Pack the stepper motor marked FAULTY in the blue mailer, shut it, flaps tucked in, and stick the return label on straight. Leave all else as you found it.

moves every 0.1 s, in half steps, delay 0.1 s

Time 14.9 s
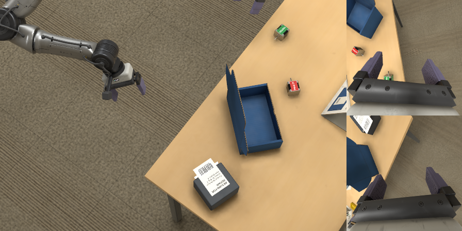C568 R452883427532589468405532494094e359831464 L554896521466578448446529579094e534879615

hold
B503500495
B511500482
B521500465
B530501450
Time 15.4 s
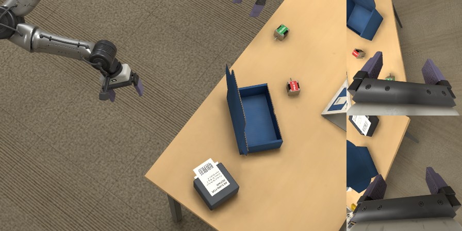C568 R448883425531589467405532497094e358831465 L554896516464578449449529581094e537879613

B536502440
B539504434
B538506435
B535507441
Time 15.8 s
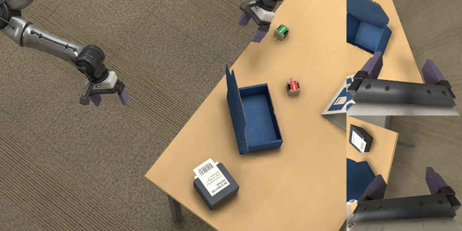C568 R435883419524589462406532514094e353831475 L556896489455578456464529589094e555879589

B528507452
B518505467
B508503484
hold
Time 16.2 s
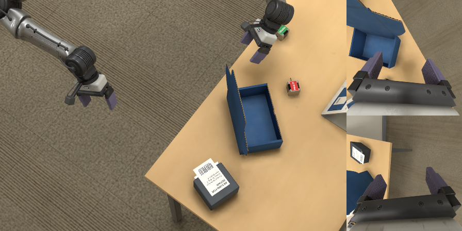C568 R427883418519589459409532526094e352831484 L555896471450578463476529593094e568879568

hold
hold
hold
hold
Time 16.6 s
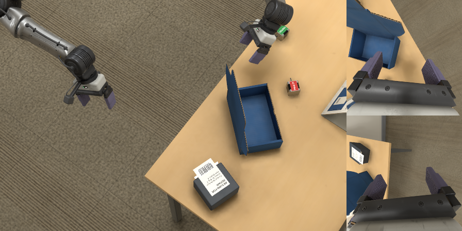C568 R426883418519589459409532526094e352831485 L555896472450578463476529593094e568879568

hold
L500500498
L505498492496500496500
L511496483491502489500
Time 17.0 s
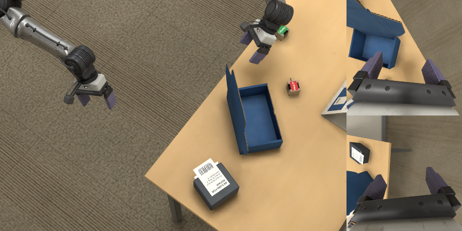C568 R426883418519589459409532526094e352831485 L555896471450578462476529593094e568879568

L518492473483504485500
L526488464477504479500
L533482456474504472500
L539476446468506466500e523488483
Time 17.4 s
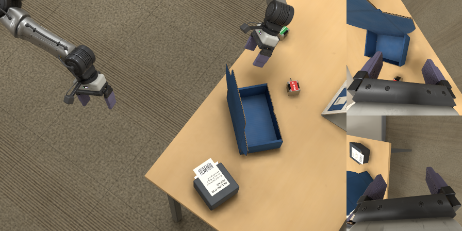C568 R426883418519589459409532526094e352831485 L559894465460578453483545588094e570879566

L544468439463510460500e527484482
L550458433459512451500e527482480
L555446429456512443500e527482478
L555434427452516435500
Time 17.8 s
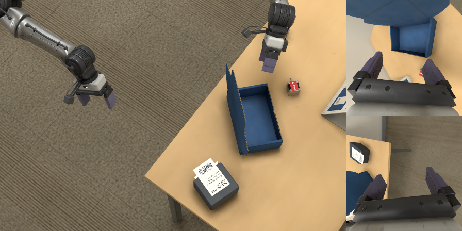C568 R426883418519589459409532526094e352831485 L569886451479571433508569572094e575875561

L555418425448518429500
L551402427447520420500
L543388431446520410500
L532376438446522402500
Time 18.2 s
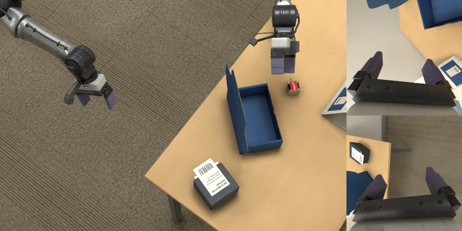C568 R426883418519589459409532526094e352831485 L580867435501545411557573538094e581871555

L517366447444522396500
L503360456445522392500
L482362469445520386500
L463366480443520382500
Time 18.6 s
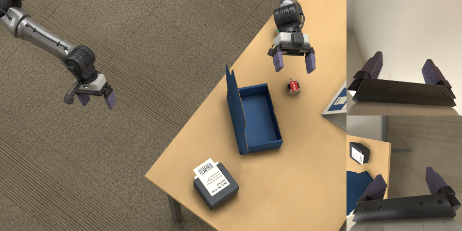C568 R426883418519589459409532526094e352831485 L582839424504501400599517504094e590862549

L446378493442520380500
L433394506442518380500
L423416517442518380500
L418440525442520380500
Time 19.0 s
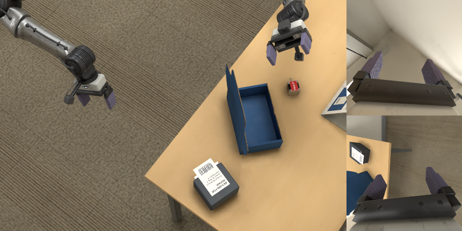C568 R426883418519589459409532526094e352831485 L570814423473466410574433503094e597853543

L420466531441522384500e531448482
L426490535441524388500
L435512540443526392500
L449530541447530394500
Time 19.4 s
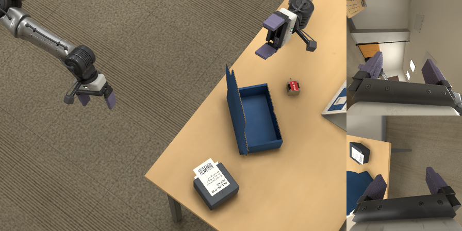C568 R426883418519589459409532526094e352831485 L553808430431472433503407536094e603842539

L467542540452534401500
L485552539456536407500
L502556538461536415500
L516558537467538422500
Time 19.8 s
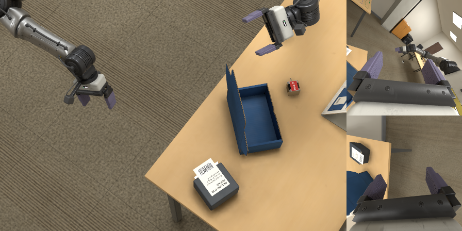C568 R426883418519589459409532526094e352831485 L547818439410511458459443571094e608832536

L528554534473538428500
L538548532478536434500
L542542531484534441500
L544534527489530449500
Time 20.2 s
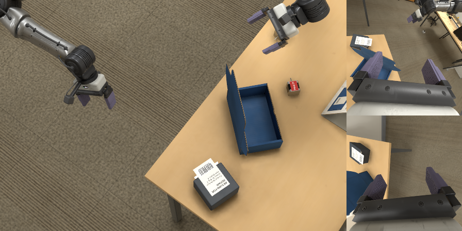C568 R426883418519589459409532526094e352831485 L554829447417550475462482591094e612822536

L545528523493526455500
L543520519494524464500e504482498
L535516516498520472500
L527510514499516478500
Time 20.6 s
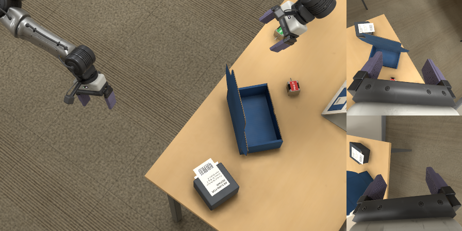C568 R426883418519589459409532526094e352831485 L563834451432572486477498597094e614816536

L519506509499510484500
L512504505501506492500
L504502502500502496500
hold
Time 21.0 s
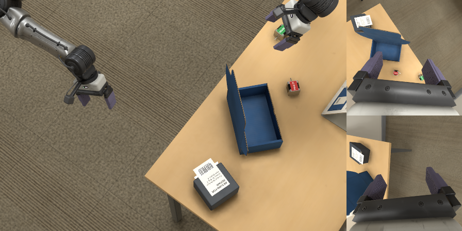C568 R426883418519589459409532526094e352831485 L567836453439579490484500599094e614814536

hold
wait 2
R504498496498500498500
R511494489492502495500
R519488479489504491500e504506494
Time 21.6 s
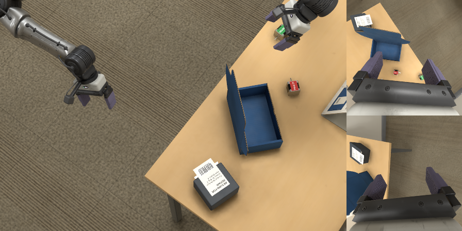C568 R427883418520589459409532526094e352831485 L567836453439579490484500599094e614814536

R528482474485504487500e507504488
R534476466479504483500e509508489
R542468463475506478500e511512487
R553458459472504474500e513514483
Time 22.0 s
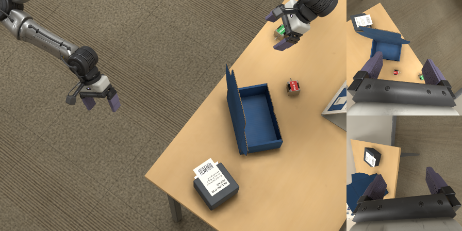C568 R432879412526581448413543524094e354833483 L567836453439579490484500599094e614814536

R561448458470502470500e517516481
R569438460468498464500e519518479
R578428467464494460500e521518477
R584420473465488458500e524516473
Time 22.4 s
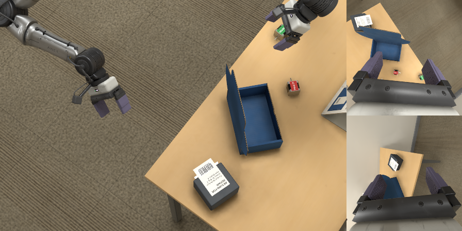C568 R445868403541560431426566514094e357836479 L567836453439579490484500599094e614814536

R591410484465482454500e526516470
R596404500467474454500e528516468
R599400518469466454500e530514466
R600400534469460458500e532510462
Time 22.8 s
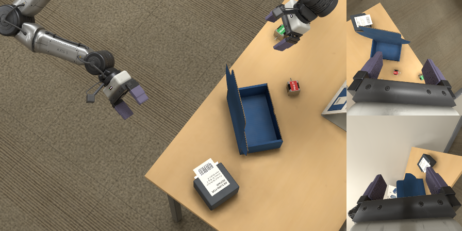C568 R464849399564524427451586486094e363839472 L567836453439579490484500599094e614814536

R599404552470452462500e535508460
R596414570474444470500e537504458
R589430586477438481500e537500456
R580448595481436491500e537498456
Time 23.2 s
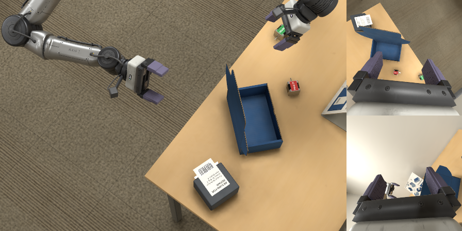C568 R485829409587490452486589456094e370841463 L567836453439579490484500599094e614814536

R572466601482434503500e539494454
R562488598481436515500e539488454
R550510591480442527500e539484454
R537528579481450539500e537480456
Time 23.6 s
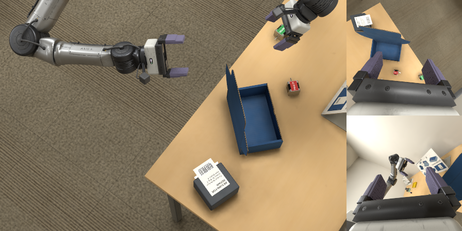C568 R501821430599487498509582443094e378839453 L567836453439579490484500599094e614814536

R526542562481460547500e537476456
R517552541479470553500e535472458
R509558519476482559500e535466458
R498558496474494558500e530466464
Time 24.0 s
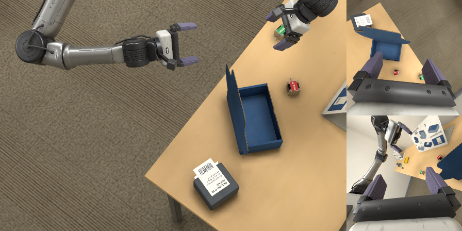C568 R508830443594522528502575434094e385834444 L567836453439579490484500599094e614814536

R492552475474506556500e528464466
R486542461472516554500e526462468
R483532447471524550500e524462471
R480520439471528542500e522464475
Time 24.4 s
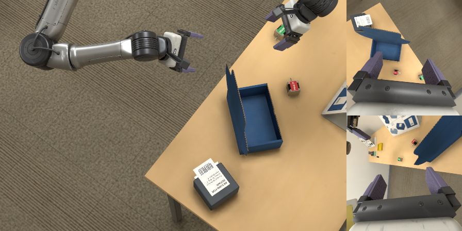C568 R507841439576563518471556422094e391826436 L567836453439579490484500599094e614814536

R476508432470532536500e517466479
R476498432470536530500e515468481
R478488436471536522500e515466483
R478482440473534516500e513470487
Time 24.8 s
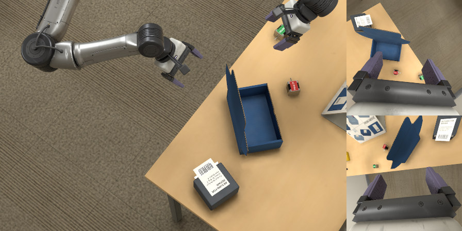C568 R502843425555582486441527424094e395819431 L567836453439579490484500599094e614814536

R477478446475532512500e513472489
R481478455477528509500e511476491
R484480465482524507500e508482493
R488482473486520505500e504488494
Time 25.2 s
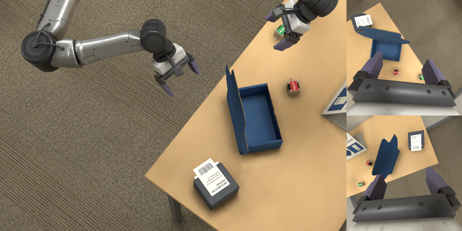C568 R497839414540582459422507438094e397813429 L567836453439579490484500599094e614814536

R491486479490514501500e504490496
R495490488494508502500
hold
hold
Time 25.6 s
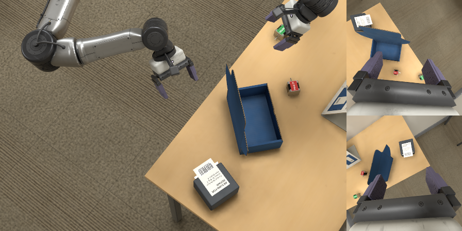C568 R494836409533579448416500446094e399811428 L567836453439579490484500599094e614814536

hold
hold
R500504500 L500504500
R500510500e498508500 L500510500e498510500
R500518500e498518500 L500518500e500520500
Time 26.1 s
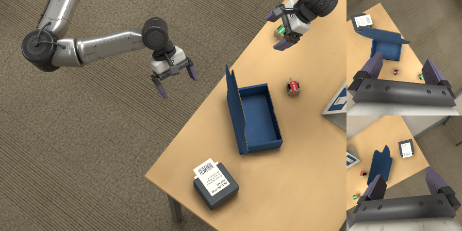C568 R494836409533579448416500446094e399811428 L567836453439579490484500599094e614814536

R500526500e500526500 L500524500e500526500
R500532500e500532500 L500532500e500532500
R500538500e500538500 L500538500e500538500
R500546500e498544500 L500546500e500544500
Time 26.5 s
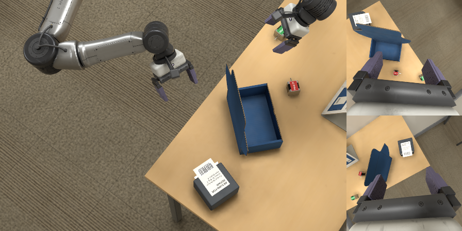C568 R495841409533579448416500446094e399816428 L567841453439579490484500599094e614819536

R500550500e498546502 L500552500e500548500
R500548500e498546502 L500550500e500546500
R500546500e498544502 L500546500e500544500
R500542500e500542500 L500540500e500540500
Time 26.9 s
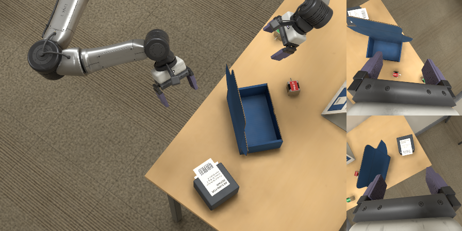C568 R494852409533579448416500446094e398826428 L567852453439579490484500599094e614829536

R500540500e500542500 L500540500e500542500
R500542500e500542500 L500542500e500542500
R500540502e500540500 L500540500e500540500
R500538500e500538500 L500538500e500538500
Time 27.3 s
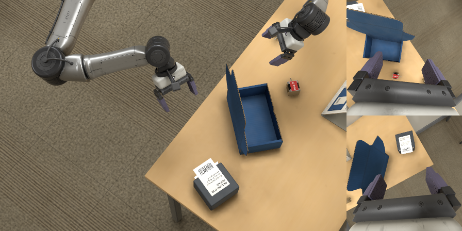C568 R494861409533579448416500446094e398835428 L567861453439579490484500599094e614838536

R500536500e500536500 L500536500e500538500
R500536500e500538500 L500538500e500538500
R500538500e500538500 L498538500e500538500
R500540500e500538500 L500538500e500538500
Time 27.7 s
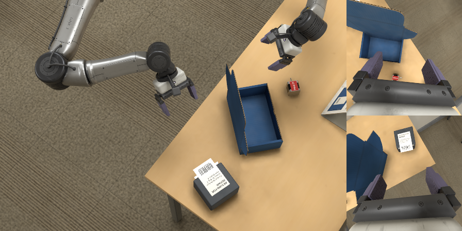C568 R494869409533579448416500446094e398843428 L567869453439579490484500599094e614847536

R500538500e500538500 L500538500e500538500
R500538500e500538500 L500538500e500538500
R500538500e500538500 L500540500e500538500
R500536500e500538500 L500536500e500538500
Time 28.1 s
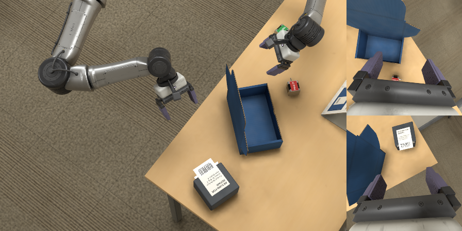C568 R494878409533579448416500446094e398851428 L567878453439579490484500599094e614855536

R500536500e500538500 L500536500e500538500
R500538500e500538500 L500536500e500538500
R500538500e500538500 L500538500e500538500
R500536500e500538500 L500536500e500536500
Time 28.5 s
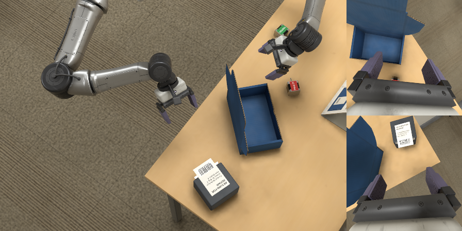C568 R494886409533579448416500446094e399860428 L567886453439579490484500599094e614863536

R500536500e500536500 L500536500e500536500
R500536500e500536500 L500536500e500536500
R500538500e498536500 L500538500e500538500
R500536500e500536500 L500538500e500538500
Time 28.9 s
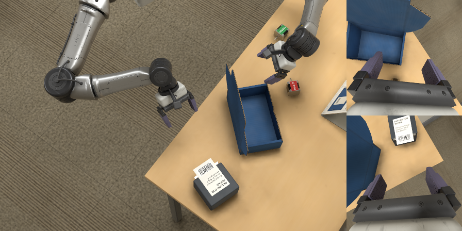C568 R494894409533579448416500446094e399868428 L567894453439579490484500599094e614871536

R500536500e500538500 L500538500e500536500
R500538500e500538500 L500536500e500536500
R500538500e500536500 L500536500e500536500
R500534500e500534500 L500534500e500536500
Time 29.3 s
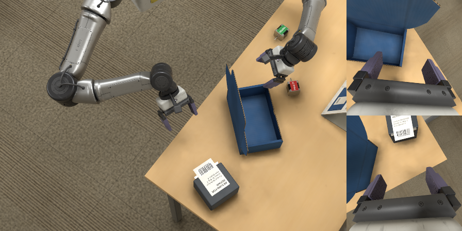C568 R494902409533579448416500446094e398876428 L567902453439579490484500599094e614879536

R500534500e500534500 L500534500e500536500
R500536500e500536500 L500536500e500536500
R500536500e500538500 L500538500e500536500
R500536500e500536500 L500536500e500536500
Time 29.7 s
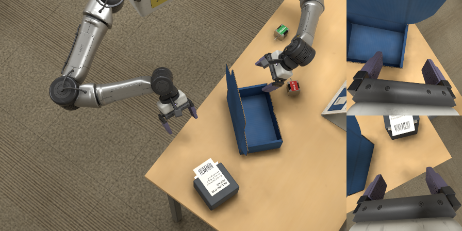C568 R494910409533579448416500446094e398885428 L567910453439579490484500599094e614889536

R500532500e500534500 L500530500e502534500
R500524500e500530498 L500524500e502530498
R500514500e500520498 L500516500e502520500
R500506500
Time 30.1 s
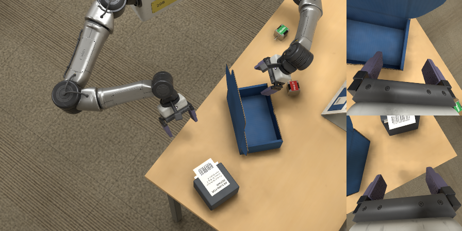C568 R494916409533579448416500446094e399891428 L567916453439579490484500599094e614894536

hold
hold
hold
hold
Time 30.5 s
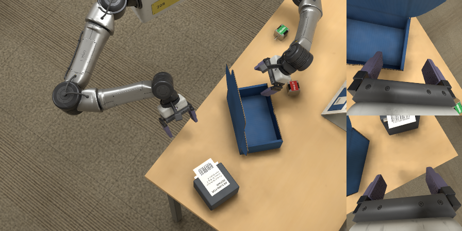C568 R494917409533579448416500446094e399891428 L567917453439579490484500599094e614895536

L488522497500500500460
L474542492500500500460
L464550492500500500460
L464548494
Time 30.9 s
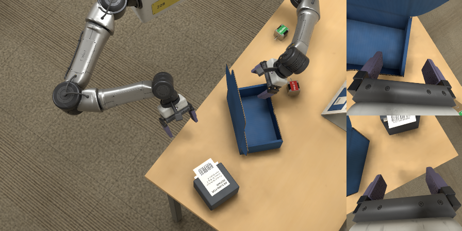C568 R494917409533579448416500446094e399892428 L563924452440579490484500599085e612899534

L470540494500500500460
L478532497500500500460
L488516497500500500463
hold
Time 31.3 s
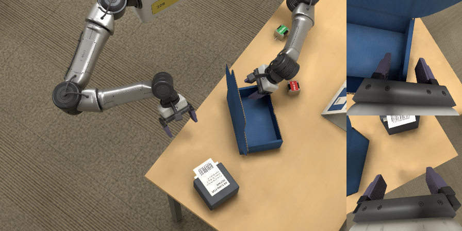C568 R494917409533579448416500446094e399892428 L558930451439579490484500599054e611902533

hold
L502500500500500500460
hold
hold
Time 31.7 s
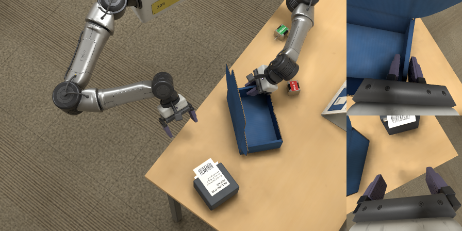C568 R494917409533579448416500446094e399892428 L558931451439579490484500599018e610902533

hold
hold
hold
L498500500500498500500
L490500499500490500500
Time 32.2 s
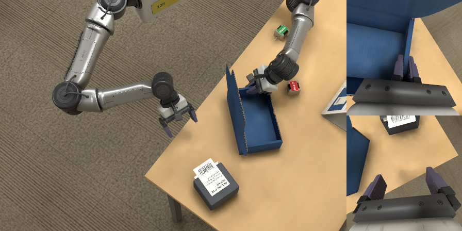C568 R494917409533579448416500446094e399892428 L558931451439579490484500599009e610902533

L480500501500480500500
L470502500500472500500
L464502498500466500500
L462500496500464500500
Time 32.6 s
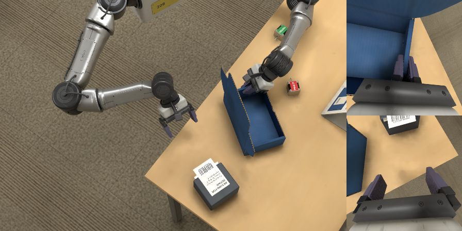C568 R495917409533579448416500446094e399892428 L553931451442579480468500595009e611903534

L460502493500464500500
L463500490500464502500
L463500488500464502500
L465500486500462500500
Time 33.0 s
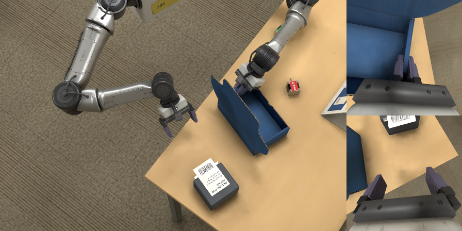C568 R494917409533579448416500446094e399892428 L545931449449579465443500582009e611904534

L467500484500462500500
L469500482498464500500
L471500482500464500500
L473500478500462502500
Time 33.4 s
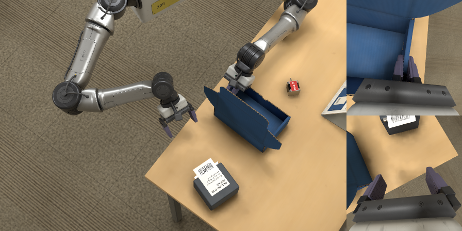C568 R494917409533579448416500446094e399892428 L538931446461579453423500564009e608905530

L473500476498464502500
L475500476498464500500
L477500477500462500500e470506464
L482500475500462500500
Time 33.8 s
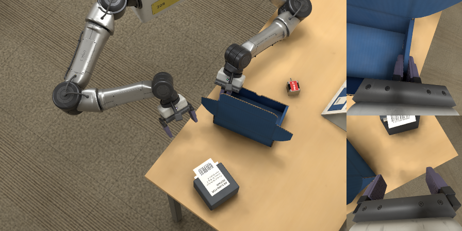C568 R494917409533579448416500446094e399892428 L532931441475579444408500540009e603907524

L484500471500464500500
L486500471500464500500
L488500471498464500500
L490500471498462500500
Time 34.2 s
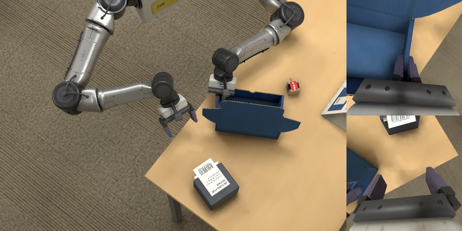C568 R494917409533579448416500446094e399891428 L529931435492579439401500514009e595909516

L492500471500464500500
L496500472500464500500
L498500470498464500500
L502500470498462500500
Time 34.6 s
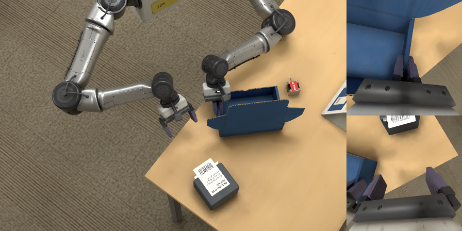C568 R494917409533579448416500447094e399891428 L527931429509579439401500486009e586910509

L502500472498462500500
L504500472500464500500e468480468
L508500474500466500500e476466468
L510500477498470498500e482462473
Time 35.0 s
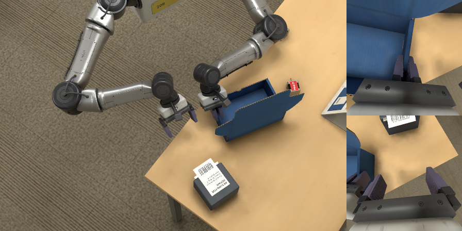C568 R494917409533579448416500447094e399892428 L528931422525579444409500459009e578909502

L507500482498476500537e487466479
L505500492500486500500e493478488
L502500498
hold
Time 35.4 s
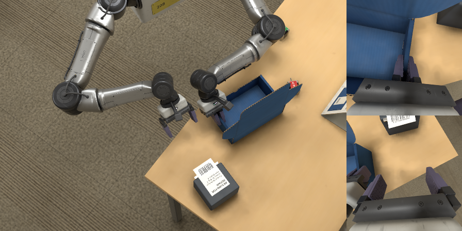C568 R494917409533579448416500446094e399892428 L529931419533579448416500446009e575902497

hold
hold
hold
hold
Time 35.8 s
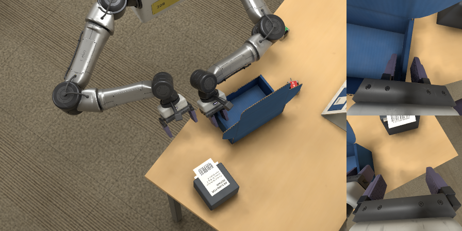C568 R494917409533579448416500446094e399892428 L529930419533579448416500446040e575902497

hold
hold
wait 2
R492494494500500500460 L493482512e506480496
R489484491500500500460 L484462525500500500517e512460495
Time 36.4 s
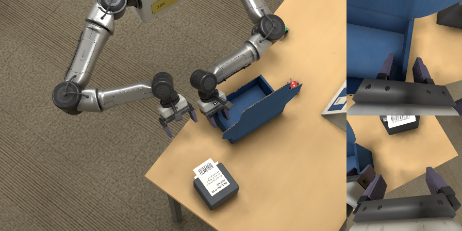C568 R494917409533579448416500446094e399892428 L529930420533579448416500446046e575902497

R494474494500500500460 L480442533e516438493
R506470502 L485434539500502500500e522432497
R521478513500500500465 L523438544500510500500e551448521
R535486522 L563450548502520500500
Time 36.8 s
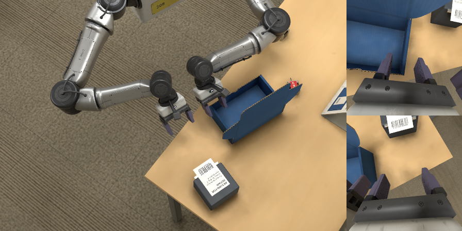C568 R494911408533579448416500446072e398889428 L526918427532579447415500448058e578890496

R540494527 L589464550502522500500
R540498527 L595474550500520500500
R537500524 L593484548500518500500
R537502524 L593490546500518500500
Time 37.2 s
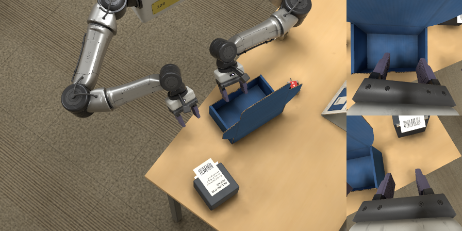C568 R502910414533579448416500446050e407890425 L545910438524579443408500461063e597885509

R536506526 L595496546500516500500
R538508526 L597500548500514500500
R538510526 L597504548500514500500
R537510524 L595510548502516500500
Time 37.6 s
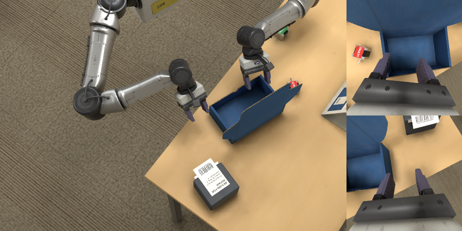C568 R510912419533579448416500447050e417892423 L566910448517579440404500473063e613885530

R535512524 L593516548502516500500
R535516524 L593522548500516500500
R535518524 L589534548500514500500
R535518522 L583542545500512500500
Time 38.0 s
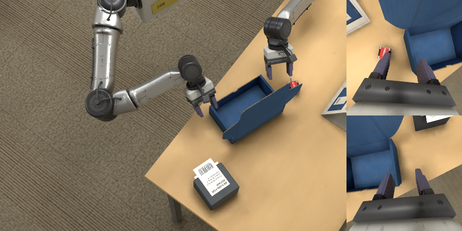C568 R518914424533579448415500447050e427895422 L586914458510579439401500485063e622887553

R529516520 L564548538
R521514513 L542546527
R510508507 L519530513
hold
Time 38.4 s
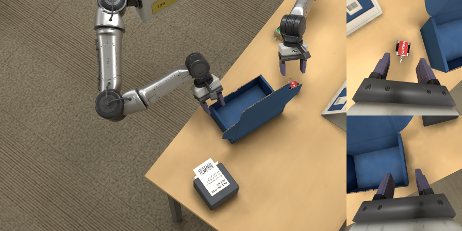C568 R524918428533579448415500447050e434898422 L599923465507579439401500488063e624890569

hold
hold
R509518489e498502500 L501514488
R518536475e500510502 L504530474
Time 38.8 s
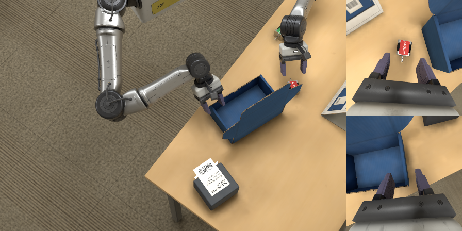C568 R524918428533579448416500446050e435898422 L599924465507579439401500488063e624890569

R520546469e502516504 L504540466
R520544471 L504542464
R518540475 L504540468
R513530481500500500480 L504536474500500500495
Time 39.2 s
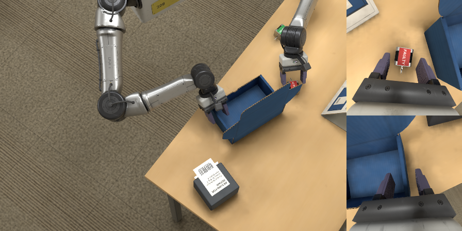C568 R528928421532579448415500447050e435901423 L599933457507579439401500488063e623894564

R507516490 L503528478
L501522482
L501512490
L500504498
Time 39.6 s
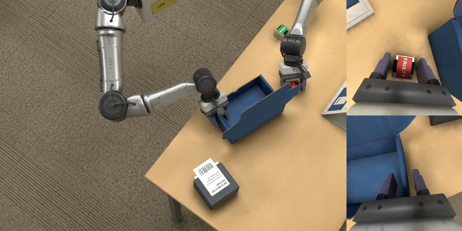C568 R530931419533579448415500447036e436902424 L600938453507579439401500489058e621898559

hold
R500500500500500500470 L502500500500498500470
hold
L500500500500500500500
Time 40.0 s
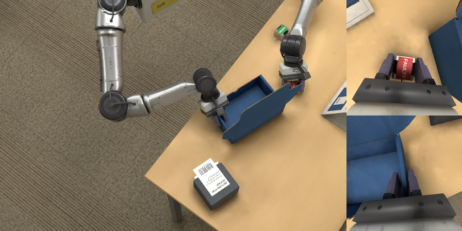C568 R530931419533579448415500447017e436902424 L600938453508579439401500488045e621898559

hold
hold
hold
L498494502
L497464510e508476506
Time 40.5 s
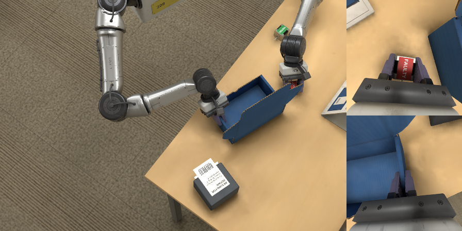C568 R530931419533579448415500447009e436902424 L600938453507579439401500488042e621898559

L499428518
L501408522
L499414522
L497446514
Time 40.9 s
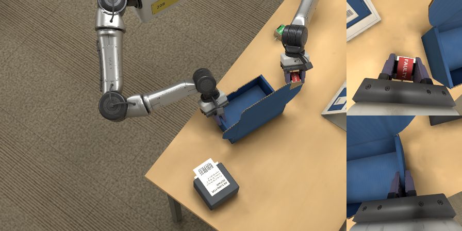C568 R530931419533579448415500447009e436903424 L600924457507579439401500488042e623892561

hold
hold
hold
L488486495500510500500
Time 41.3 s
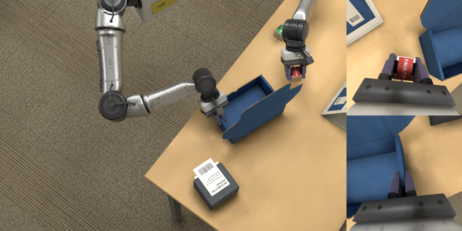C568 R530931419533579448415500447009e436903424 L599920458507579439401500488042e624889563

L475474490500520500500
L461466483500530500500
L451466479500536500500
L446468472500538500500
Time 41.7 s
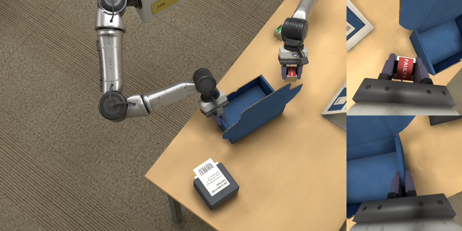C568 R530931419533579448415500447009e436903424 L593915456497579439400500505042e624887560

L444474468500538500500e493486457
L442480466500538500500
L442486464498538502500
L442496464500538502500
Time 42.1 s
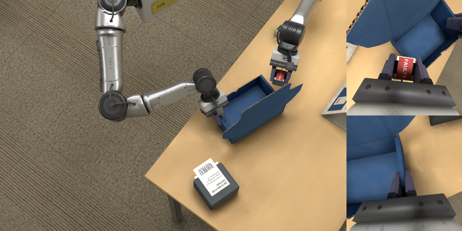C568 R530931419533579448415500447009e436902424 L580910449480579442406500533042e622885551

L444502464500538500500
L446506464500538500500
L450512467500538500500
L454520469500538500500
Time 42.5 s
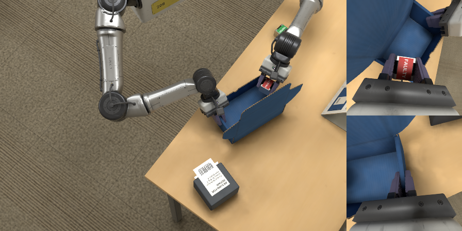C568 R530931419533579448415500447009e436903424 L568911441464579451419500559042e618887540

L460528471498538500500
L465534478498538500500
L469540482500536500500
L475550484500526500500
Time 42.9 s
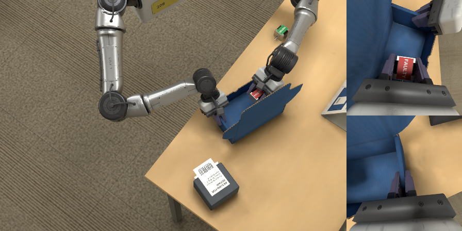C568 R530931419533579448415500447009e436903424 L560917436451579462439500579042e612891530

L477558486500514500500
L477562486
L477562486
L481554487
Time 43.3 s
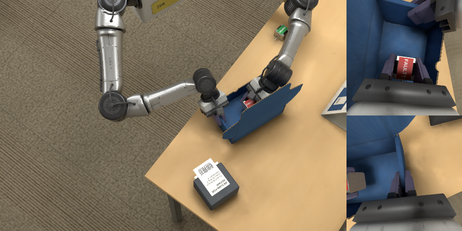C568 R530931419533579448415500447009e436903424 L554930433448579467447500585042e607898525

L485542489500500500520
L492522494
hold
hold
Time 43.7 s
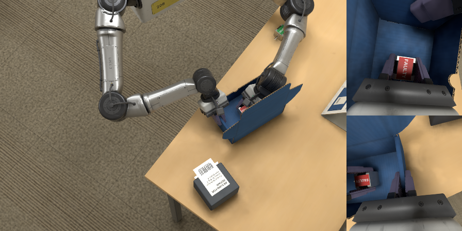C568 R530931419533579448415500447009e436903424 L551938431448579467447500585042e604903523

hold
hold
hold
hold
L508476506
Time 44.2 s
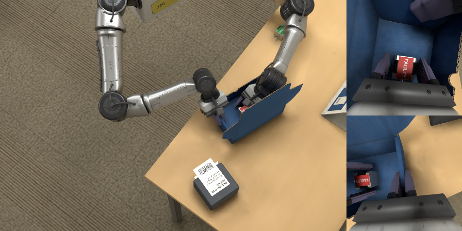C568 R530931419533579448415500447009e436903424 L551938431448579467447500585062e604903523

L517450511500500500484
L529426516
L531414520
L533406522500500496500e527440518
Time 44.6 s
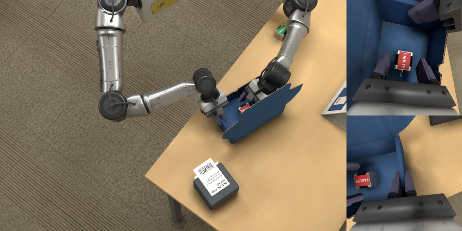C568 R530931419533579448415500447009e436903424 L555928433448579467447500585062e607898525

L531404520501500490500e521436511
L533404518501500488500e517436511
L533404516501500490500e513442511
L535404514499498490500
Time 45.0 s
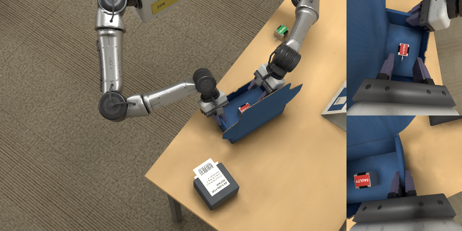C568 R530931419533579448415500447009e436903424 L562908438453582467447503585046e612885528

L535406512499498490500
L537404510501500490500
L540404507501500488500
L542408497499500486500
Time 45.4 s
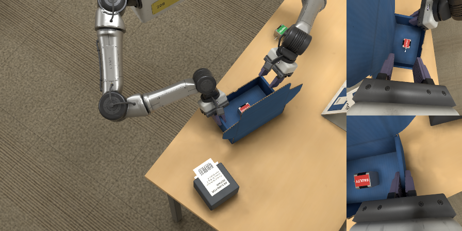C568 R530931419533579448415500447009e436903424 L570887440459585466446508584046e614873530

L545416485499500486500
L545446457499498484500
L538482436499498482500
L518520443501498486500
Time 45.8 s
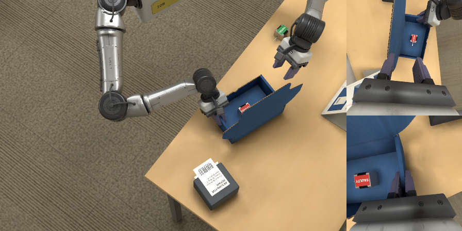C568 R530931419533579448415500447009e436902424 L579870436468588465447514584046e610861526

L496546464500500494500
L486560475
L483556481496500498463
L486536493487500491500
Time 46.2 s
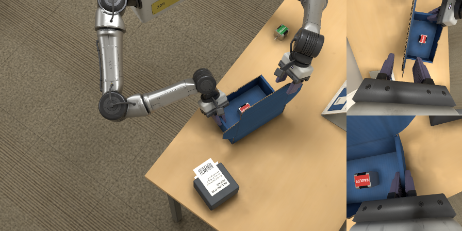C568 R530931419533579448416500447009e436903424 L580878427474590465448517584046e605863519

L490514507475500484500
L493504514469498480500
L491506513469500480500
L491506509469500480500
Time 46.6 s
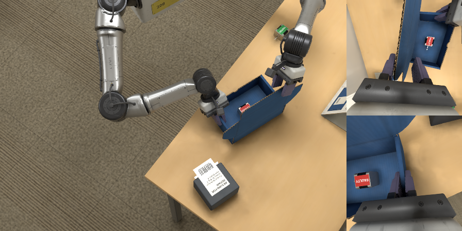C568 R530931419533579448415500447009e436903424 L578882427483586451450535579036e610867524

L495504508469500480500
L498504506469500480500
L498506504469500480500e516512529
L498506504467500480497
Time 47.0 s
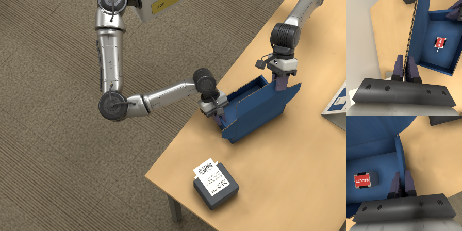C568 R530931419533579448415500447009e436903424 L576883429495574433457559568011e614869531

L498508504469502480500
L500506502481502487500
R500500500500498500537 L502504500496500496536
L504502496512500507500
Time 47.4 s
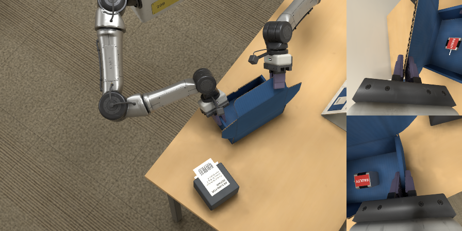C568 R530931419533579448415500447009e436902424 L575884431502559419466576555010e617873536

L506496492525500516500
L506494492531500520500
R498496502 L504494494531500520500
R491478515 L502496494531500520500
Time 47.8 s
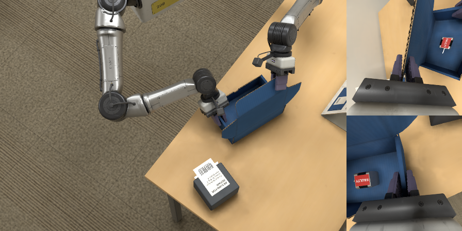C568 R530931419533579448416500446025e435902424 L576883429495573431458561567023e614869531

R482456527 L504494496529500518500
R479436523500492500500 L510488507517500511500
R477424511500482502500 L519484517
R485424491500472502500 L526482530
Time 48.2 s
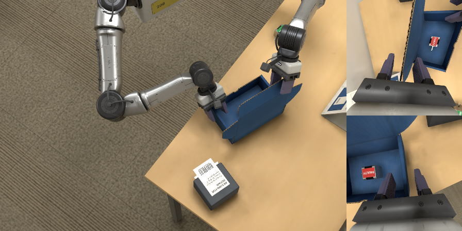C568 R527922423534579449417500444046e434899423 L578882429487582444452544576046e612867528

R494428472502466502500 L532478534502498500500
R501434460502462504500 L528480530504496506500
R503438454502462504500 L525488522505492510500
R505446454502462502500 L521498517507488514500
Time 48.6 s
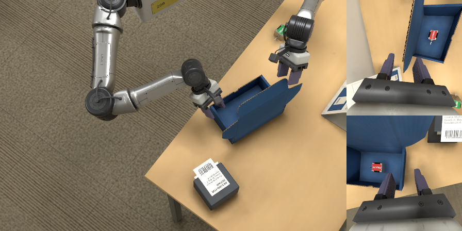C568 R525907419544580459433499426046e427890421 L584878436486582445450542576046e615865534

R505452454502460502500 L519504513509486517500
R509458454502460504500 L519512511511486517500
R509462454500462504500 L522516507511486517500
R511466457500462502500 L524518508509486517500e504502506
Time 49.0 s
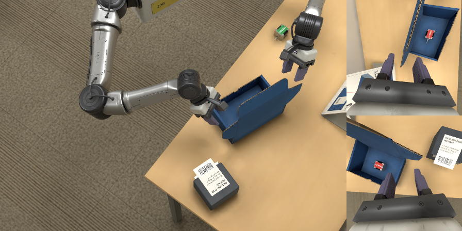C568 R526896409551582475457499410046e425884420 L588878439482584449439531573046e617866537

R511472461502462502500 L522520507509484519500
R508478468502462504500 L524522508509484519500
R508482472500462504500 L522522505511486517500
R503488478500462502500 L522522503511486517500
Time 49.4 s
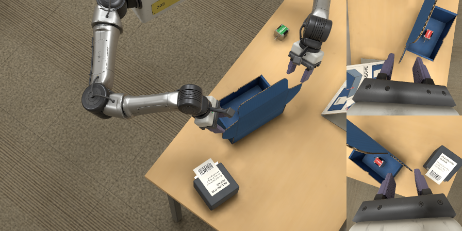C568 R528889400554584493488499401046e429880420 L594883440475585454427515566046e618869539

R503492486502462502500 L520520503509486517500
R498496494502468502500 L518516507507488514500
R498500500500476502500 L514510507505492510500
R498500502500486502500 L508506503504496506500
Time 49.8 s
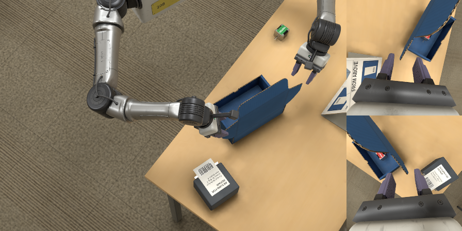C568 R528888397553584506512500401046e432880420 L597887441470585456420503560046e618871539

R500500500
hold
hold
R516528505496500498500 L489526489496500498500
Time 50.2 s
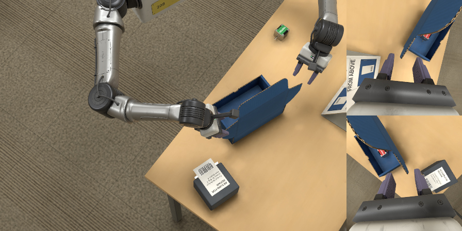C568 R528888397552585510518500402046e433880420 L598888441468585457419500559046e618871539

R531554510494500496494 L477552477494500496494
R535562512496500498500 L476562472
R532550508498504500500 L480550475498496498500
R517530509498514498494 L485530489498486500494
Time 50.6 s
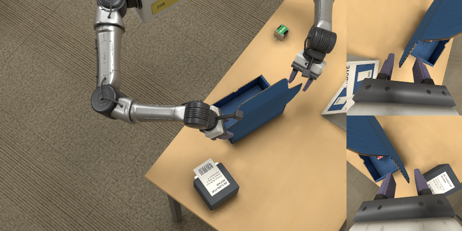C568 R533897399554584507518497402042e435884420 L595896437470584455419503559043e617876537

R499510512500526498500e482498499 L488510505498474500494
R491500515502532498494 L489502513498468502494
R493500518500534498500 L487500513500466502494
R497500518500534500494 L485500509500466500494
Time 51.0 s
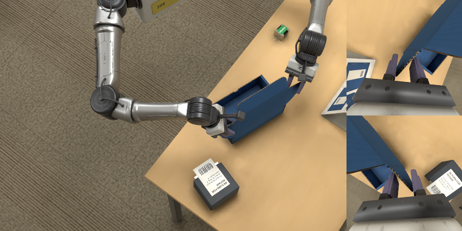C568 R534900401555584498501497400030e433885420 L592900437478584450411503545031e618877539

R501500518502534500500 L484498507498466500494
R503500518502534498494 L482500505498466502494
R505500518500532498500 L482500503500466502494
R505500516500532498494 L484500503500468500494
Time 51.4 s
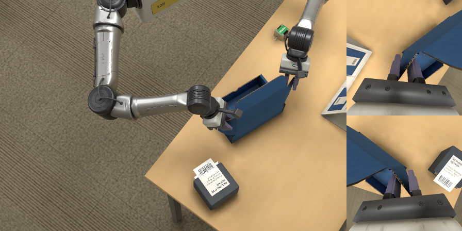C568 R534901405553583485476498403020e432885420 L589900439491583445402503520020e619875541

R503500514500534500500 L486500501498468500494
R501502512498534498495 L488502503496466500495
R501502514494534498500 L488504505496466498496
R499504514494534496497 L486506507494466496497e495492488
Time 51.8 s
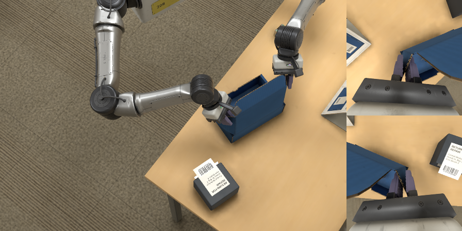C568 R535901408549583472453498412010e434885420 L586900440504582443400502496010e618874539

R499506518494534496500 L485506509494466498500
R497508518494534494497 L485508511492466497497
R497510518495534492500 L485508511490466497500
R495512518497534492500 L485512511490466499500
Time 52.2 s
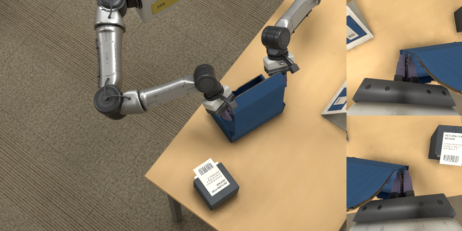C568 R535901412543579456433496426003e437885420 L582901441520579442404504472003e617873536

R495514520497534492500 L485514511490466501500
R497516520499534490500 L483516511490466503500
R495520522499530488504 L481520513488470503504
R490528525491518487500 L481528519484482497500
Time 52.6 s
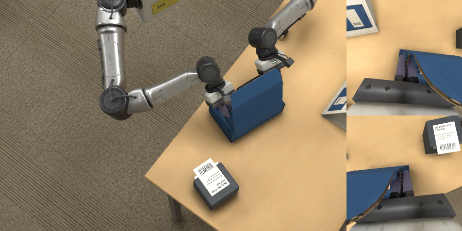C568 R535903415537573442416500446002e441888421 L579903443536572441414500448003e615876533

R486536527483506485500 L480536525481494491500e502524506
R484544529481498485500 L480542527481500487500e503528510
R484546525481498487500 L482544525481502487500e501536510
R491538515483498489500e484520503 L489538515483502489500e502530506
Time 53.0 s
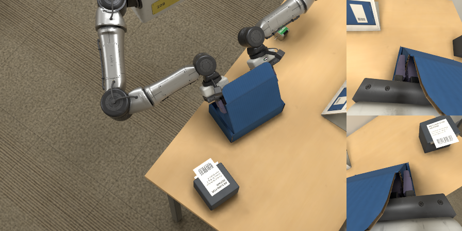C568 R532907420540559430412504453003e439894422 L576907447545559433419496442003e615880533

R497530510487498491500e490502499 L492530507487500491500e500520500
R505526514490496493500e507448490 L492526505490500493500e499488492
R501526512490496493500e519384483 L492524505492502494500e495448486
R503524512490496495500e541346491 L486524503492504494500e484400463
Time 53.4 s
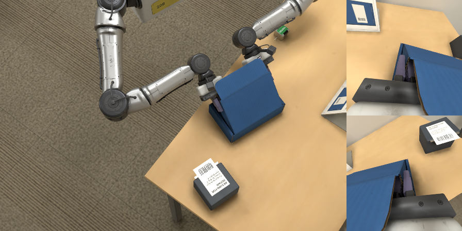C568 R530913423545545423412506452003e437892421 L574913450549545426419494442003e616883534

R501526510492496497500e562340508 L488524501492504494500e464358442
R503526510492496497500e584344527 L488524501494504494500e429338419
R500520504494498500515e586372538 L496518502499502492515e419360427
R500510500e550426527 L500508500502502494500e445420458
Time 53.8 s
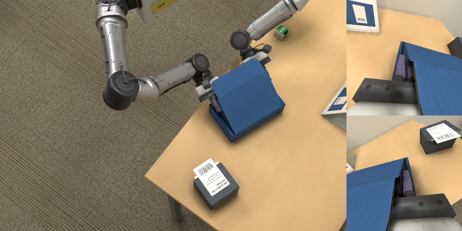C568 R530917425548535419413507451003e449860422 L573917452551535422418492443003e608858524

Le479470487
R502504500502498504500
hold
hold
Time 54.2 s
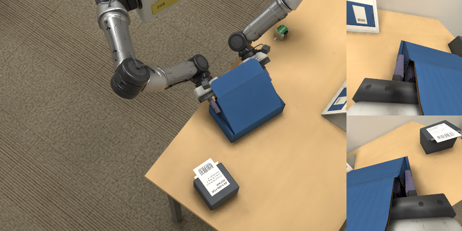C568 R530918425549533419413507451014e456851425 L573918452552534421418494443012e601848519

R496498506 L496496506
R484490523 L484490523
R473484540e500486504 L473484540
R469482546e504484504 L469482546e496486502
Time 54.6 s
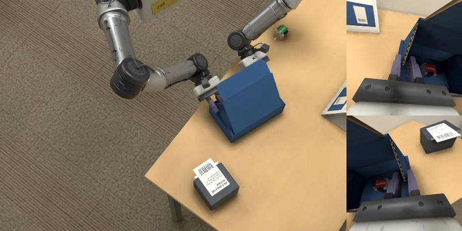C568 R528917427549534420413506450018e455851425 L571917454551534421418494444018e601847519

R475484539 L474484538e496486500
R489490519 L487490519e496494500
R498498506 Le498498500
hold
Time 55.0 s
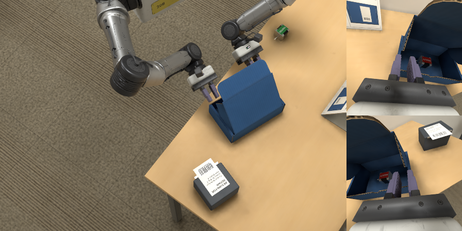C568 R523914435549534420414506450018e455848426 L566914462551535421418494444018e600845519

hold
R504494504504500500500 L512484503506504506500e526496538
R505484508508498501482 L524466506511506515482e551490577
R511476517512498501500 L538452506515508521500e565492608
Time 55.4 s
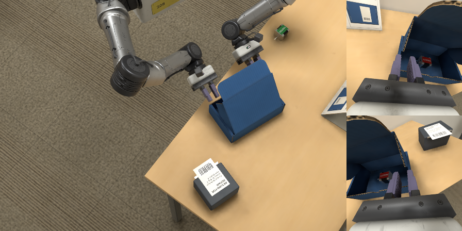C568 R524914435549535420413506450018e456848426 L567913462550537422417494444018e602844522

R515472521516498501500 L542450503518512525500e562500620
R515468523516498499500 L542452495520514527500e549502611
R515464523516496499500 L539460486520512529500e527490584
R515464523516496501500 L534468476518512529500e509478555
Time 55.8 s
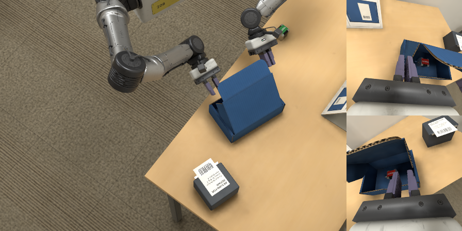C568 R526908439550543425414512450018e453843427 L576903462536555425415486449001e615843545

R515464523516498501500 L530476470518512527500
R516466525516498499500 L526484464520512527500
R518466525516496499500 L523492459520512527500
R519464523516496501500 L517498453520514527500
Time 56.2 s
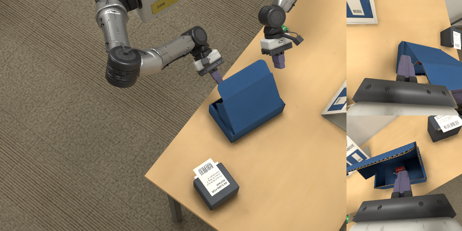C568 R530900444551552432415518450000e451838429 L582897456516571432415476454000e616839553

R519466523516498501500e495474510 L511506449520512527500
R519468521516498499500e497476510 L503512446518512529500
R521468519516496499500 L498518444518512529500
R521470515516496499500 L492524441520512527500
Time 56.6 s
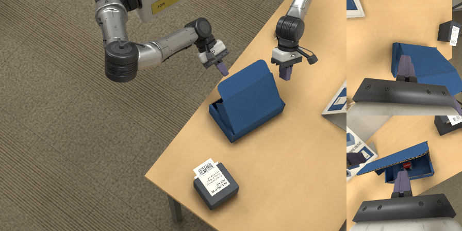C568 R534893449553559439416524451000e451833431 L585898444495582443417465458000e614840546

R521472511516498501500 L486528439520514527500
R522474507516498501500 L478532436520514527500
R522478505516496499500 L472538436518512527500
R522482499516496499500 L462542437518512527500
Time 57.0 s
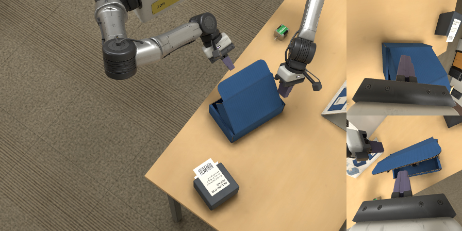C568 R539886452554566448417530452000e450831432 L582903431472586458421454459000e611852530

R522486495514498499500 L454544439520512527500
R519498491510498501500 L448548441520512527500
R515510491e506506498 L443550446516510525500
R513516491e510506501 L452546473511506519500
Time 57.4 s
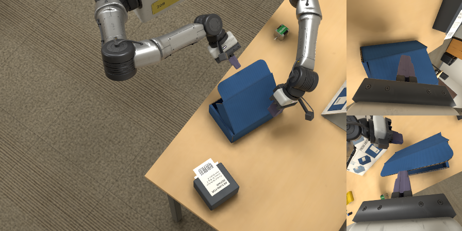C568 R543884451555571456418535454000e450832431 L572913418451583475428445458000e599866511

R510518493 L466536502505504508500
R506522498 L485520511
R502522504 L498506504502500500500
R498528504 L500498500
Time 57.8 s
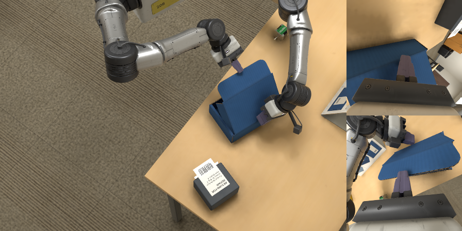C568 R545888450555571457418535454000e451834431 L564920416443580481431441458000e593873505

R498538502 L498490504500500500500
R500550500e514526493 L491472513
R502558496e517530491 L484456525
R505560492e517538489 L480450533
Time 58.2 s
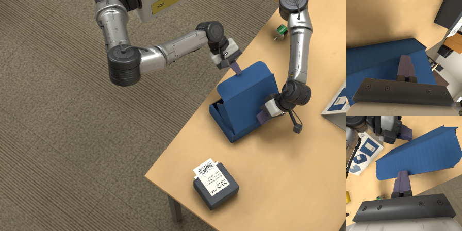C568 R545894451555571457419535454000e453838429 L564918416443580481431441458000e594871506

R507562488e517542489 L478456535500498500500
R505564488e515544489 L480482531494494496500
R501566492e513544489 L484506527487490491500
R499560492e509540491 L488520525485486489500
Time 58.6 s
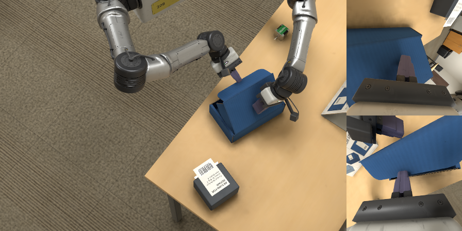C568 R546907449555571457419535454000e457846427 L560910423445581478431441457000e600864513

R499550492e506534492 L490522523485486489500
R496538494498502498500e504526494 L493524518489488491500
R494530500 L493522514490492495500
R494516506 L495524512492494495500e505490510
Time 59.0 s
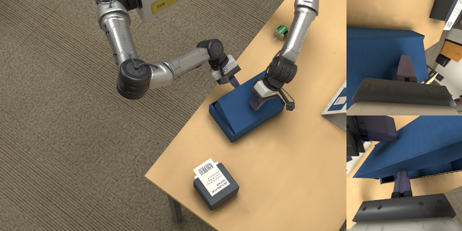C568 R545918449556571456419535454000e458853425 L558913427454581464431441457000e605860519

R494504508500500502500 L495526512494494496500e502486506
R486496507496494504500 L497526510494494494500e502488506
R480490507490488507500 L497526510494494494500
R471484508483482511500 L497528508494494496500
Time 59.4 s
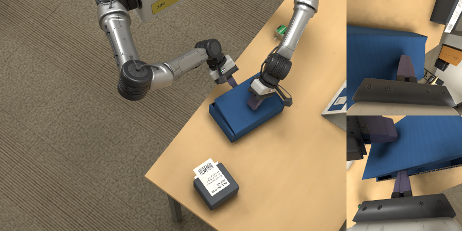C568 R543920451555571457419534452000e458854425 L557917429458580456431441458000e606857521

R465482512481478515500 L500526506494494496500
R459482515481476515500 L500522504494496496500
R461482518481476515500e483458509 L502518504496496496500
R467486514483480513500e487462509 L502518502
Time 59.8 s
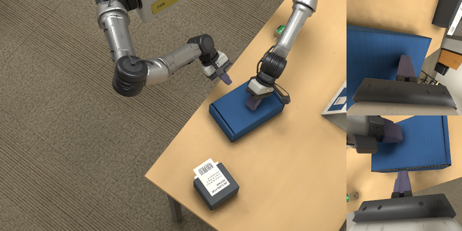C568 R536917453555571456425519436000e455848426 L556921430462578450432440458000e606856522

R475490512487484509500e492472507 L502514502
R486494507494492506500 L502512502
hold
hold
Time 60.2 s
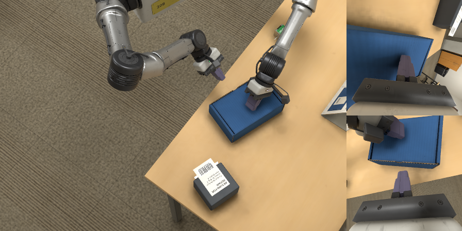C568 R531914456555571456432507427000e453841428 L556923430463578449432441458000e606855521

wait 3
R500500504
hold
R498502504
hold
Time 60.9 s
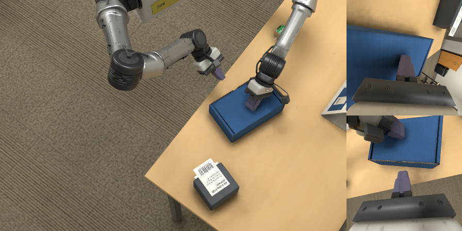C568 R531914456555571456432507427000e453841428 L556923430463578449432440458000e606855521

hold
R493496486494496506540 L502488502
R486492467487492513540 L502470502500502496500
R481490453481490519540 L502466498495514492500
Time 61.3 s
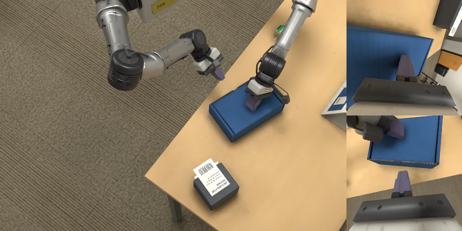C568 R530914455555571455433505426000e452841428 L556922430463578450432441457000e606855522

R481490447477488523540e481460515 L504476498489524487500
R481492445476488525534 L506486500489530485500
R483494445476488525500e482484505 L508490503489532485500
R481498445474488524500e478502495 L512492503489530485500
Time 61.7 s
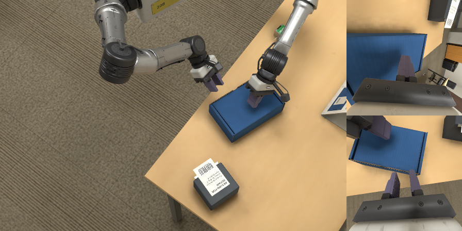C568 R526912444547571448441483421030e448833430 L557916430462578451421445472000e607855524

R484498443474488524500e481512491 L514492503489530485500
R486500443475488522500e481516489 L514494505489530485500
R486502443475488522500e481518489 L516496505487530485500
R485504445476488525500e483522489 L520496505487530485500
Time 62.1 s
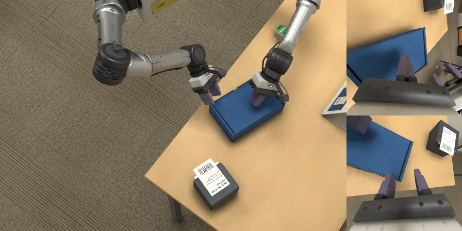C568 R522911432540569439453458422046e443835429 L560915431460578453412453496000e610859526

R486504443476490525500e483524489 L520496505489530485500
R486504443474488524500e483524489 L520498505489532485500
R486506443474488524500e483526489 L522500505489532485500
R485506445475488522500e483526489 L524500506489530485500
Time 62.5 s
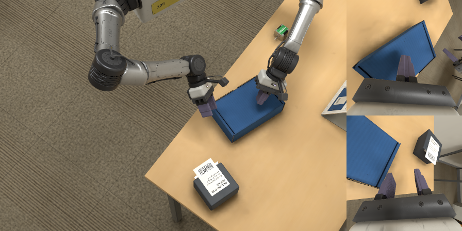C568 R519912419533564431470437428046e439840426 L564914432458579455409464521000e612863528

R485510445475488522500e485528489 L522500507489530485500
R485508447475488522500e481530489 L522500507489530483500
R483510447476488525500e479534489 L524500506489530485500
R481510447476488525500e479530491 L524500506489530485500
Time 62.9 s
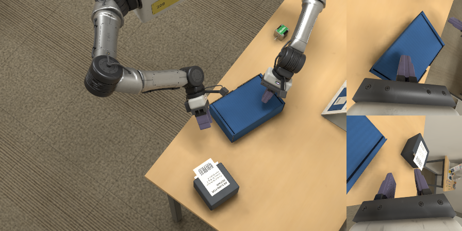C568 R516914407529556422489421439046e435846424 L569914433457580458413477544000e613865530

R481510449475488522500e479532491 L522500507489530485500
R481510451475488522500e480530493 L520498505487532485500
R481512453477488523500e474532492 L520498505489530485500
R483510459479490521500e478528495 L516500505491524487500
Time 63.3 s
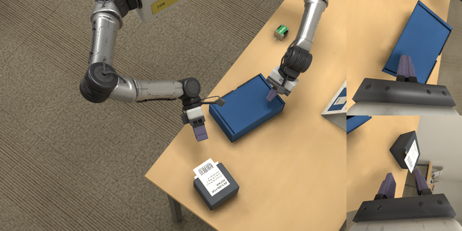C568 R511916396527546416509411454046e430852422 L574914435456581460424491565000e614868532

R484506469483492515500e484518497 L510498503493520490500
R491504483492496507500e492506499 L506500502
Re498502500
L502500500500500500500
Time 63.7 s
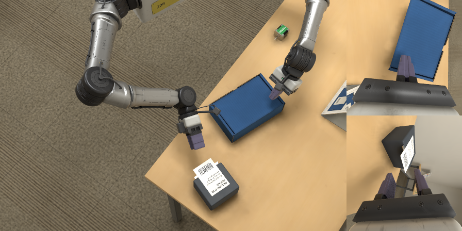C568 R508918389527539412522409466046e427856421 L576913435457582462434500575000e615869532

R500500502500500500500
R500500500
R502502494
R512516467
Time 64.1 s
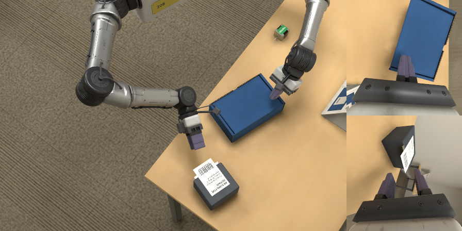C568 R508918390527539412523409466046e427857421 L576913435457582462434500575000e615869532

R520528441500500500484
R522522435
R518506445
R510500469e508496501 L498500500
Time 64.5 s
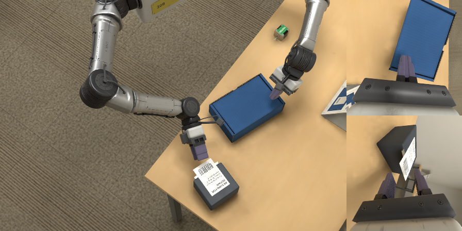C568 R511922379527539412523409466046e430860421 L576913435457582462434500575000e615869532

hold
hold
R500502502500500500470
R500500500
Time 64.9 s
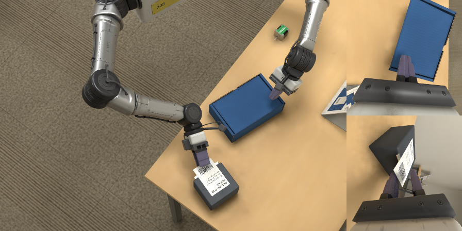C568 R513922375527539412523409466030e431860421 L576913435457582462434500575000e615869532

hold
hold
hold
hold
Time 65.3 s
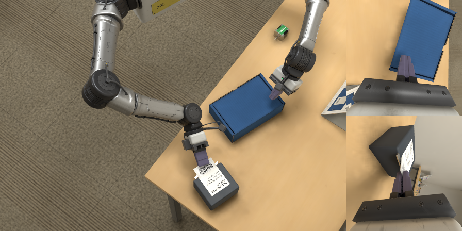C568 R513921375527539412522408467001e431860421 L576913435457582462434500575000e615869532

R498504502
R496490504
R496472506
R493452510
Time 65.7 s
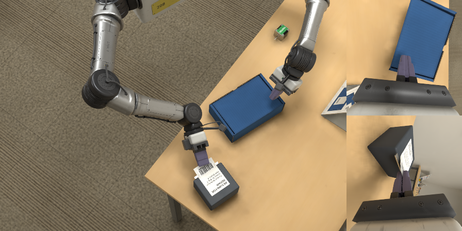C568 R513920375527539412522408467000e431859421 L576913435457582462434500575000e615869532

R493440510e470482504
R495434512e470486504
R501438520e484474507
R521454545e514470507
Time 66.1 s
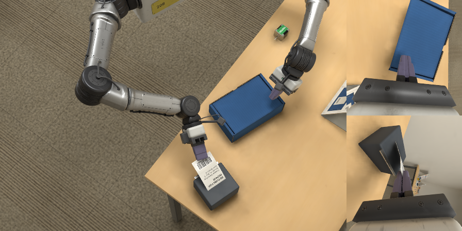C568 R511909378527539412523409466000e425855422 L576913435457582462434500575000e615868532

R542472571e544476505
R553488586500502500500
R557496586
R555502586
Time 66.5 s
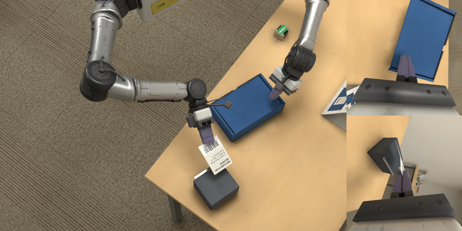C568 R519901391527539412522409466000e432850423 L576913435457582462434500575000e615869532

R553504586
R555508586e589486518
R557510586500502500500e595484524
R557508584e593496526
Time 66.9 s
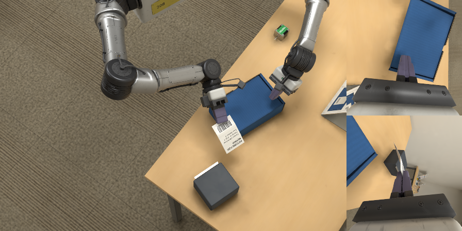C568 R531902409527539412522409466000e450849425 L576913435457582462434500575000e615869532

R555512584
R553512586
R551514583e584512535
R546512569e574498539
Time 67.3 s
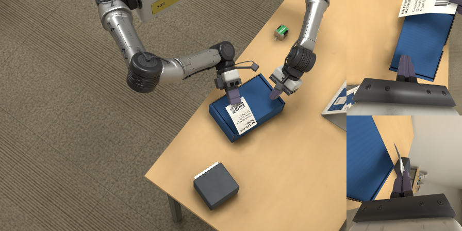C568 R543904428526539412522409466000e469850430 L576913435457582462434500575000e615869532

R535510552
R518506529
hold
hold
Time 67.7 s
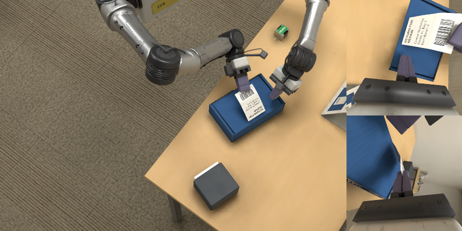C568 R551907439526539412522409466000e481850436 L576913435457582462434500575000e615869532

hold
hold
hold
R500500498
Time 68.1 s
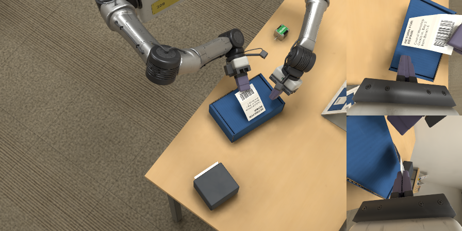C568 R551907439526539412522409466000e481851436 L576913435457582462434500575000e615869532

hold
hold
R502498500
hold
R500500500
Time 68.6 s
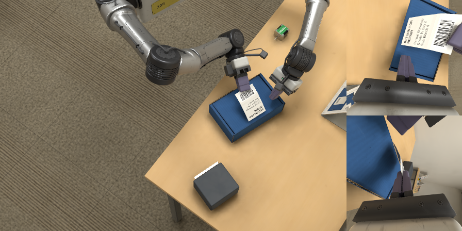C568 R551907439526539412522409466000e481850436 L576913435457582462434500575000e615869532

R498506502500502500500
R498514506e511498509
R497522508500502500500e517490515 L490502493
R495524510e515492513 L473502482
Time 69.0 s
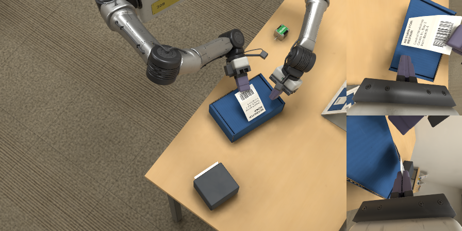C568 R551908439525539411522409466000e482850437 L576913435457582462434500575000e615869532

R491528511e514506507 L454504469
R489534511 L437504458
R489536511 L433510456
R493532510 L440518462
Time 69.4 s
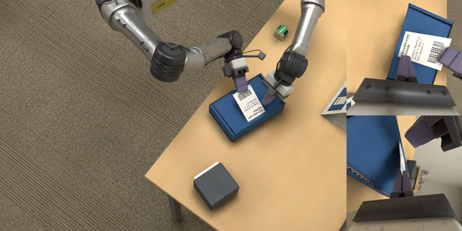C568 R549914442524539411521409466000e485851439 L567914429457582462434500575000e610868525

R495524508 L456522473
R500518504 L475526484
R500512502500500500514 L489522491
L496510498
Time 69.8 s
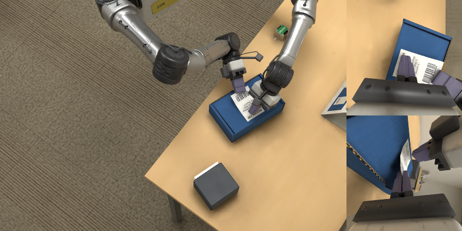C568 R548920443524539411522409466000e487855439 L557919423457582463434500575000e605870517

hold
hold
hold
hold
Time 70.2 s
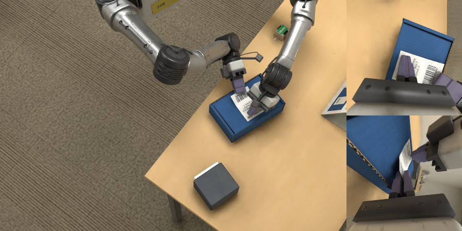C568 R548920443524539411522409466013e487856439 L556920423457582462434500575000e604871516

hold
hold
R494498504 L500506500
R483496509 L500518500
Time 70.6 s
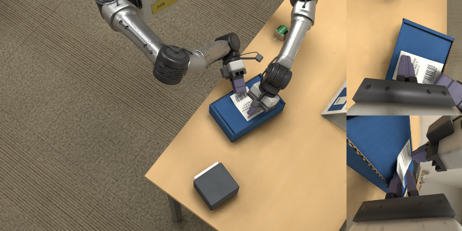C568 R548920443524539411522409466014e487856439 L556920423457582462434500575000e604871516

R469494514e494484500 L500520500
R459492519e497468508 L498512500
R449486515500500500540e490460505 L496506504
R444478500500500500540 L491496509
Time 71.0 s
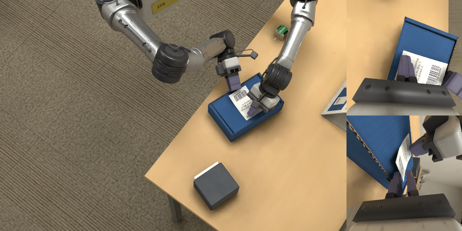C568 R542919446525539411522409466014e487852439 L557921423457582462434500575000e604872516

R439472484500500500540 L482492525
R440468474500500500540 L471492540e515476521
R442464466500502500540 L474502538
R442464464500502500537 L486516523
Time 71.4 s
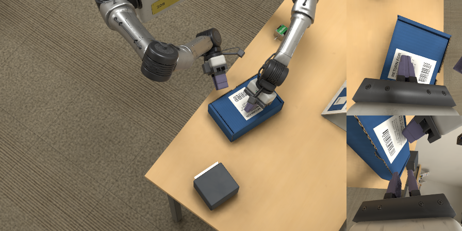C568 R530913444525539411522409466023e477845436 L553920428457582462434500575000e606869519

R446468466 L495520508
R456474473
R471482484 L496506506
R486492495 L491496511
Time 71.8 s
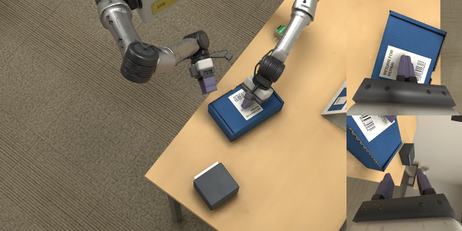C568 R518906437525539411521408466059e463838432 L552922431457582462434500575000e607869520

L482492525
L473492540
L475502539
L485516521
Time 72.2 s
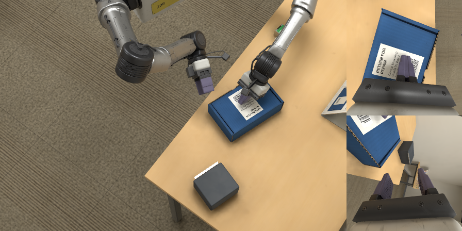C568 R517905437525539411521409466060e460837432 L548921436457582462434500575000e609867523

L494518506
L498512502
L498502502
L498484502
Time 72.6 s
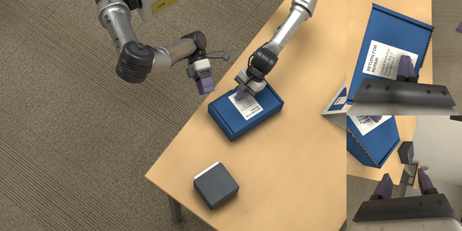C568 R517905437525539411521408466060e461837432 L546922439457582462434500575000e609867524

L509458509500500500540
L533436520500500500540e516466533
L554428532500500500540e525464552
R502500500 L565426542500500500540
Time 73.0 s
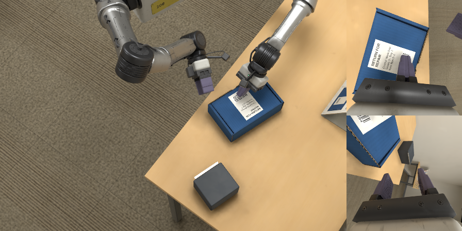C568 R516905437525539411521408466060e460837432 L549914441457582462434500575000e611863527

L563436542500500500540
L552450535500500500540
L533466522500502500540
L515484509500502500533
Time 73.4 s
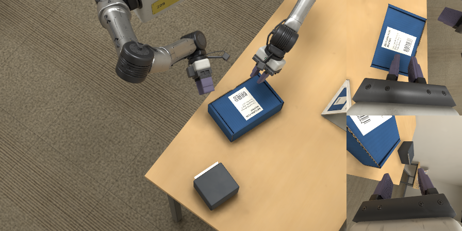C568 R517905437525539411521409466060e460837432 L562900449457582462434500575027e617858540

L504496500500500500500
hold
hold
hold
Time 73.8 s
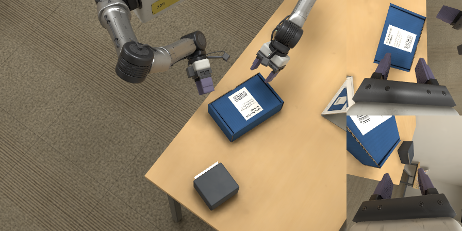C568 R517905437525539411521409466060e460837432 L564898450457582462434500575060e618858542

hold
hold
hold
hold
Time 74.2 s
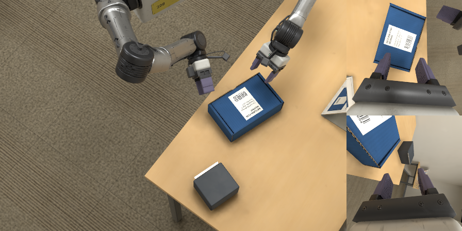C568 R517905437525539411521409466060e460837432 L564898450457582462434500575060e618858542

hold
hold
hold
hold
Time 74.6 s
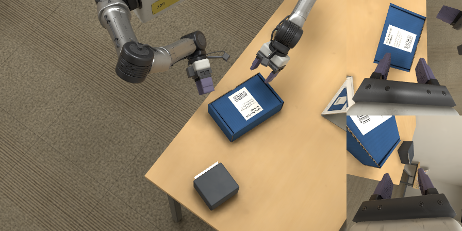C568 R517905437525539411521409466060e460837432 L564898450457582462434500575060e618858542

done
